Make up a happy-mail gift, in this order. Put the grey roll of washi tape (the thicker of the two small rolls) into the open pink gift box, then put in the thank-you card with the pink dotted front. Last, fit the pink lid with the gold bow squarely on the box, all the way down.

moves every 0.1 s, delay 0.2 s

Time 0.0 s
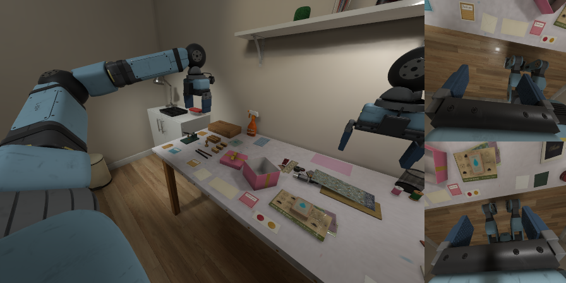C528 R593552322500600500571500429094e630519229 L485543393500600500571500429094e393519360

hold
R500502500 L500502500
R500508500e500508500 L500508500e500508500
R500516500e500516500 L500516500e500516500
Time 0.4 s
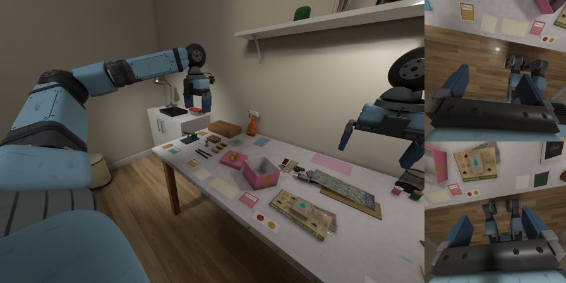C528 R593552322500600500571500429094e630519229 L485543393500600500571500429094e393519361

R500522500e500521500 L500522501e500521500
R500526501e501523500 L500526501e499523500
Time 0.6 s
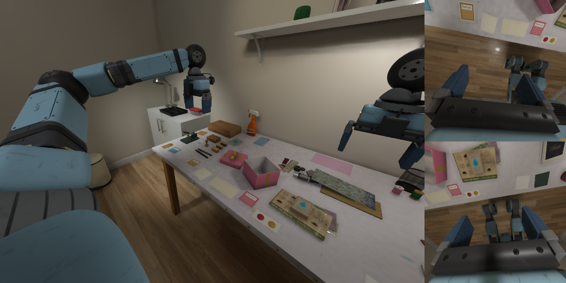C528 R593552322500600500571500429094e630518230 L485543393500600500571500429094e393518361

R500525500e501523500 L500525500e499523500
R500521500e500521500 L500521499e500521500
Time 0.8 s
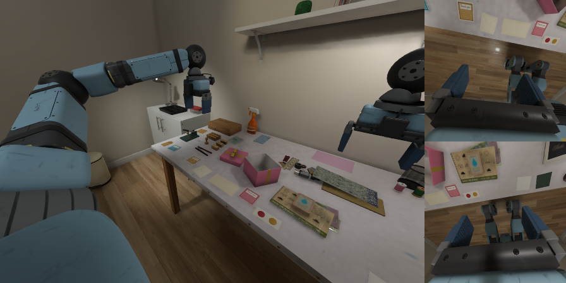C528 R593553322500600500571500429094e630518229 L485544393500600500571500429094e392518360

R500519500e500520500 L500520499e500521500
R500518500e500520500 L500519500e500520500
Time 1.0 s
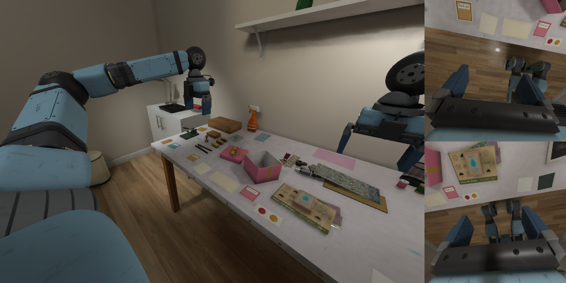C528 R593554322500600500571500429094e630519229 L485545393500600500571500429094e392519361

R500520500e500520500 L500520500e500520500
R500520500e500520500 L500519500e500520500
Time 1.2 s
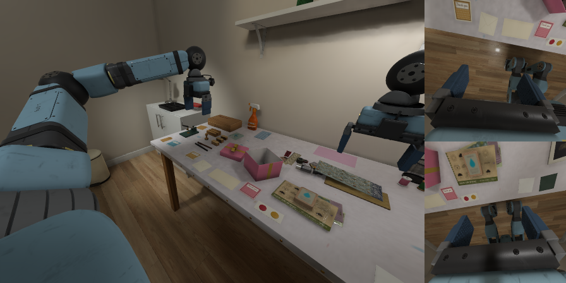C528 R593554322500600500571500429094e630519229 L485545393500600500571500429094e392519361

R500519500e500519500 L500518500e500519500
R500515500e499517500 L500515500e501517500
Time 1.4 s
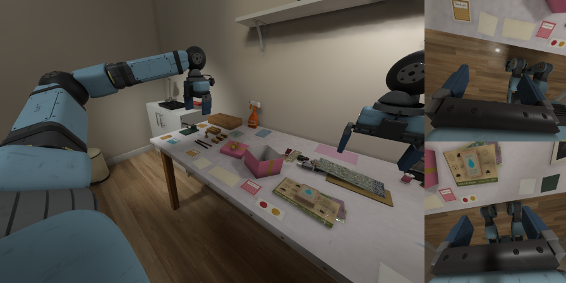C528 R593554322500600500571500429094e630519229 L485545393500600500571500429094e392519361

R500508500e499511500 L500508500e501511499
L500502500
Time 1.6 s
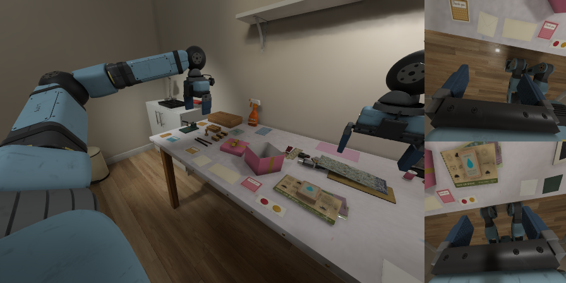C528 R593554322500600500571500429094e630519229 L485544393500600500571500429094e392519361

hold
hold
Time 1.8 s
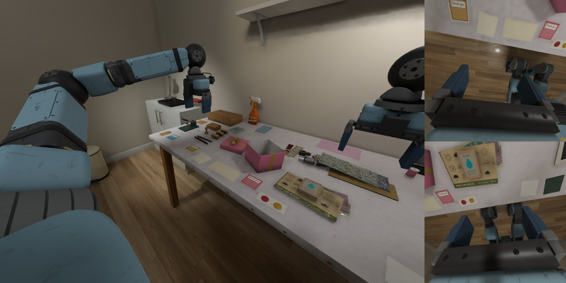C528 R593552322500600500571500429094e630519229 L485543393500600500571500429094e392519360

hold
L501501500500499500500
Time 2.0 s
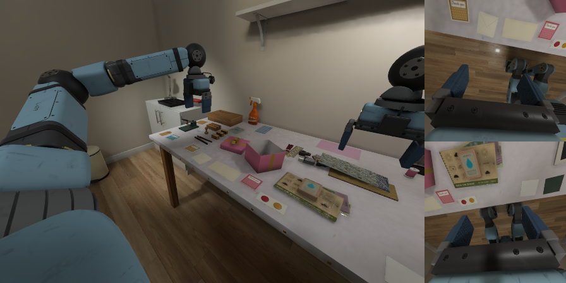C528 R593552322500600500571500429094e630519229 L485543393500600500571500429094e393519361

L508503501499496501500e508499504
L516506502498492502497e515498508
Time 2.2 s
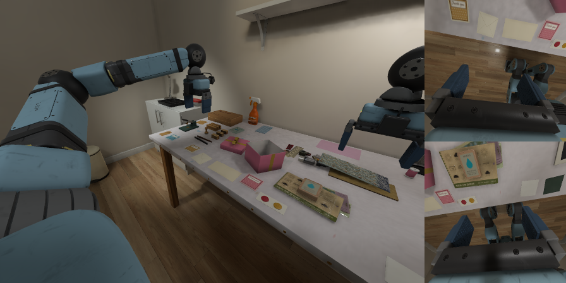C528 R593552322500600500571500429094e630519229 L485543393500600500571500430094e393519360

L524509503497487503500
L530511503496483503494
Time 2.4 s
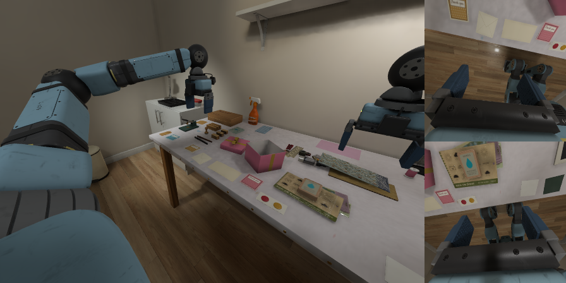C528 R593552322500600500571500429094e630519229 L487544393499600499574500433094e394519361

L532511503496482502500
L532511503496483502500
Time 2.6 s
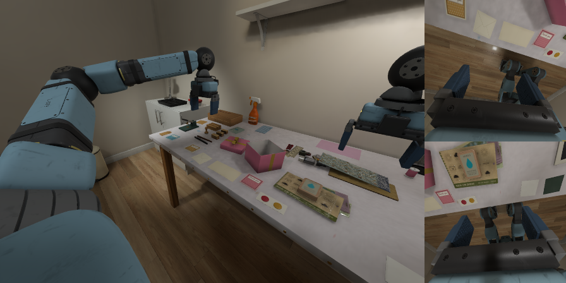C528 R593552322500600500571500429094e630519229 L493546394497600496581500441088e399517363

L532512503495483502500
L533512503495482502496e534489507
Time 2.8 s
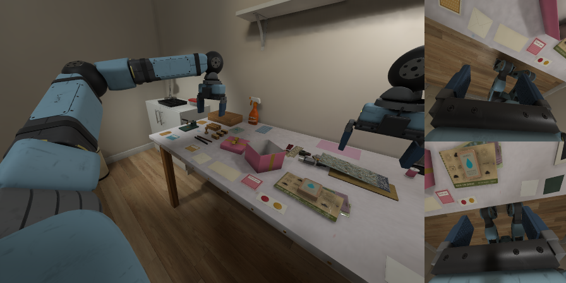C528 R593552322500600500571500429094e629519229 L500548394496600492588500453088e406514365

L533511504495482501500e532494507
L532511503496483501500e528504509
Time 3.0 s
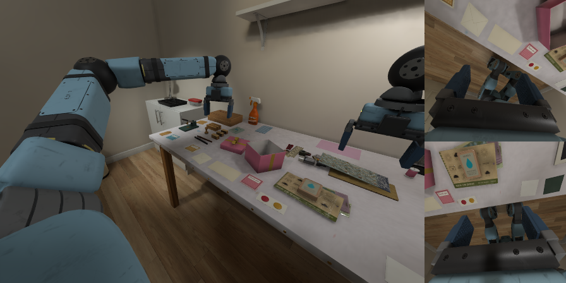C528 R593552322500600500571500429094e630519229 L507551395495599488594500466084e413511367

L532512503495483500500
L533512504495482500495
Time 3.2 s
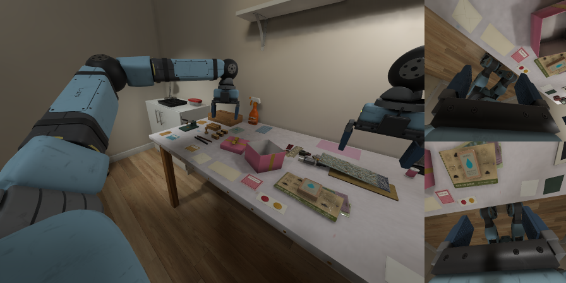C528 R593552322500600500571500429094e629519229 L514553396496599483598500479084e421510369

L533511503495482500500
L533511503495483499500
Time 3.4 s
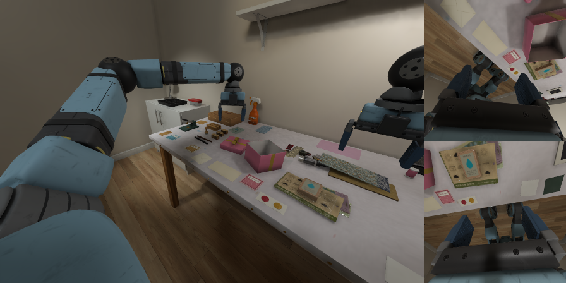C528 R593552322500600500571500429094e630519229 L522556396498598479600500492079e427511371

L533511504495483499500
L534511504495483499496
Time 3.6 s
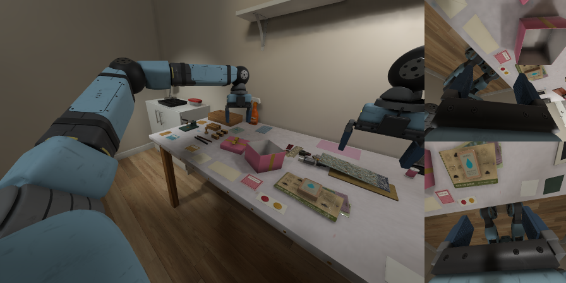C528 R593552322500600500571500429094e629519229 L529558397501597475600501506079e434511372

L534511504495482498500
L533511504496482498500
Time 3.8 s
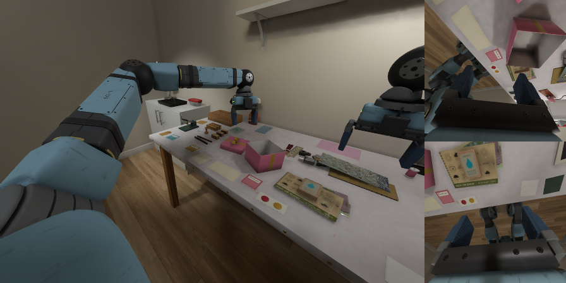C528 R593552322500600500571500429094e630519229 L537561398505596472598501519075e440513373

L533511504496483498500
L534511504496483497495
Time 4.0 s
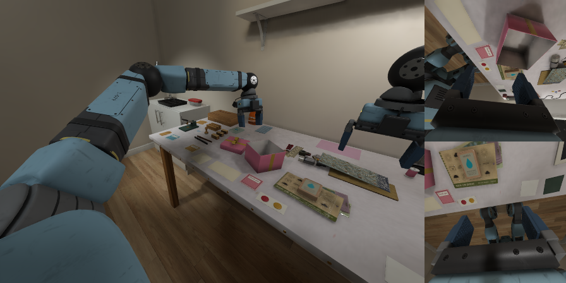C528 R593552322500600500571500429094e630519229 L544563399510595469594500533075e446514373

L534512504496482497500
L534512504496482497500
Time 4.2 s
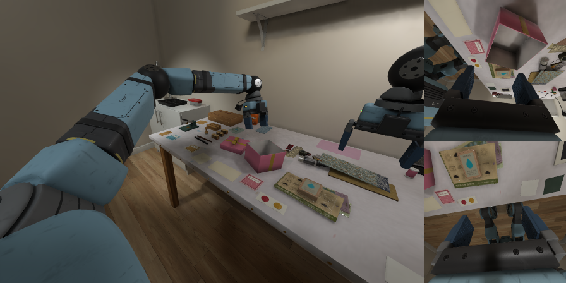C528 R593552322500600500571500429094e630519229 L552566400516593468589500545070e452516374

L534511504496482496500
L534511505496482496496
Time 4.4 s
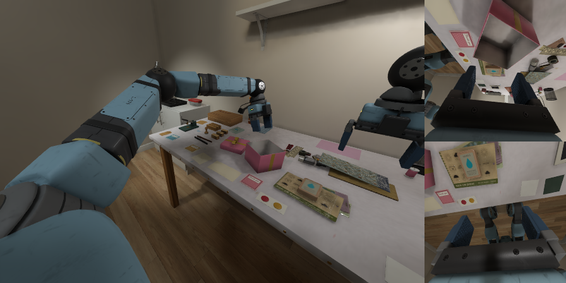C528 R593552322500600500571500429094e630519229 L559568401522592467582501557070e457518374

L534511505496483496500e519518501
L534511505497483496500e518519501
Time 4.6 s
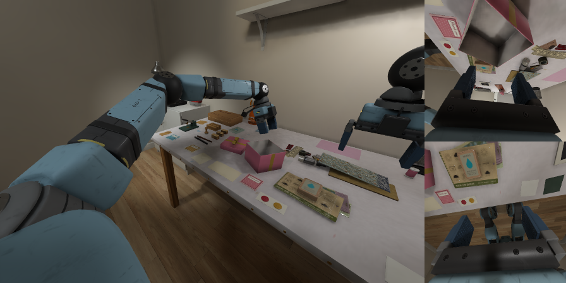C528 R593552322500600500571500429094e630519229 L567571401529590468574500568066e462520374

L534511506498482495500
L534511505498482495495
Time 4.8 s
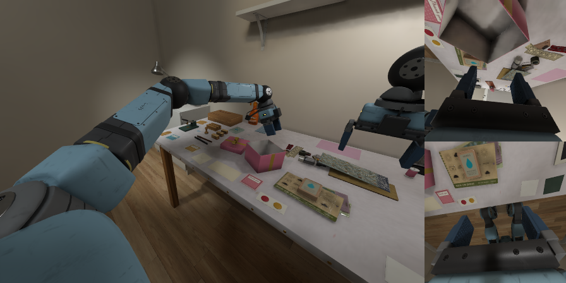C528 R593552322500600500571500429094e630519229 L575573402536588469564501577066e467524374

L534511505498482495500
L534511506498482495500
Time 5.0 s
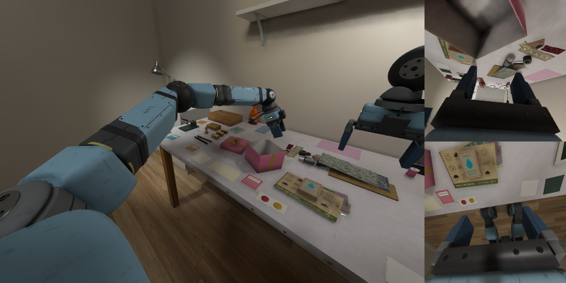C528 R593552322500600500571500429094e630519229 L582576404543586473553500585061e471527374

L533512507499483495500
L532512508499483495496e523506493
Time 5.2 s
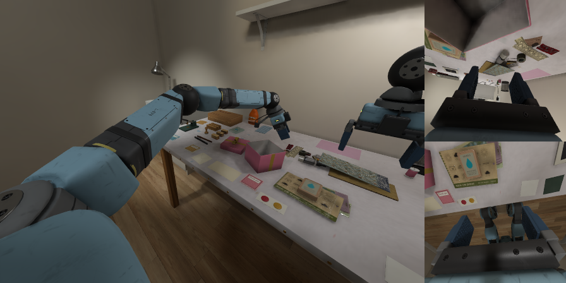C528 R593552322500600500571500429094e630519229 L590578405549584478541501591061e476530373

L531513509499482494500
L531513510500482494500
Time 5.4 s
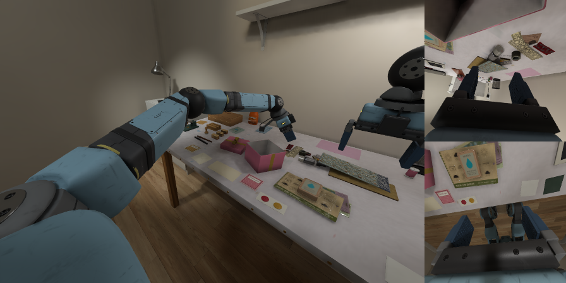C528 R593552322500600500571500429094e630519229 L597581406555582483528501596057e481532372

L530514511501482495500
L530515511501482495500
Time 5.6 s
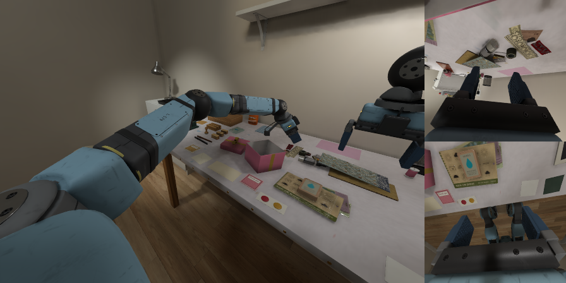C528 R593552322500600500571500429094e630519229 L604584408560579490515501599057e486533370

L529515511501482494500
L528516513501482494500
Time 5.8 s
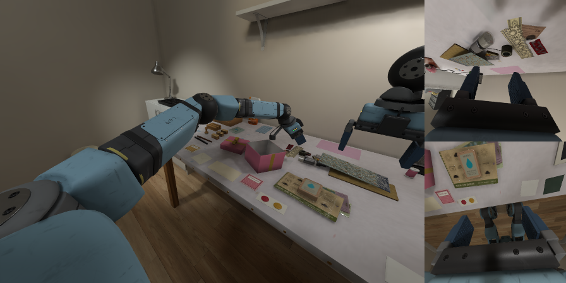C528 R593552322500600500571500429094e630519229 L611587411564577499501500600057e491536368

L527517514502482495500
L525518514502483496500
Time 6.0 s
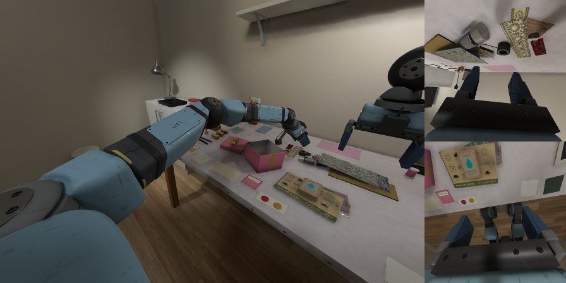C528 R593552322500600500571500429094e630519229 L617591413567574508487501599057e497539365

L521514512502486496500
L514510509502490497500
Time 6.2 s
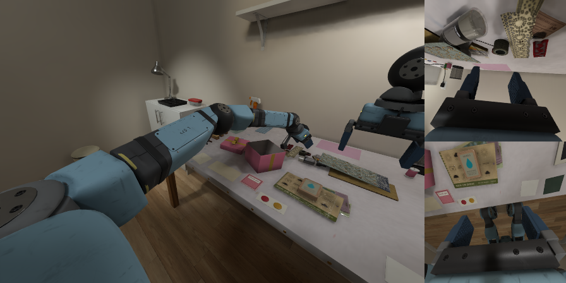C528 R593552322500600500571500429094e630519229 L623594416567572518474501597057e504542362

L507505505
L502501502501498500500
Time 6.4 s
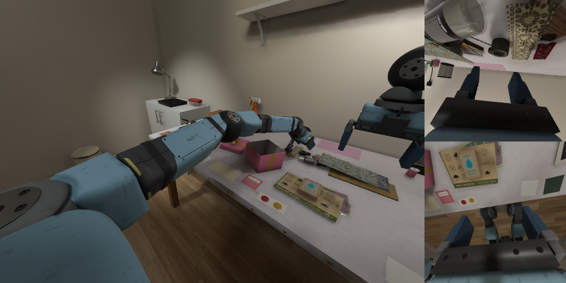C528 R593552322500600500571500429094e629519229 L628597418567570525465501594057e511547357

hold
L500500500500500500500
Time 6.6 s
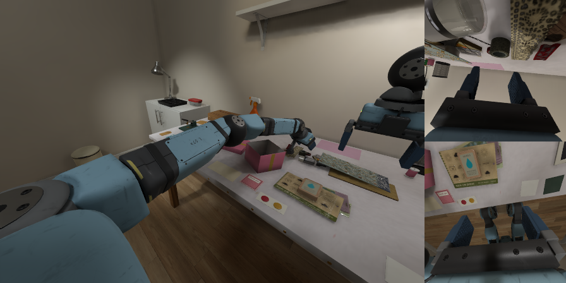C528 R593552322500600500571500429094e630519229 L629598419567569527463500593057e514550354

hold
hold
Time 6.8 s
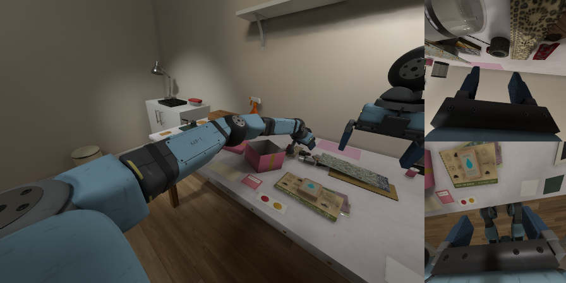C528 R593552322500600500571500429094e630519229 L629598419567569528462500592057e514550354

L500507499500500500492
L500515499500500500491
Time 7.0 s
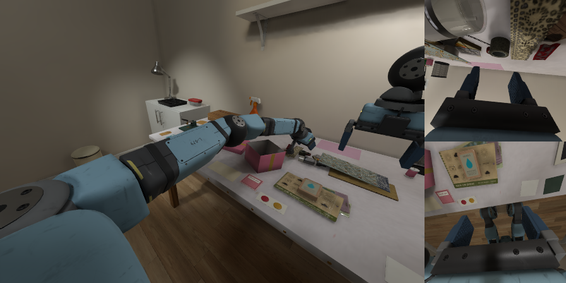C528 R593552322500600500571500429094e630519229 L629598419567569527462500593057e514550354

L500520500e504509496
L500520500e505510496
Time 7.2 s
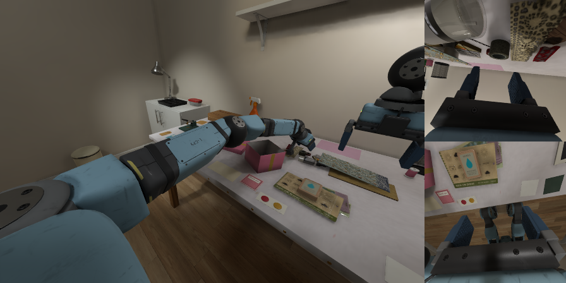C528 R593552322500600500571500429094e630519229 L629600419567569527462500593055e514550354

L501516500
L500513500
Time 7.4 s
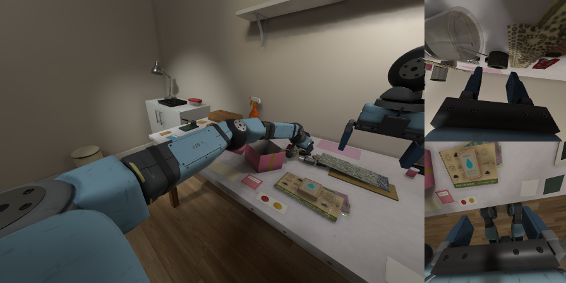C528 R593552322500600500571500429094e630519229 L629605419567569527462500593048e515552353

hold
L500502500
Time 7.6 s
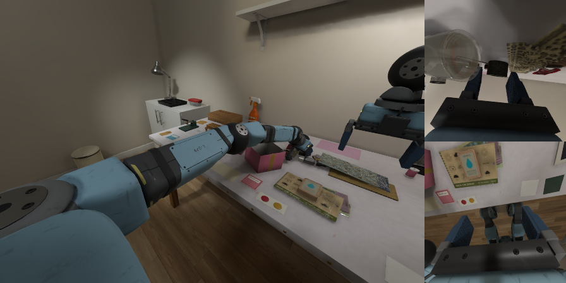C528 R593552322500600500571500429094e630519229 L629608419567569527462500593048e516555352

L500500500500500500481
hold
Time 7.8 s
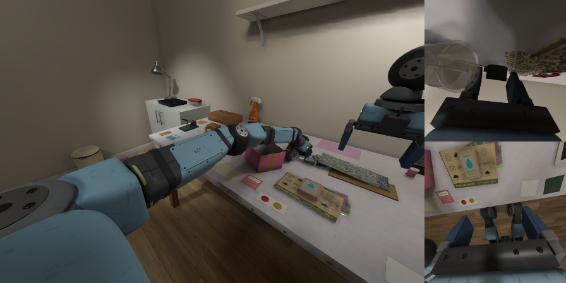C528 R593552322500600500571500429094e630519229 L629609419567569527462500593048e516557352

hold
hold
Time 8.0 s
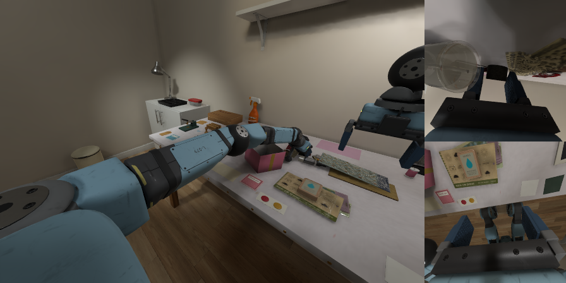C528 R593552322500600500571500429094e630519229 L629609419567569527462500593034e516557352

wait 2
L499492500500501500505
L497484499500503501500
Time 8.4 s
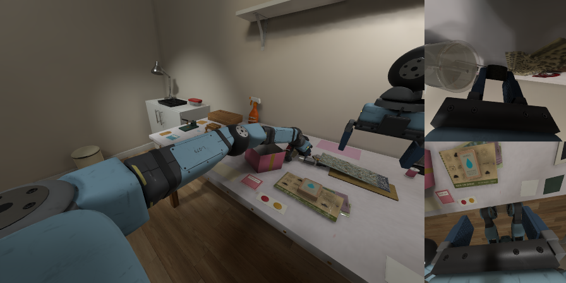C528 R593552322500600500571500429094e630519229 L629609419567569527462500593033e516557352

L492479496500508502500
L489478493499514503500
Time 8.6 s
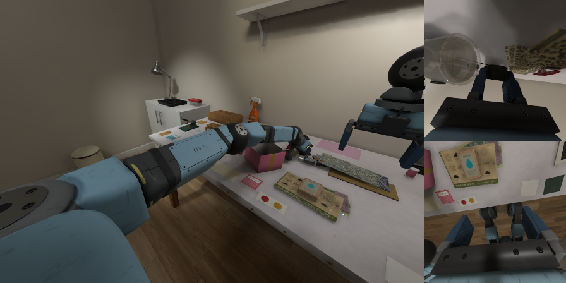C528 R593552322500600500571500429094e629519229 L628607419567569526463500593033e516556353

L486478492498517504500
L485478491499518504500
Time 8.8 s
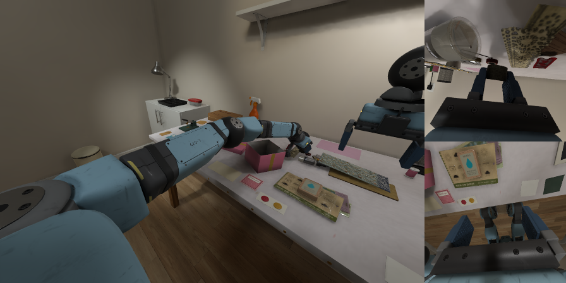C528 R593552322500600500571500429094e630519229 L626602418568570521470499595033e513552356

L485477491499518504500
L485477491499518504500
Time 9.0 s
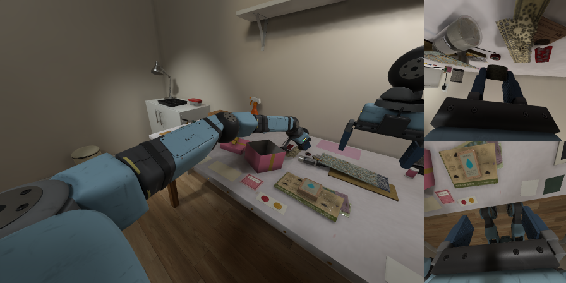C528 R593552322500600500571500429094e630519229 L623598416567573512483500599033e509549359

L484480491500518504500
L483482492500517504500
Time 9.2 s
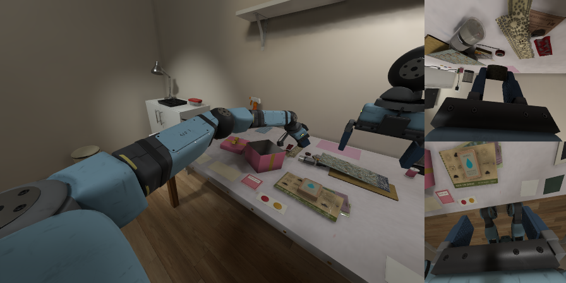C528 R593552322500600500571500429094e630519229 L620592414566575502497500600033e505546361

L482483492500517504500
L481486490500518504500
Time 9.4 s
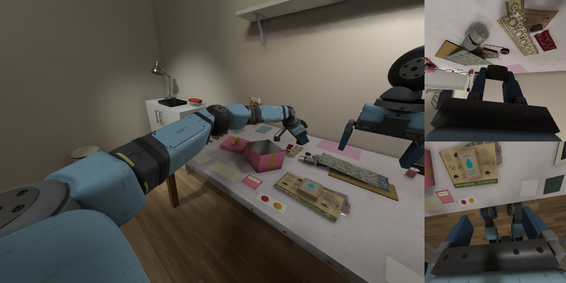C528 R593552322500600500571500429094e630519229 L616588412564577493511500599033e502544363

L479488490501518504500
L478489490501517504500
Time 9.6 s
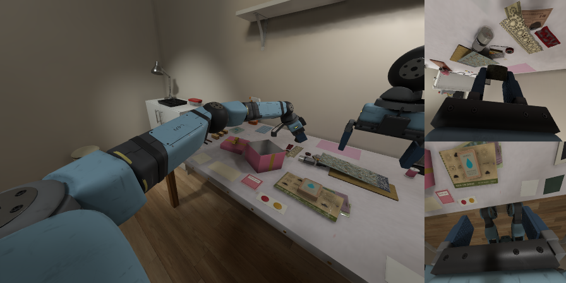C528 R593552322500600500571500429094e630519229 L612584410560579485524500597033e500542364

L477492490501517504500
L477494490501517503500
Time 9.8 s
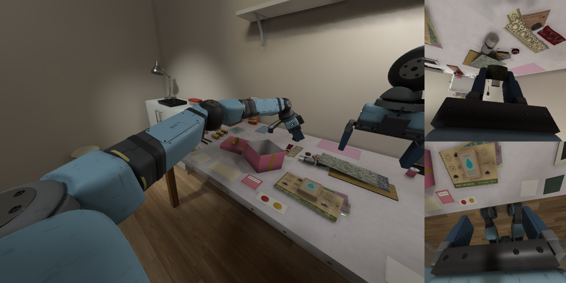C528 R593552322500600500571500429094e630519229 L607582408555581478537500593033e497541366

L475497490502517503500
L474498489502517504500
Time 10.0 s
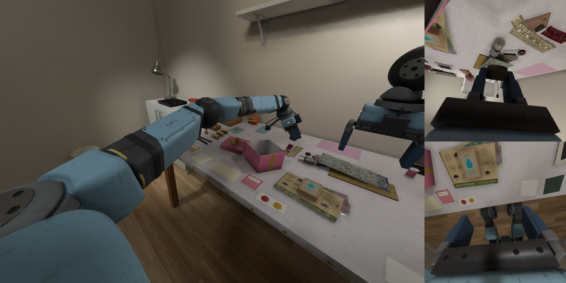C528 R593552322500600500571500429094e630519229 L602580406550582472549500587033e494539367

L473499489502517504500
L473500489503518503500
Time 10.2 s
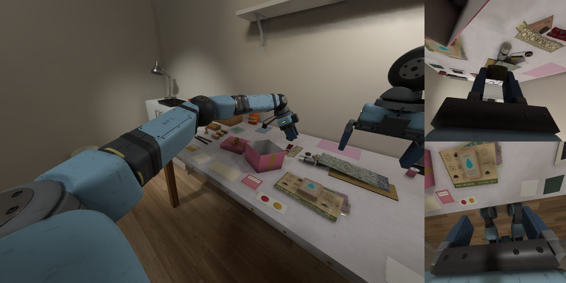C528 R593552322500600500571500429094e630519229 L596580403544584468560500580033e490538369

L472501489503518503500e480493506
L472502489502517503500e481491505
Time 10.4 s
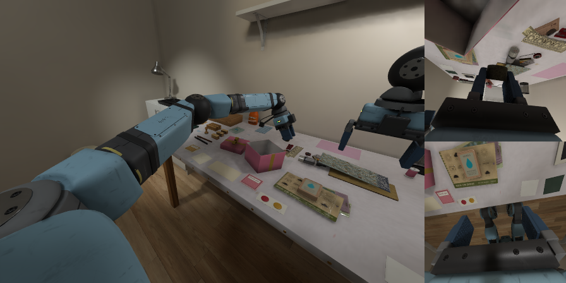C528 R593552322500600500571500429094e630519229 L590579401537586464570500571033e486537371

L473501489503517503500
L473501490503517502500
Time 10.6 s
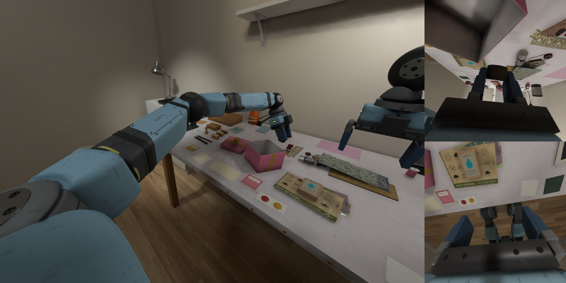C528 R593552322500600500571500429094e630519229 L584580398530587462579500561033e481536372

L473501490503517502500
L474501490503517502500
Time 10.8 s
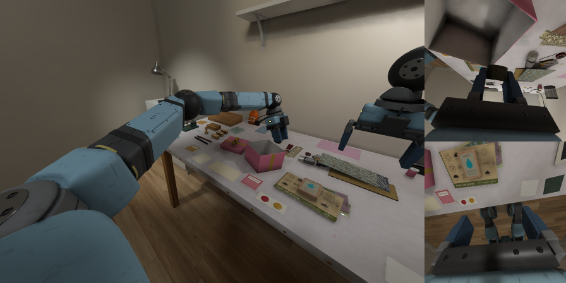C528 R593552322500600500571500429094e630519229 L578580396523589460586500550033e477534374

L478500491503515502500
L483500494502511501500
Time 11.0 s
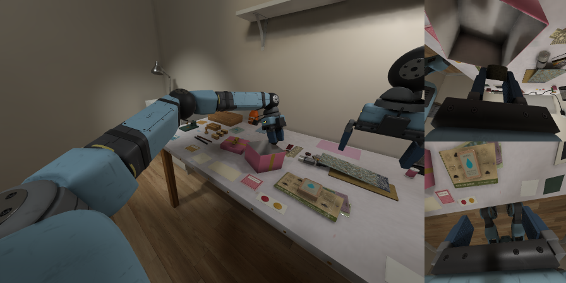C528 R593552322500600500571500429094e630519229 L572580394517590460592500539033e473533375

L491501497
L497501499500502500500
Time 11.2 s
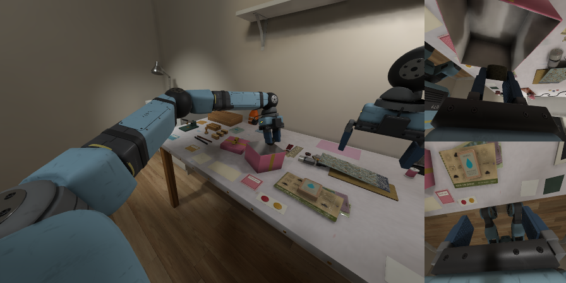C528 R593552322500600500571500429094e630519229 L568580392512591460596500529033e469533376

hold
hold
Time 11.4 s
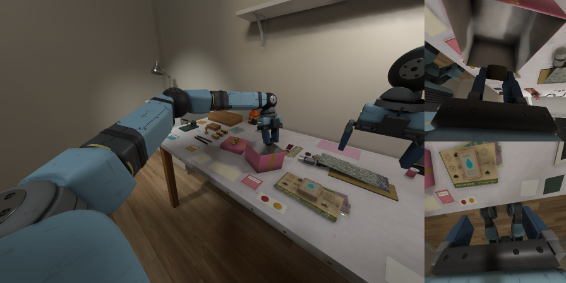C528 R593552322500600500571500429094e630519229 L566580392511591460597500526033e467533376

L500508500
L500517500e500503500
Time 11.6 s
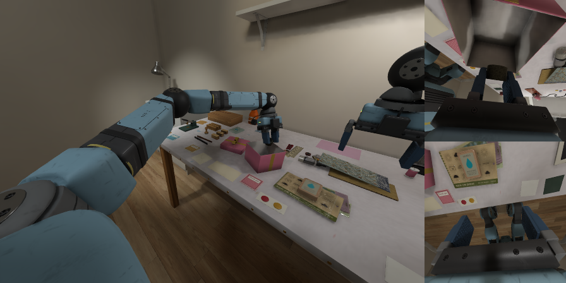C528 R593552322500600500571500429094e630519229 L566580392510591460597500525033e467533376

L500528500
L501536500
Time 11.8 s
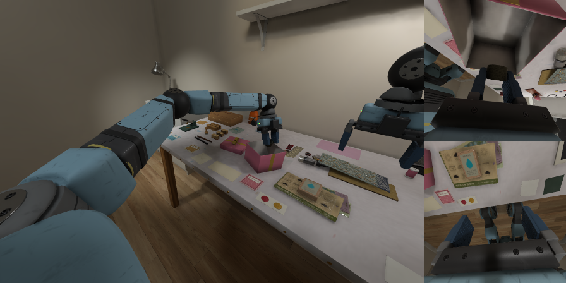C528 R593552322500600500571500429094e630519229 L566583392510591460597500525033e467533376

L500540500
L500538500
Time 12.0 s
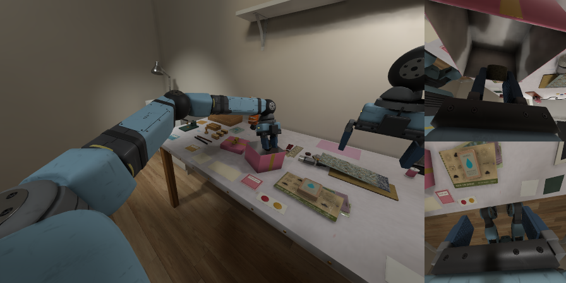C528 R593552322500600500571500429094e630519229 L566589392510591460597500525033e467535377

L500529500e504512501
L500520500e503506500
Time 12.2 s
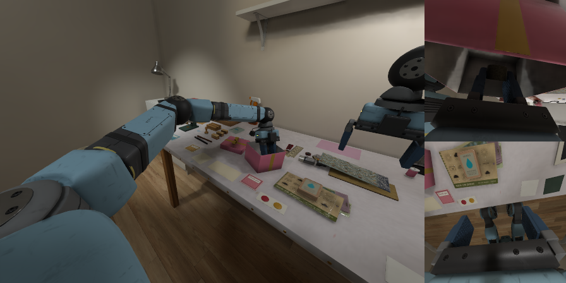C528 R593552322500600500571500429094e630519229 L566599392510591460597500525033e468539377

L500514500
L500512500501500500512
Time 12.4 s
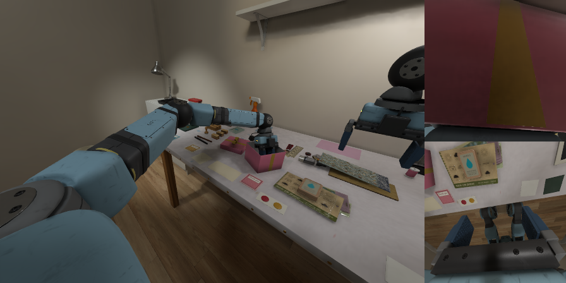C528 R593552322500600500571500429094e630519229 L566604392510591460597500525033e469543377

hold
hold
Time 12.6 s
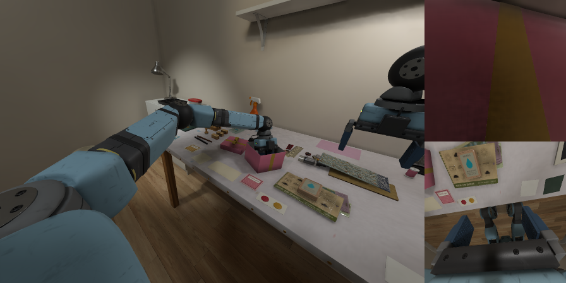C528 R593552322500600500571500429094e630519229 L566607392510591460597500525033e469544377

L499501500
hold
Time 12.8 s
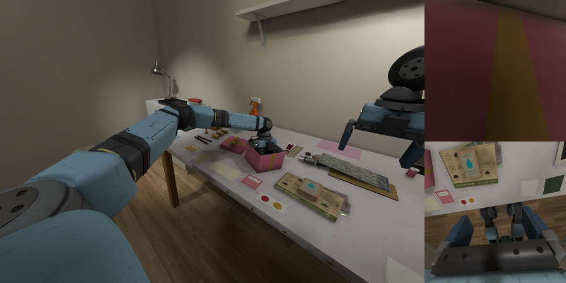C528 R593552322500600500571500429094e630519229 L566608392511591461597500525045e469544377

hold
hold
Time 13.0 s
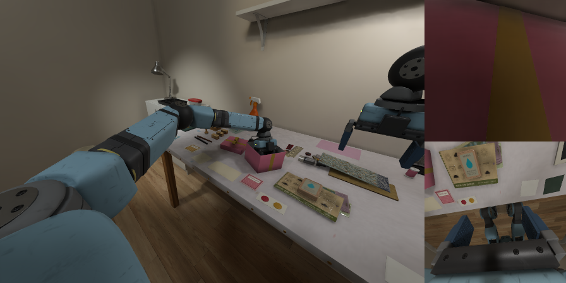C528 R593552322500600500571500429094e630519229 L566608392510591461597500525045e469544377

L501491500
L500481500
L500469500
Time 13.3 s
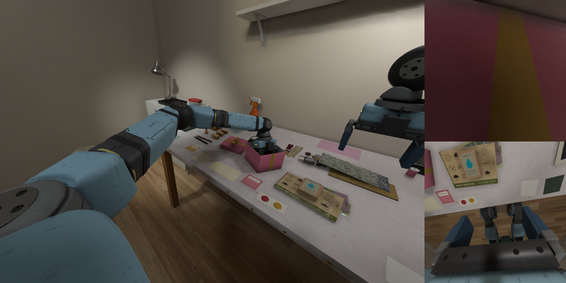C528 R593552322500600500571500429094e630519229 L566608392510591461597500525045e469544377

L500461500e497479498
L500459499501504501500
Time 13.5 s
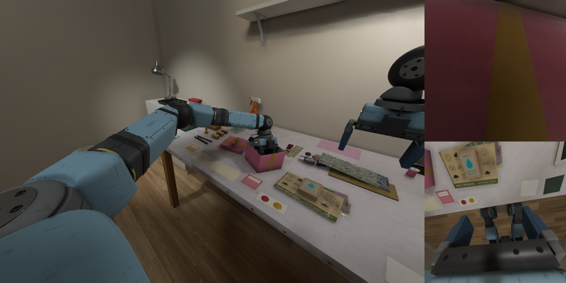C528 R593552322500600500571500429094e630519229 L566604392510591461597500525045e468543377

L498464498503508501500
L495472496505512501500
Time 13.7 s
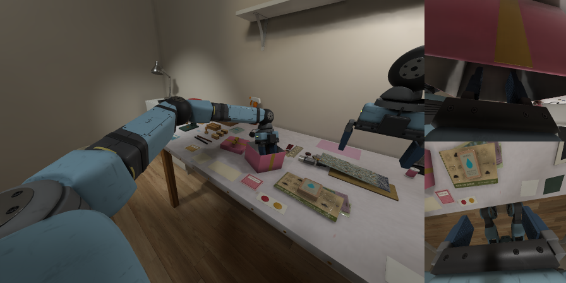C528 R593552322500600500571500429094e630519229 L566596392511591461597500525045e468538377

L491479493506516501500
L488487487506517501500
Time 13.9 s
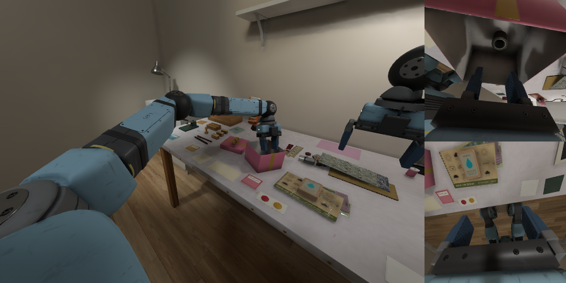C528 R593552322500600500571500429094e629519229 L566588391508592462598500520045e468534376

L485494483507517500500e485487500
L481500480507517500500
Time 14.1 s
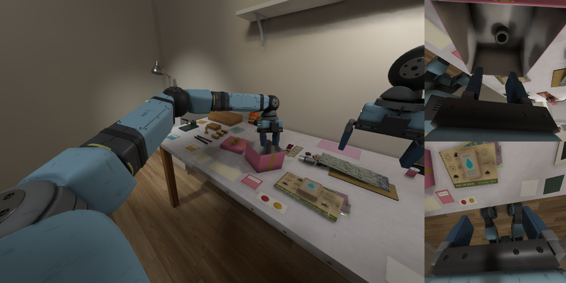C528 R593552322500600500571500429094e630519229 L564583390503594466600500508045e467531376

L479504477506516499500
L479508475506516499500
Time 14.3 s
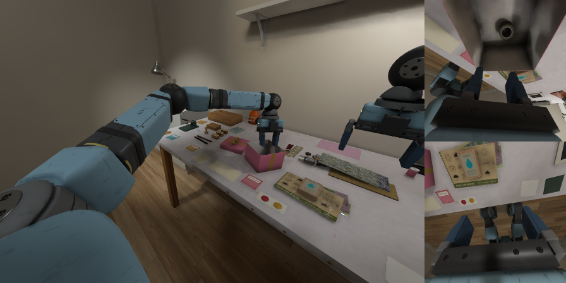C528 R593552322500600500571500429094e629519229 L560581386499596471600500495045e464529376

L479508476506517499500
L481510478506517498500e481497501
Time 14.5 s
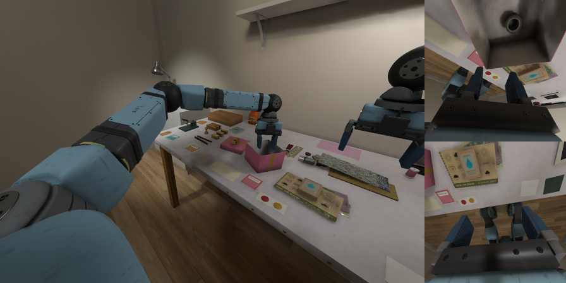C528 R593552322500600500571500429094e630519229 L556582381496597476598500482045e459528377

L483514481506517497500e483499501
L486518484506517497500e487502501
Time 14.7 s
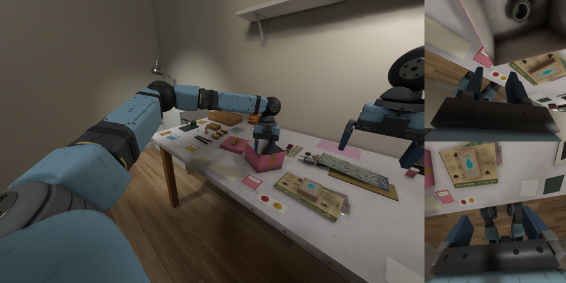C528 R593552322500600500571500429094e630519229 L551584375494598482595500469045e454527377

L489521488506516497500
L493524491505516497500
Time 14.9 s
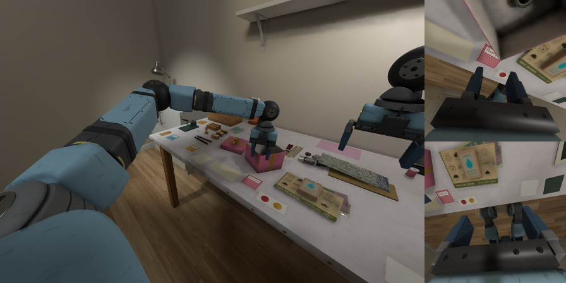C528 R593552322500600500571500429094e630519229 L547587371495599488590500457045e451527377

L495526494505516497500
L497524498504513497500
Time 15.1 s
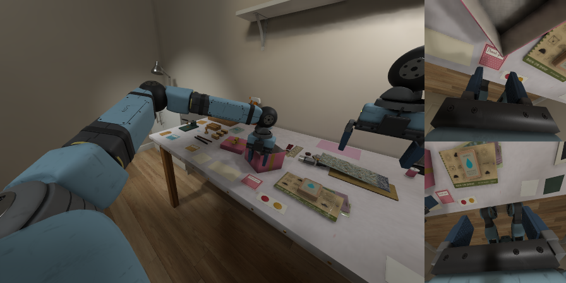C528 R593552322500600500571500429094e630519229 L545592368496600493584500446045e448528378

L499518500502509497500
L500510500501505499500
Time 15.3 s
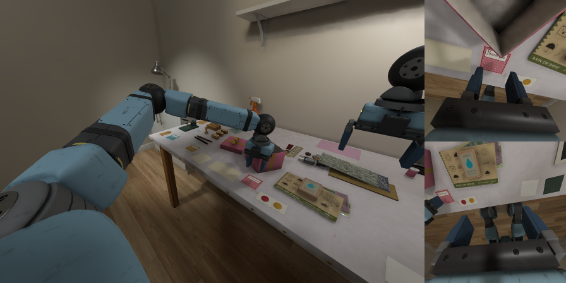C528 R593552322500600500571500429094e630519229 L543598367498600497577500436045e447530378

hold
hold
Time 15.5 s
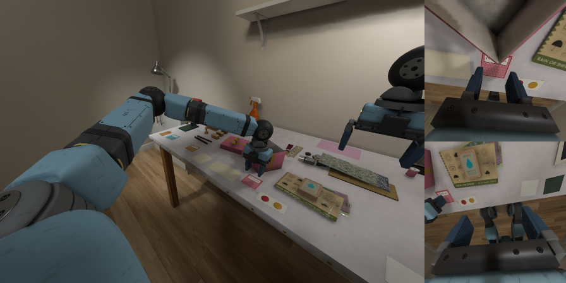C528 R593552322500600500571500429094e630519229 L543602367500600499572500430045e446532379

hold
L500505500
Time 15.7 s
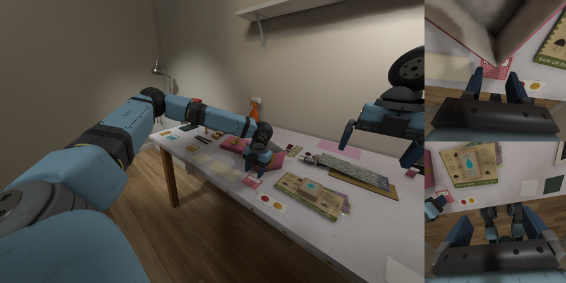C528 R593552322500600500571500429094e630519229 L543603367500600500571500429045e447533379

L501511500e503501500
L501517500
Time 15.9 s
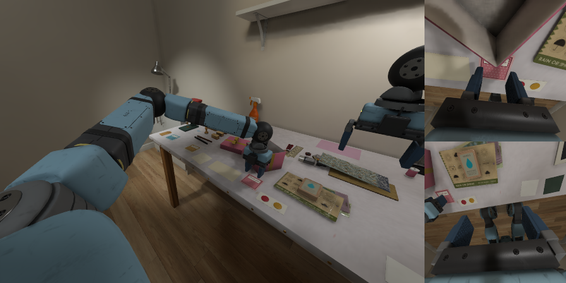C528 R593552322500600500571500429094e630519229 L543603367500600500571500429045e447533379

L500520500
L499518500
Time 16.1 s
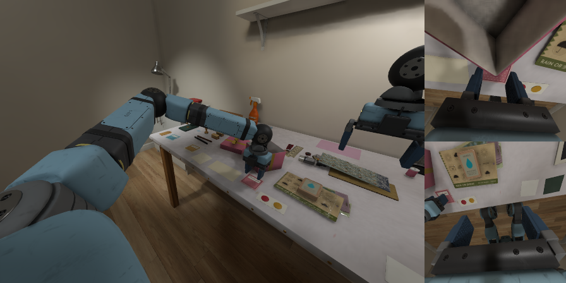C528 R593552322500600500571500429094e630519229 L543606367500600500571500429045e447533379

L500513500
L500509500
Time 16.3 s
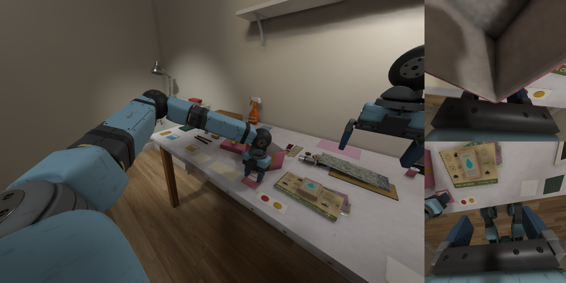C528 R593552322500600500571500429094e630519229 L543610367499600500571500429045e448535379

L499507499
L497504496
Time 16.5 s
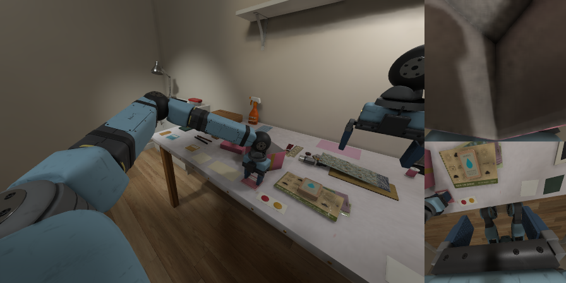C528 R593552322500600500571500429094e630519229 L543612367500600500571500429045e449536379

L493504493
L488504489
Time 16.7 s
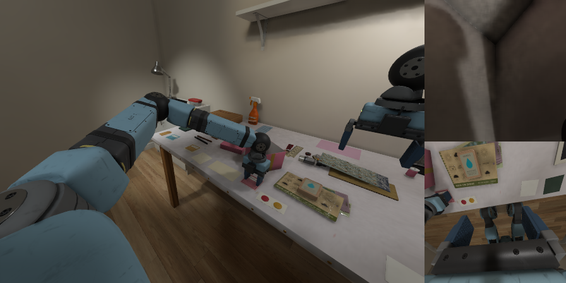C528 R593552322500600500571500429094e630519230 L543613367500600500571500429045e449537379

L485504486e490498500
L484504484e489497500
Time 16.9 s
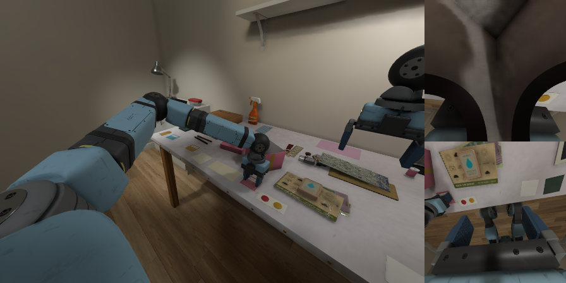C528 R593552322500600500571500429094e629519230 L542613365500600500571500429045e448537379

L483504483e487499500
L483504483e487501500
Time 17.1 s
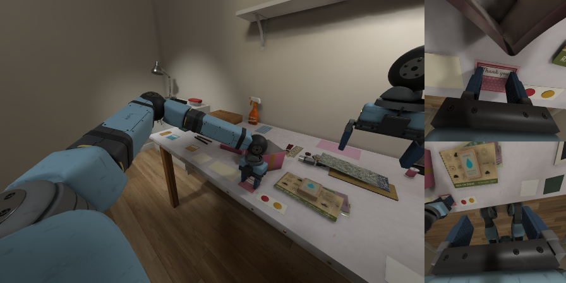C528 R593552322500600500571500429094e630519229 L539613362500600500571500429045e445537379

L483504484e487502500
L484504484e488502500
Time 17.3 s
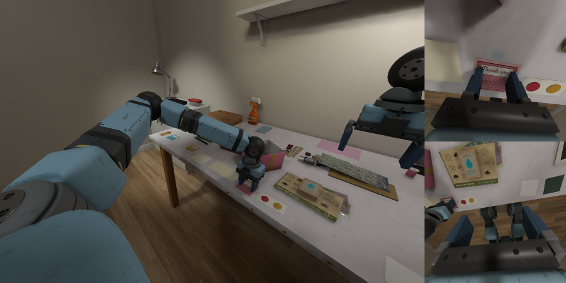C528 R593552322500600500571500429094e630519230 L535613359500600500571500429045e443536379

L485504485e492499499
L488504489e494499499
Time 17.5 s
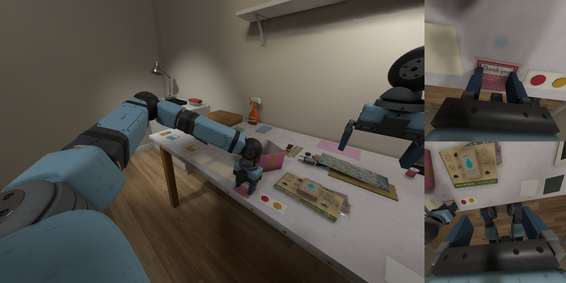C528 R593552322500600500571500429094e630519229 L532613355500600500571500429045e440536379

L492504492
L495504495
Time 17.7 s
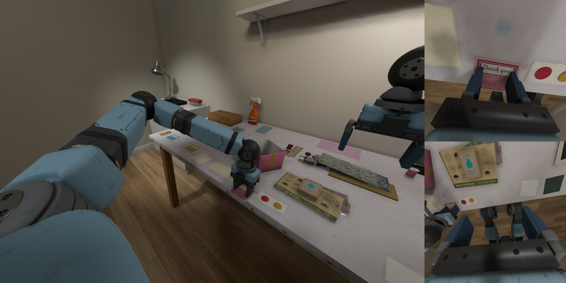C528 R593552322500600500571500429094e630519230 L529613352500600500571500429045e438536379

hold
hold
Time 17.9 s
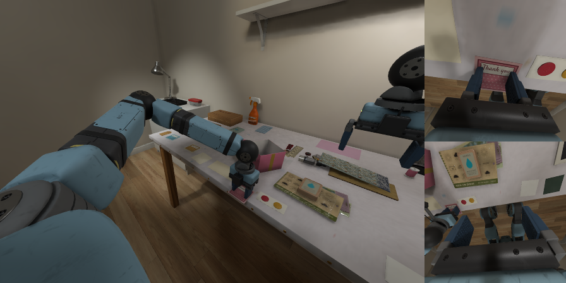C528 R593552322500600500571500429094e630519229 L528613351500600500571500429045e437535379

hold
L499497500
L499491499500500500510
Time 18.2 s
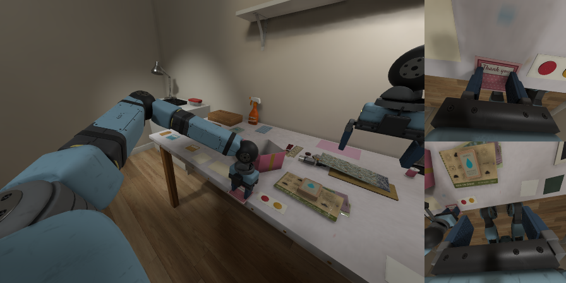C528 R593552322500600500571500429094e630519230 L528613351500600500571500429045e437535379

L496491496
L492496492500500500532
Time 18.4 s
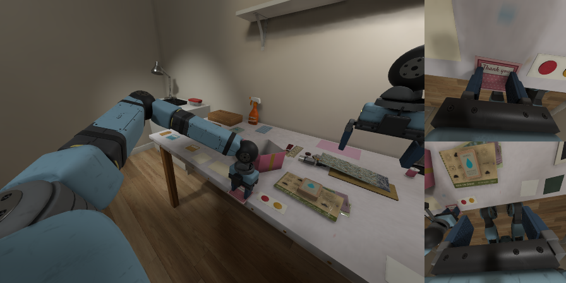C528 R593552322500600500571500429094e630519229 L527613351500600500571500429045e436535379

L488499488
L486499485500501500513
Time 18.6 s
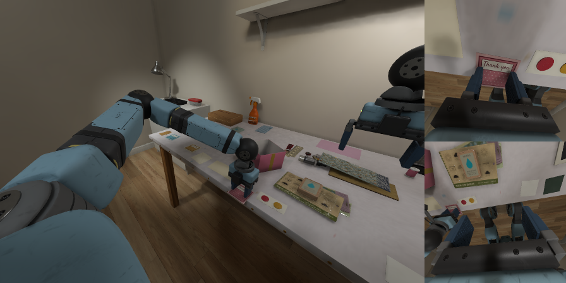C528 R593552322500600500571500429094e629519229 L527610350500600500571500429053e435535378

L488498487
L491500491
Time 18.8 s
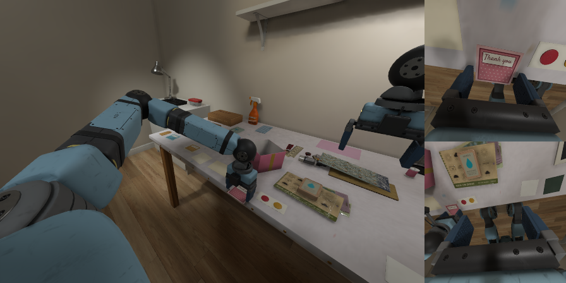C528 R593552322500600500571500429094e630519229 L524610347500600500571500429077e433535378

L496505495
L499510499
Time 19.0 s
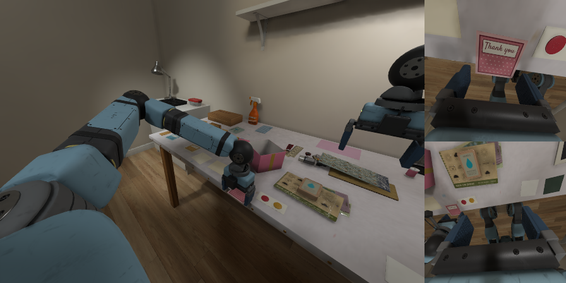C528 R593552322500600500571500429094e630519229 L521610344500600500570500429088e431535378

L500512500e504501501
L500510500500500500497
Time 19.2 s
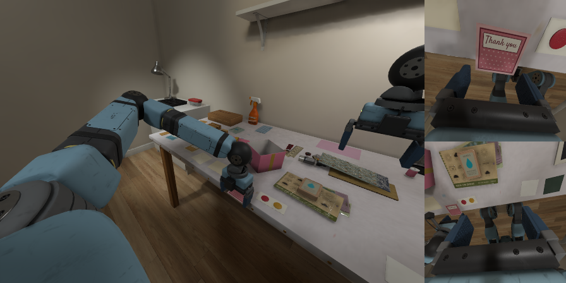C528 R593552322500600500571500429094e630519229 L520611343500600500570500429088e431536378

L500505500500500500497
hold
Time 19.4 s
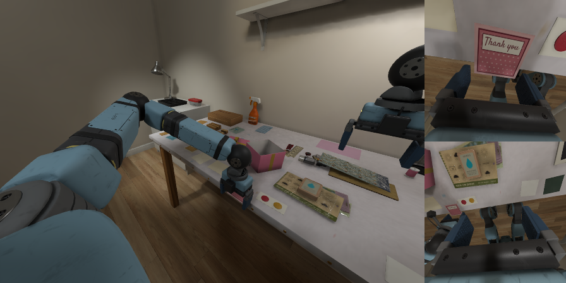C528 R593552322500600500571500429094e630519229 L520614343500600500570500429088e432536378

L500501500
L500501500500500500497
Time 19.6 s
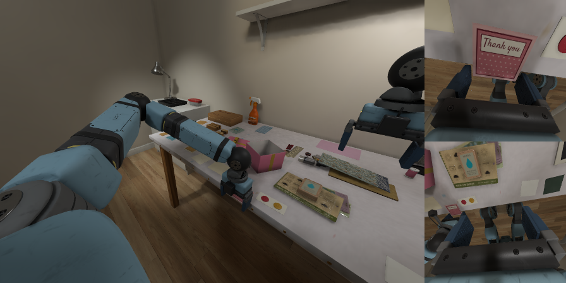C528 R593552322500600500571500429094e630519229 L520615343500600500570500429085e432537378

hold
L500500500500500500497
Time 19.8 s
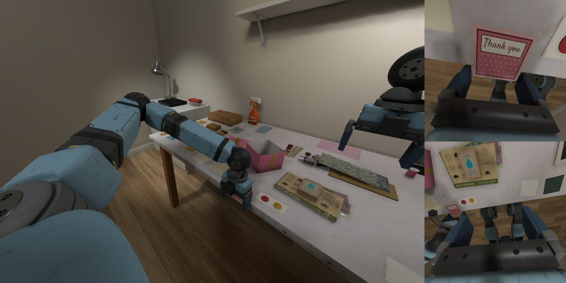C528 R593552322500600500571500429094e630519229 L520615343500600500570500429085e432537378

hold
L500500500500500500497
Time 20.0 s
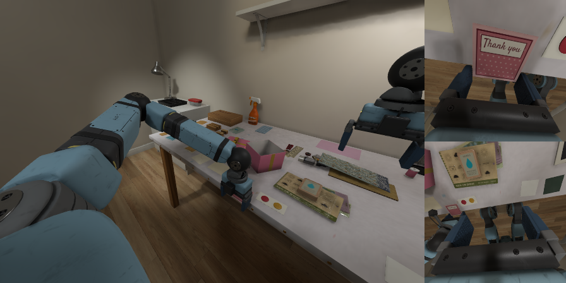C528 R593552322500600500571500429094e630519229 L520615343500600500570500429082e432537378

hold
L500500500500500500497
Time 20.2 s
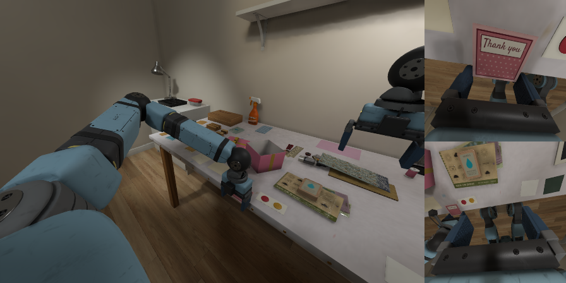C528 R593552322500600500571500429094e630519229 L520615343500600500570500429079e432537378

hold
hold
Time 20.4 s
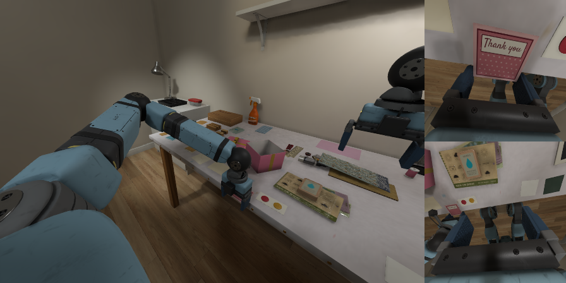C528 R593552322500600500571500429094e630519229 L520615343500600500570500429076e432537378

hold
L501493501
L502484504
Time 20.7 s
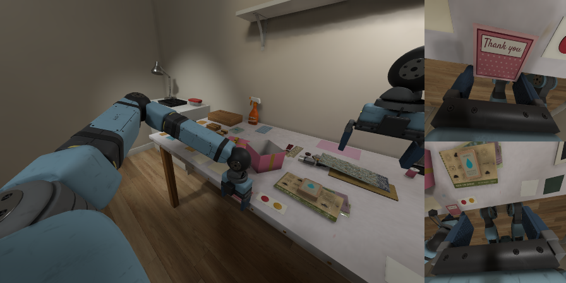C528 R593552322500600500571500429094e630519229 L520615343500600500570500429076e432537378

L507476510500503500500
L512470517500507500500
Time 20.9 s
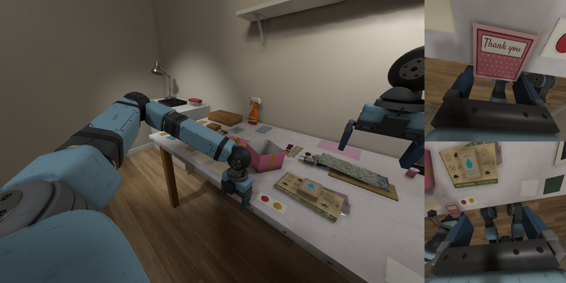C528 R593552322500600500571500429094e630519229 L520613343500600500570500429076e432536378

L515466523500509500500
L517464526500509500500e505483497
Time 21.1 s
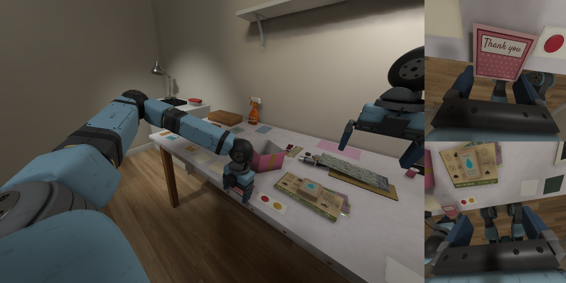C528 R593552322500600500571500429094e630519229 L522607346500600500568500426076e431535378

L519464527500509500500
L520465529500510500500
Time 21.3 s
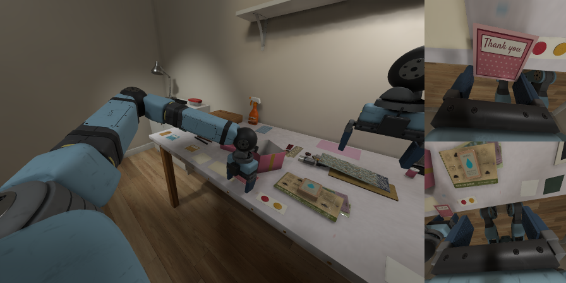C528 R593552322500600500571500429094e630519229 L526599352500600500562500422076e431532378

L522471533500510500500
L524477536500510500500
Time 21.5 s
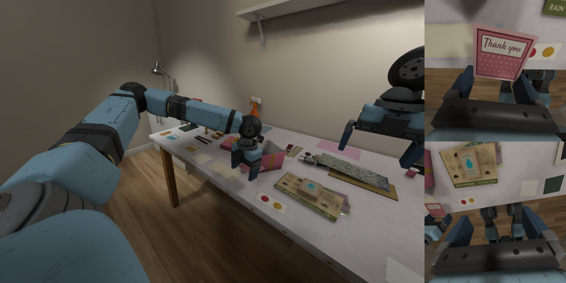C528 R593552322500600500571500429094e630519229 L530591358500600500557500417076e433528377

L525484538500510500500e521495500
L526491539501510500500e524496500
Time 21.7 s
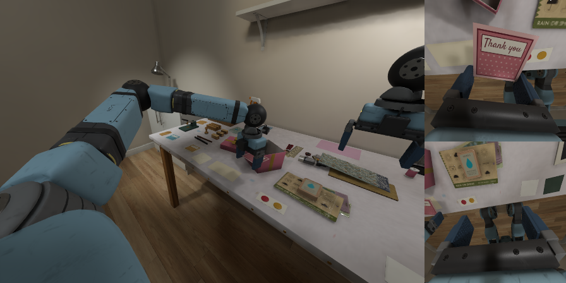C528 R593552322500600500571500429094e630519229 L535585366500600499550500413076e436527377

L527497541501510500500e527501501
L527500541500509500500e529504501
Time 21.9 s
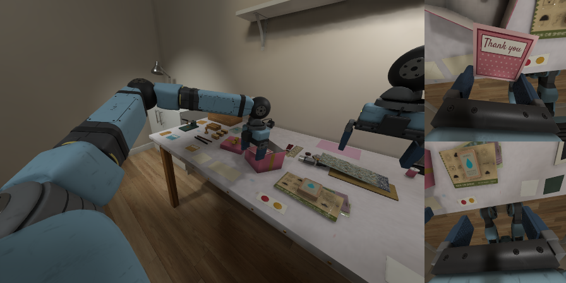C528 R593552322500600500571500429094e630519229 L541582374500600499543499410076e440526377

L525502538500508500500e528505500
L522503532501507499500e524504499
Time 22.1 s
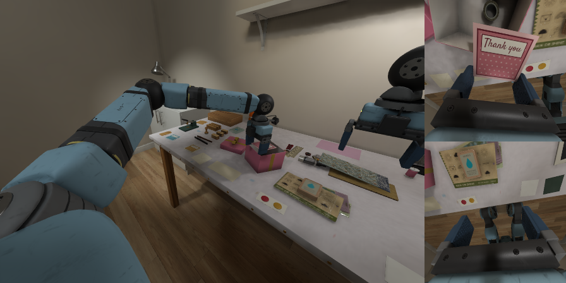C528 R593552322500600500571500429094e630519229 L547581383500600499536499407075e446526377

L516502524501505499500
L510501515501503500500
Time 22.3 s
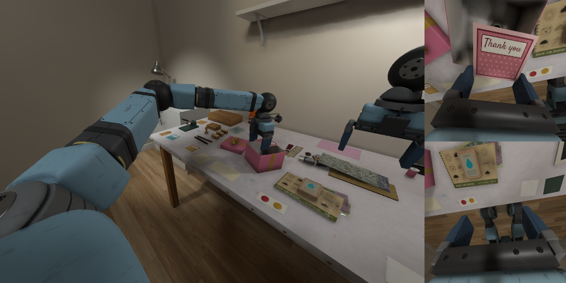C528 R593552322500600500571500429094e630519229 L552582391499600499530499405075e452527377

L505501507501502500500
hold
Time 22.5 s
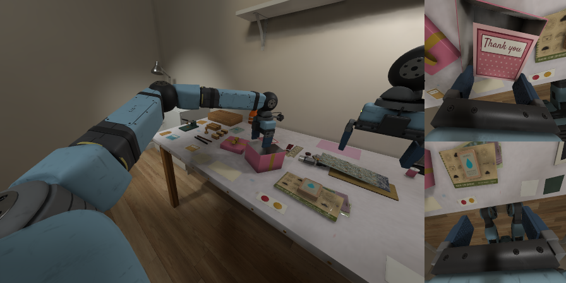C528 R593552322500600500571500429094e630519229 L555582396500600499527499404075e457527377

L500500500
hold
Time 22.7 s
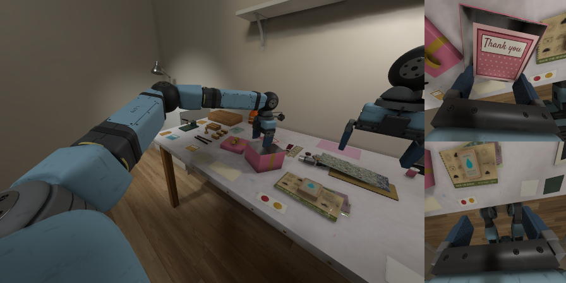C528 R593552322500600500571500429094e629519229 L556582397500600500525500403075e459528377

L500501500
L499507499
L499516499
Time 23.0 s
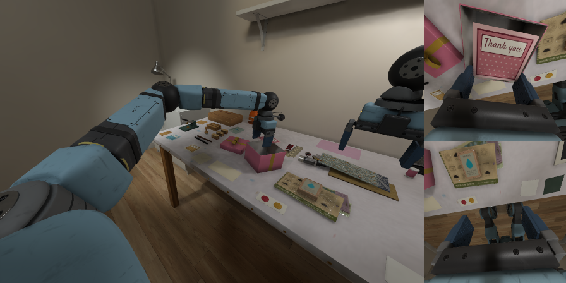C528 R593552322500600500571500429094e630519229 L556582397500600500526500403075e459528377

L499526499
L499533499
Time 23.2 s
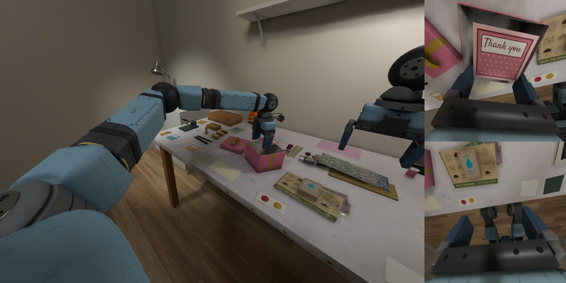C528 R593552322500600500571500429094e630519229 L556584396500600500526500403075e458528377

L499536499e501512502
L499536500
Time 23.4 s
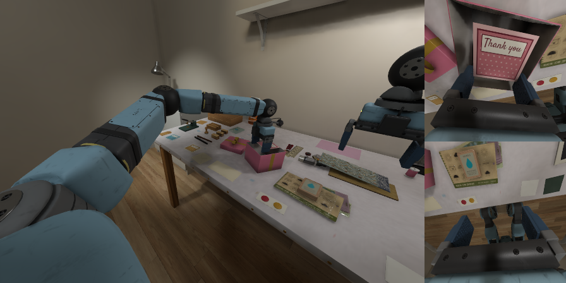C528 R593552322500600500571500429094e630519229 L556590396500600500525500403076e458531377

L500529500
L500522500
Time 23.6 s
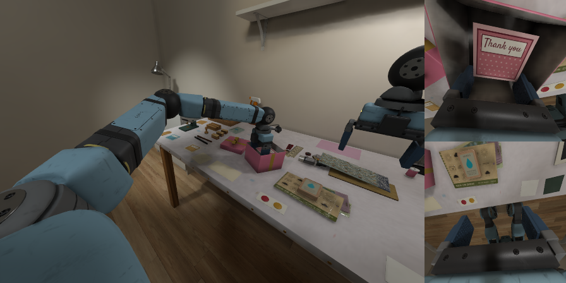C528 R593552322500600500571500429094e630519229 L556599396500600500526500403076e459534378

L500515500
L500510500500500500507
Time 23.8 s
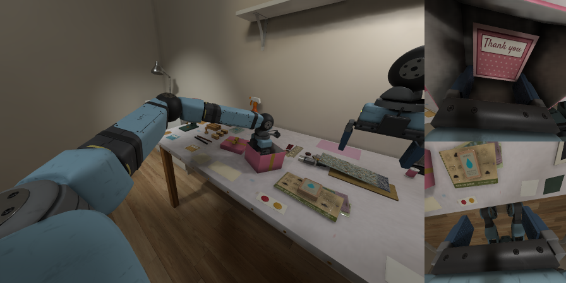C528 R593552322500600500571500429094e630519229 L556605396500600500526500403075e459537378

L500505500
L500502500
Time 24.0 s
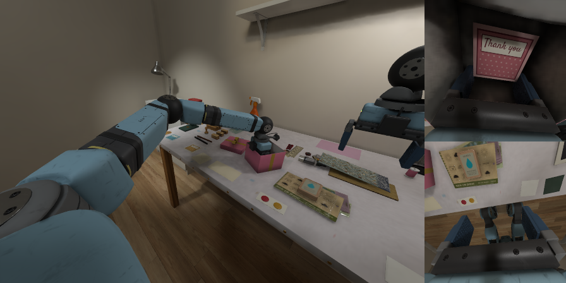C528 R593552322500600500571500429094e630519229 L556608396500600500526500403075e460539378

hold
hold
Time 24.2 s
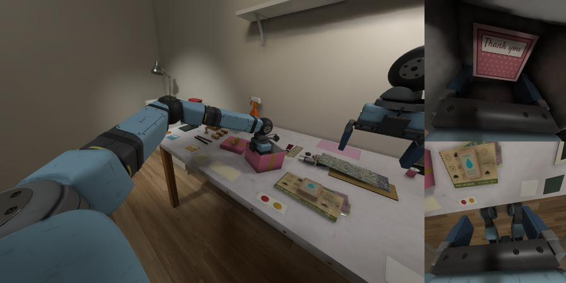C528 R593552322500600500571500429094e630519229 L556609396500600500526500403082e460540378

hold
L500491500
L500481500e498490499
L500468500e497483498
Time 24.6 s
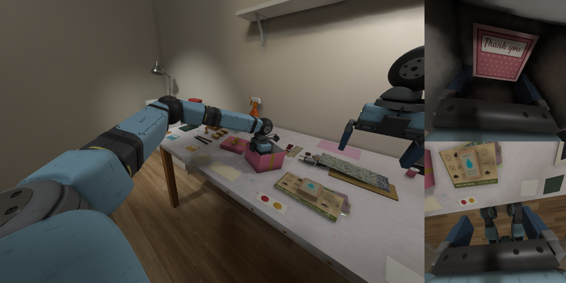C528 R593552322500600500571500429094e630519229 L556609396500600500526500403082e460540379

L500458500500499500494e497482498
L499456502500494500500e496481497
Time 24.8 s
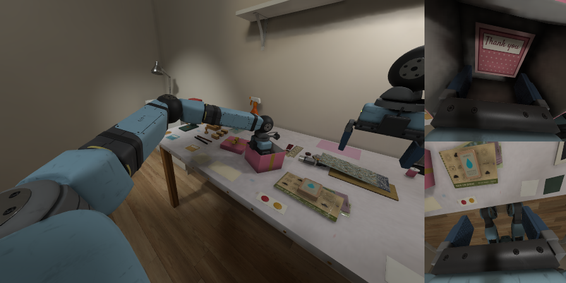C528 R593552322500600500571500429094e630519229 L556605396500600500526500403082e460538378

L497459506500489500485e496482497
L494469514500485500500e495488498
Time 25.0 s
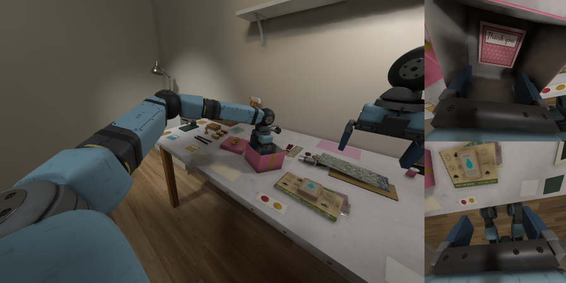C528 R593552322500600500571500429094e630519229 L556596396500600500526500403082e459534378

L490481522500483500491e495493499
L486496531500482500500e495501501
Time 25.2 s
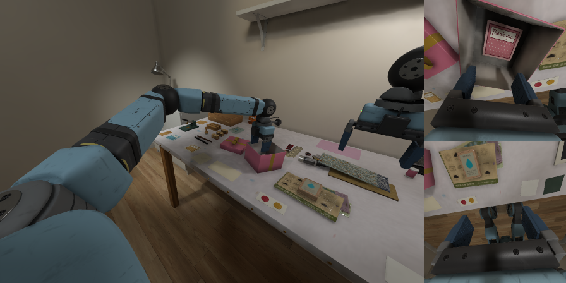C528 R593552322500600500571500429094e630519229 L555586397500600500534500406067e458530377

L483505539500482500491e495505502
L481510543500482500500e496507502
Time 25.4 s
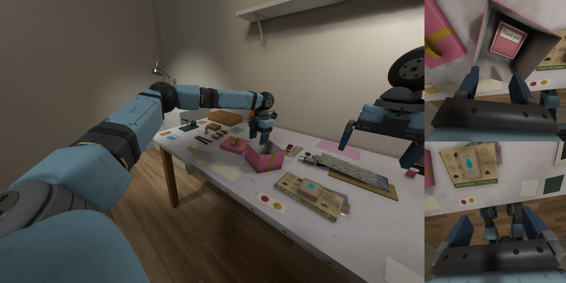C528 R593552322500600500571500429094e630519229 L553582402500600500546500411059e456528377

L480511544500482500491e499508502
L480511544500482500500e502509502
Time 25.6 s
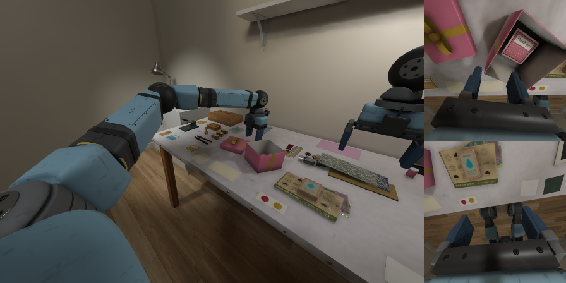C528 R593552322500600500571500429094e630519229 L549583410500600500558500419050e455529377

L480511543501483500492e502508501
L481513541501484500500
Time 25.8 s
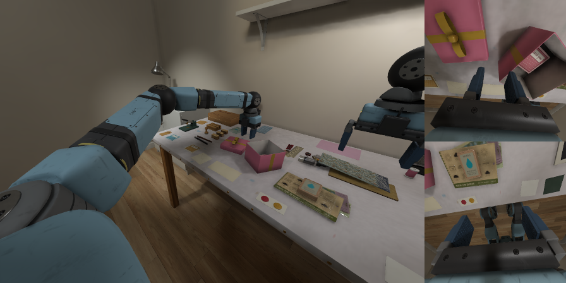C528 R593552322500600500571500429094e630519229 L545585420500600499569499428041e455531378

L483514537500484500497
L489514526500486500500
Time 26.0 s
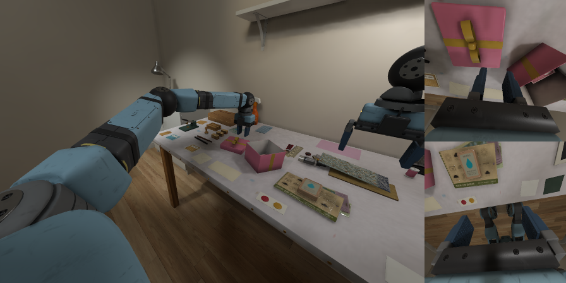C528 R593552322500600500571500429094e630519229 L541587430500600500578500437033e456533378

L495513514501488500500
L498507505501493500500
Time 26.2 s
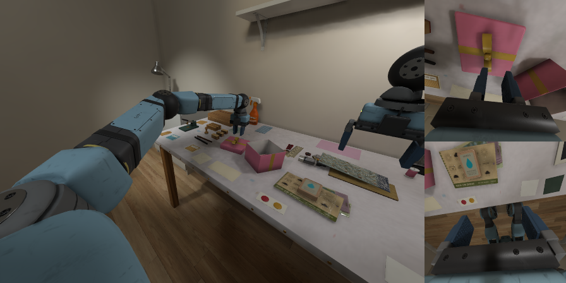C528 R593552322500600500571500429094e630519229 L537590438500600499585499448030e457536378

hold
hold
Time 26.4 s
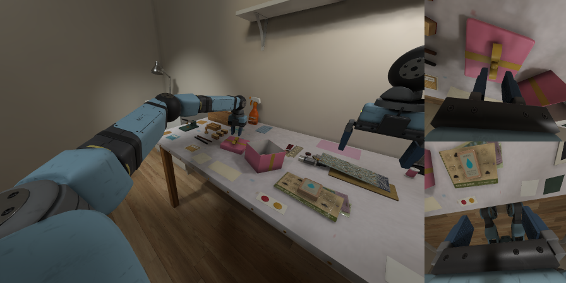C528 R593552322500600500571500429094e630519229 L535593442500600500590500456030e459538378

hold
hold
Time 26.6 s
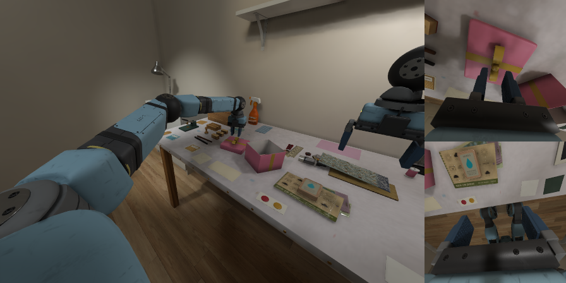C528 R593552322500600500571500429094e630519229 L535594442500600500591500458030e459538378

L501508500
L501516500
L500522500
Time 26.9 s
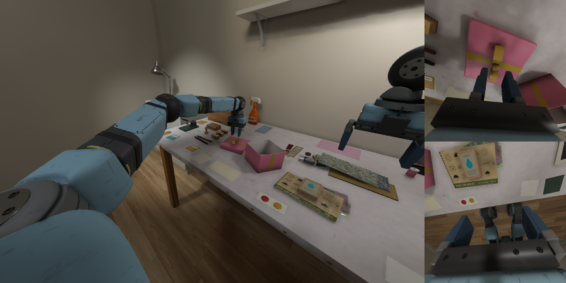C528 R593552322500600500571500429094e630519229 L535594442500600500591500457030e458538379

L499523500e502507501
L500519500
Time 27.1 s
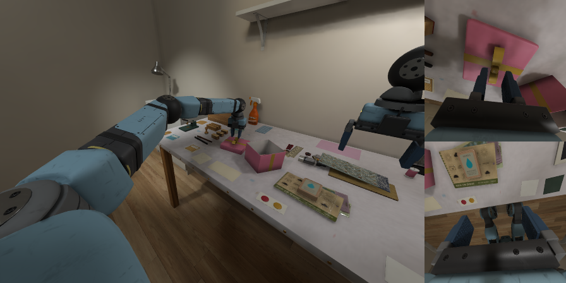C528 R593552322500600500571500429094e630519229 L535597442500600500590500457030e459540379

L501512500
L500507500
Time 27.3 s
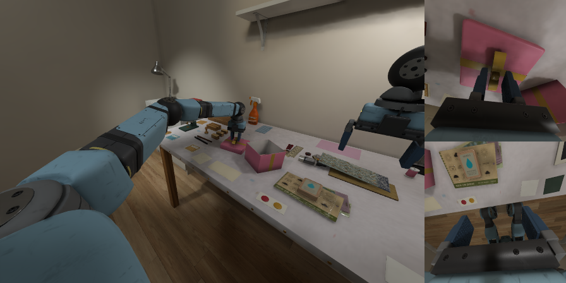C528 R593552322500600500571500429094e630519229 L535602442500600500590500457030e459541379

hold
hold
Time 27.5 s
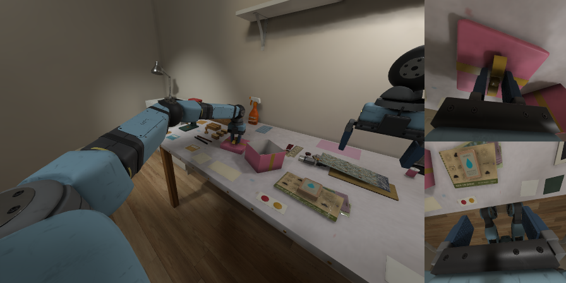C528 R593552322500600500571500429094e630519229 L535605442500600500590500457030e460542379

L500499500500500500483
hold
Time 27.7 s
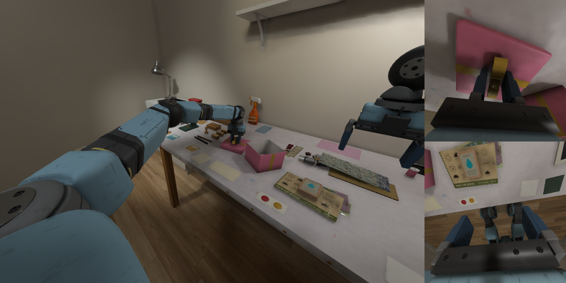C528 R593552322500600500571500429094e630519229 L535606442500600500590500457030e460543379

hold
hold
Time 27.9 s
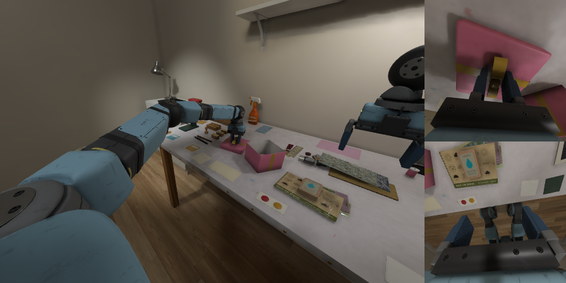C528 R593552322500600500571500429094e630519229 L535606442500600500590500457020e460543379

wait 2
L500493500500500500504
L500484500500502500500
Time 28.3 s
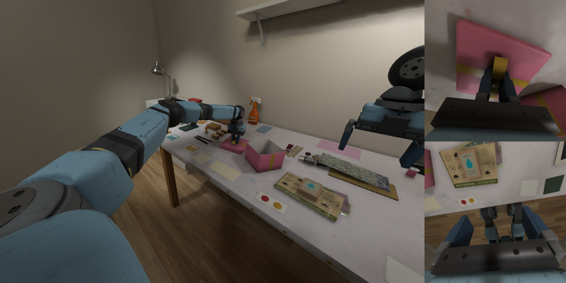C528 R593552322500600500571500429094e630519229 L535606442500600500590500457018e460543379

L500473500500505500500
L500464499500509500500
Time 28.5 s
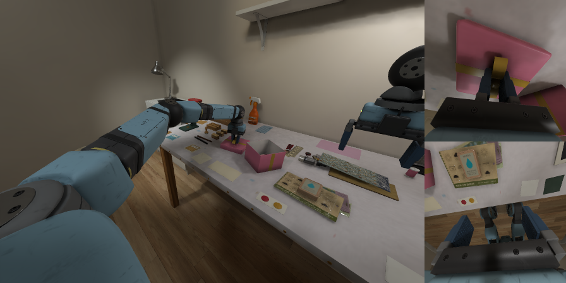C528 R593552322500600500571500429094e630519229 L535605442500600500590500457018e459542379

L502456496500512500500e499479498
L505455492500514500500e500477497
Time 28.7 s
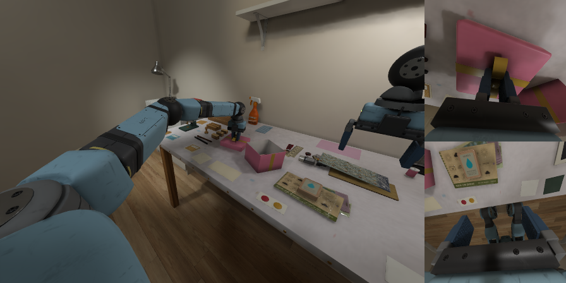C528 R593552322500600500571500429094e630519229 L535599442500600500589500454017e459540379

L511460483500516500500
L517470474500517501500
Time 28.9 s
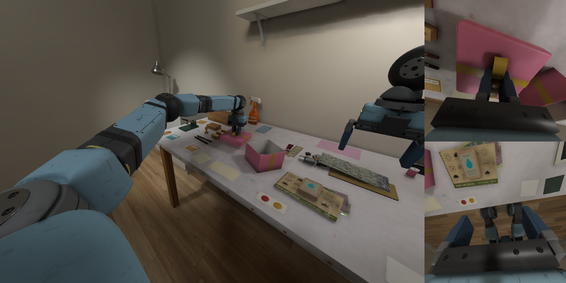C528 R593552322500600500571500429094e630519229 L536590441500600500584500446017e458536378

L522482467500516501500
L525491462500514500500e502491498
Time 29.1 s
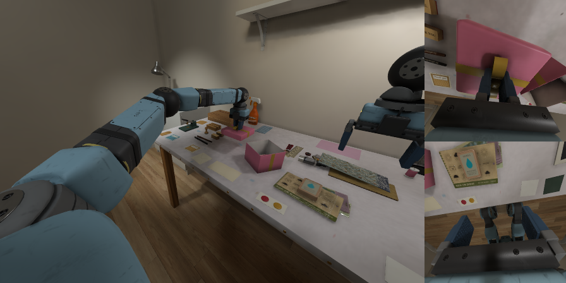C528 R593552322500600500571500429094e630519229 L538581438500600500577500436017e458532378

L526497459499513500500e504491497
L526499458499513500500
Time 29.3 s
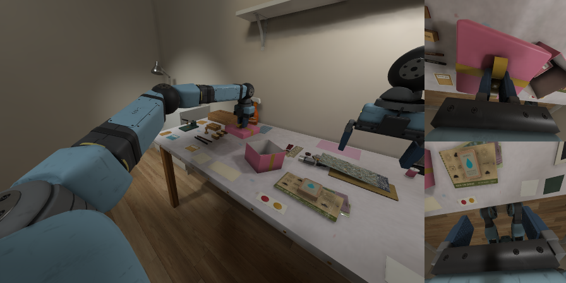C528 R593552322500600500571500429094e630519229 L543576431500600500568501427017e458529377

L527500459500513500500
L527500460500513499500
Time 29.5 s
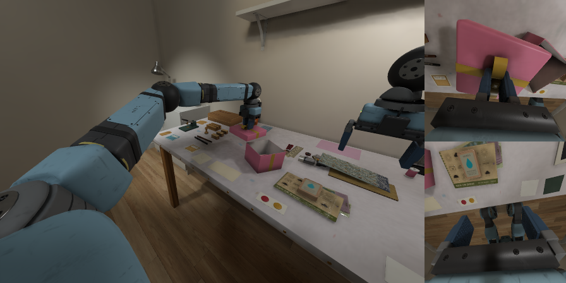C528 R593552322500600500571500429094e630519229 L548575422500600500561500421017e459527376

L524503463499512500500e512497497
L520505469499510500500e512497497
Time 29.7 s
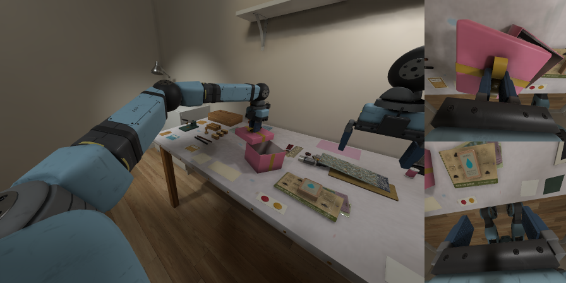C528 R593552322500600500571500429094e630519229 L554575413500600500552501415017e461527376

L513508480500506500500
L505510491500503500500
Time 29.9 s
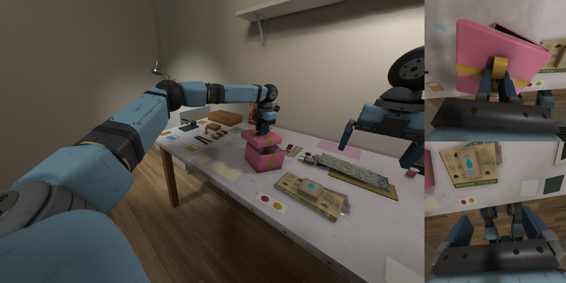C528 R593552322500600500571500429094e630519229 L559576404500600500544500410017e464526375

L502507497
hold
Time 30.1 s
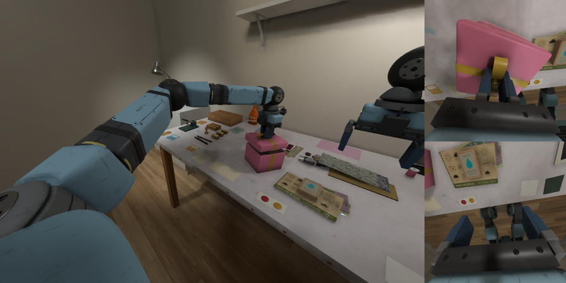C528 R593552322500600500571500429094e629519230 L562577399500600500539500408017e466526375

L500500500
hold
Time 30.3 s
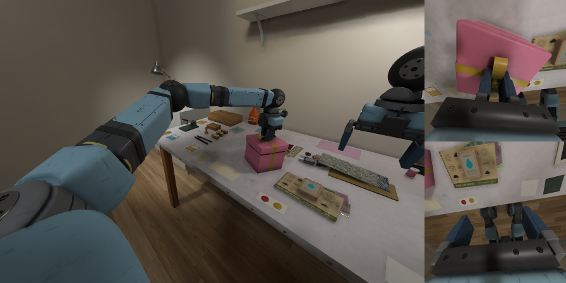C528 R593552322500600500571500429094e630519229 L563579398500600500538500408017e466527375

hold
hold
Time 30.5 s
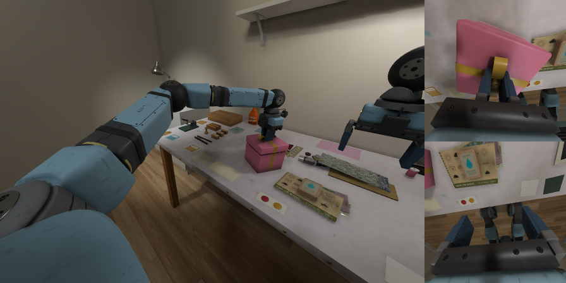C528 R593552322500600500571500429094e630519229 L563579398500600500538500408017e466527375

L500504500
L500508500
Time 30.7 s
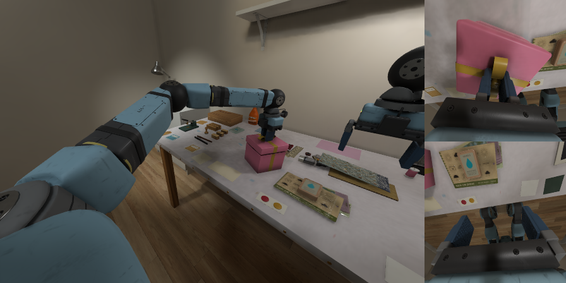C528 R593552322500600500571500429094e630519229 L563579398500600500538500408017e466527375

L500509501
L500508500
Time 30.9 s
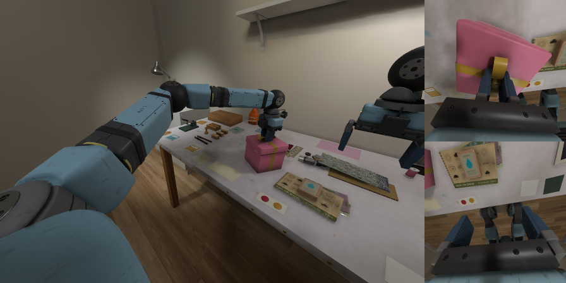C528 R593552322500600500571500429094e630519229 L563581398500600500538500408017e466527375

L500505500
hold
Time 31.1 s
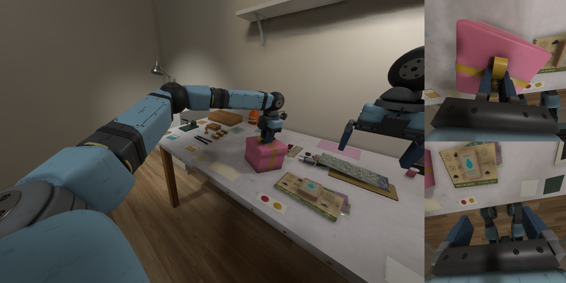C528 R593552322500600500571500429094e630519229 L563583399500600500538500408017e466528375

hold
hold
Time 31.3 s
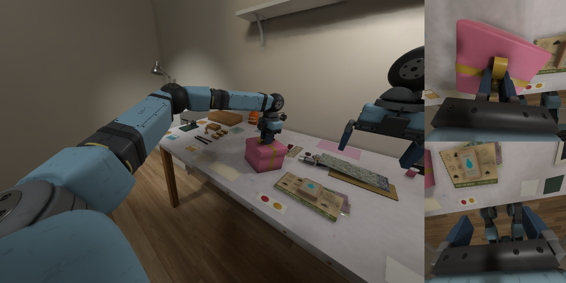C528 R593552322500600500571500429094e630519229 L563584399500600500538500408017e466529376

L500504500
L500508500
L500510500
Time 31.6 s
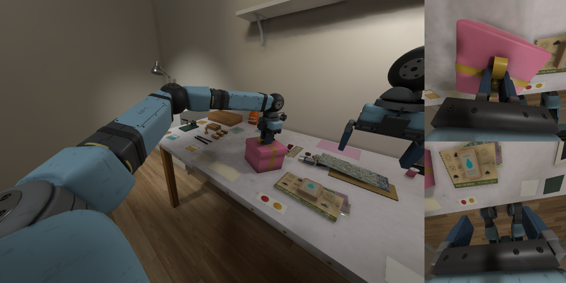C528 R593552322500600500571500429094e630519229 L563584399500600500538500408017e466529376

L500509500
L499507500
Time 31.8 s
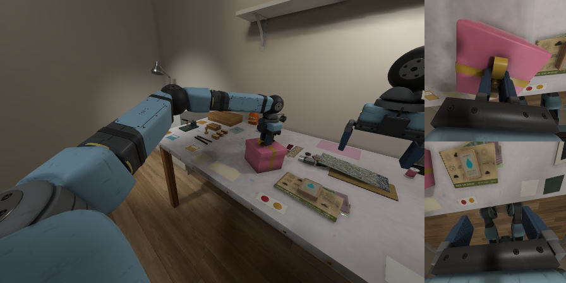C528 R593552322500600500571500429094e630519229 L563586399500600500538500408017e466530376

L500505500
L500503500
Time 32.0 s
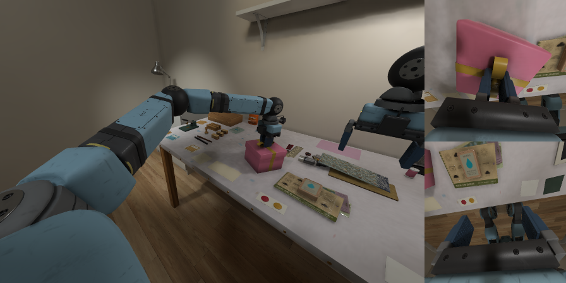C528 R593552322500600500571500429094e630519229 L563588399500600500538500408017e466531376

L500502499500499500500
hold
L500502500
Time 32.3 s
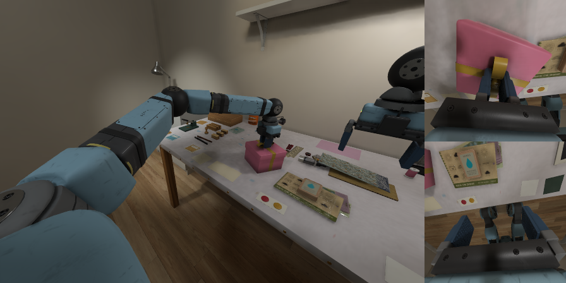C528 R593552322500600500571500429094e630519230 L563588399500600500538500408018e466532376

hold
L500501500
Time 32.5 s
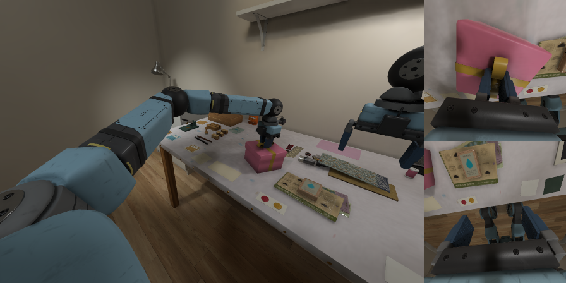C528 R593552322500600500571500429094e630519230 L563588399500600500539500408018e466532376

L500500500500500500522
hold
hold
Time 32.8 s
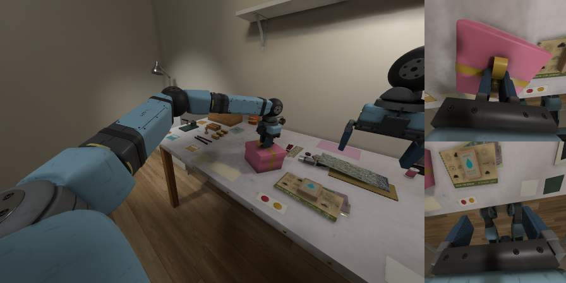C528 R593552322500600500571500429094e630519229 L563588398500600500539500408018e466532376

hold
L500498501
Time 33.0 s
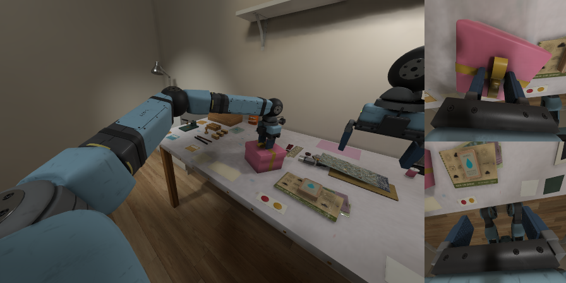C528 R593552322500600500571500429094e630519229 L563588398500600500539500408040e466532376

L500493501e501495499
L500487500500500500505e500491498
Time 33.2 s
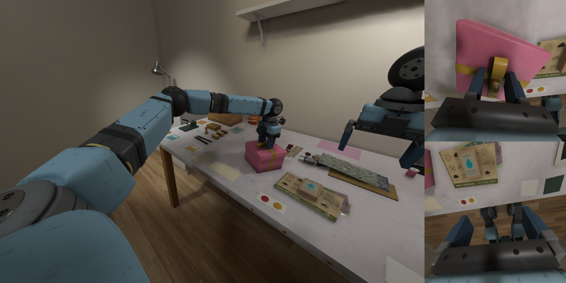C528 R593552322500600500571500429094e630519229 L563588398500600500539500408040e466532376

L499478498e498489498
L497470497500500500521e496487498
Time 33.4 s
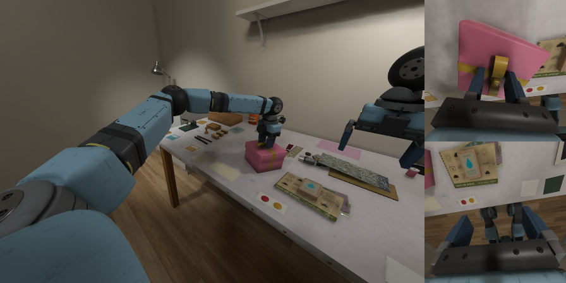C528 R593552322500600500571500429094e630519229 L563586399500600500539500408045e466531376

L494463494e493482497
L492461491500500500514
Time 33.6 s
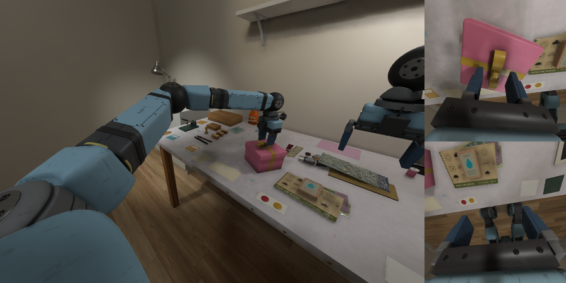C528 R593552322500600500571500429094e630519229 L563581398500600500539500408055e466528376

L491463491
L492470492500500500506
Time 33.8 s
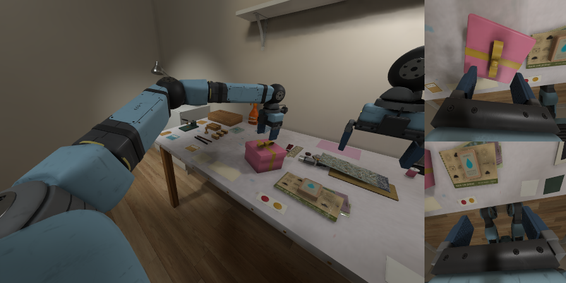C528 R593552322500600500571500429094e630519229 L561572396500600500539500408076e464524375

L494479494
L496487497
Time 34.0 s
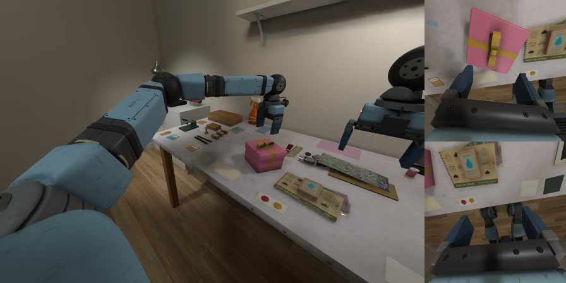C528 R593552322500600500571500429094e630519229 L559564395500600500539500408085e461521374

L498494499
hold
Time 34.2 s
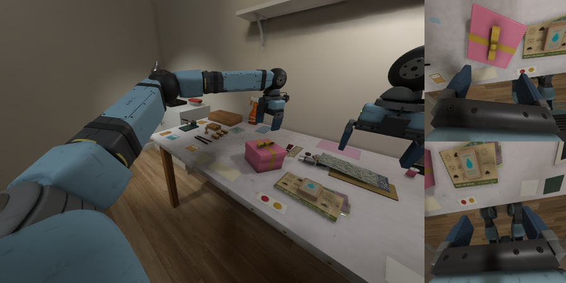C528 R593552322500600500571500429094e630519229 L558560393500600500539500408085e460519374

hold
hold
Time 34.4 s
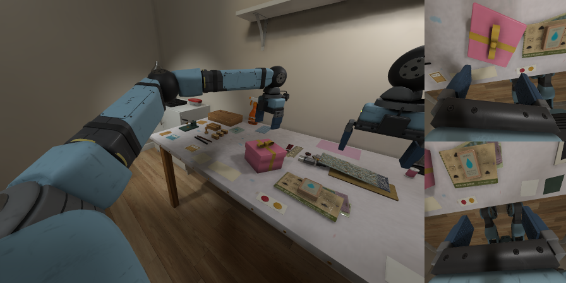C528 R593552322500600500571500429094e630519229 L558559393500600500539500408085e459519374

hold
hold
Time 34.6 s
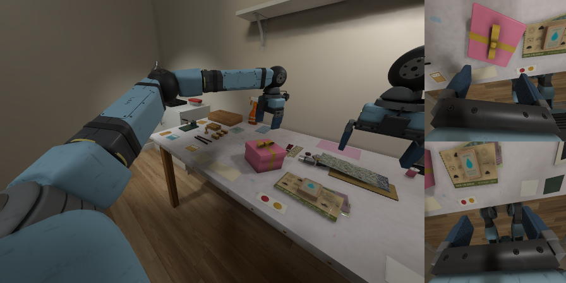C528 R593552322500600500571500429094e630519229 L558559393500600500539500408085e459519374

hold
hold
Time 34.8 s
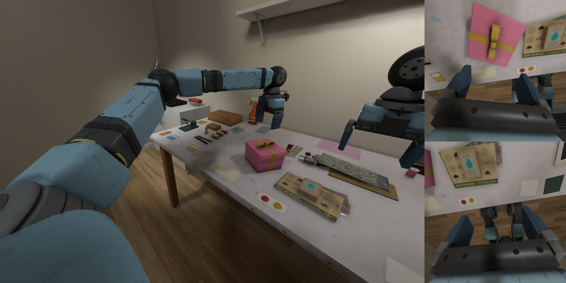C528 R593552322500600500571500429094e630519229 L558559393500600500539500408085e459519374

hold
hold
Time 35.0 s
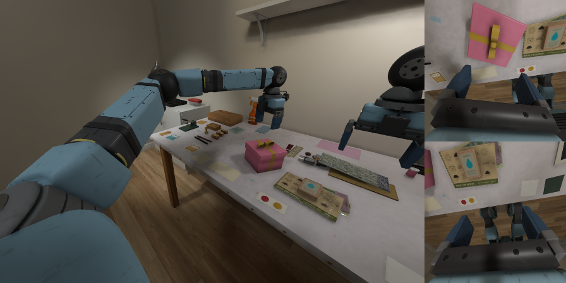C528 R593552322500600500571500429094e630519229 L558559393500600500539500408085e459519374

done
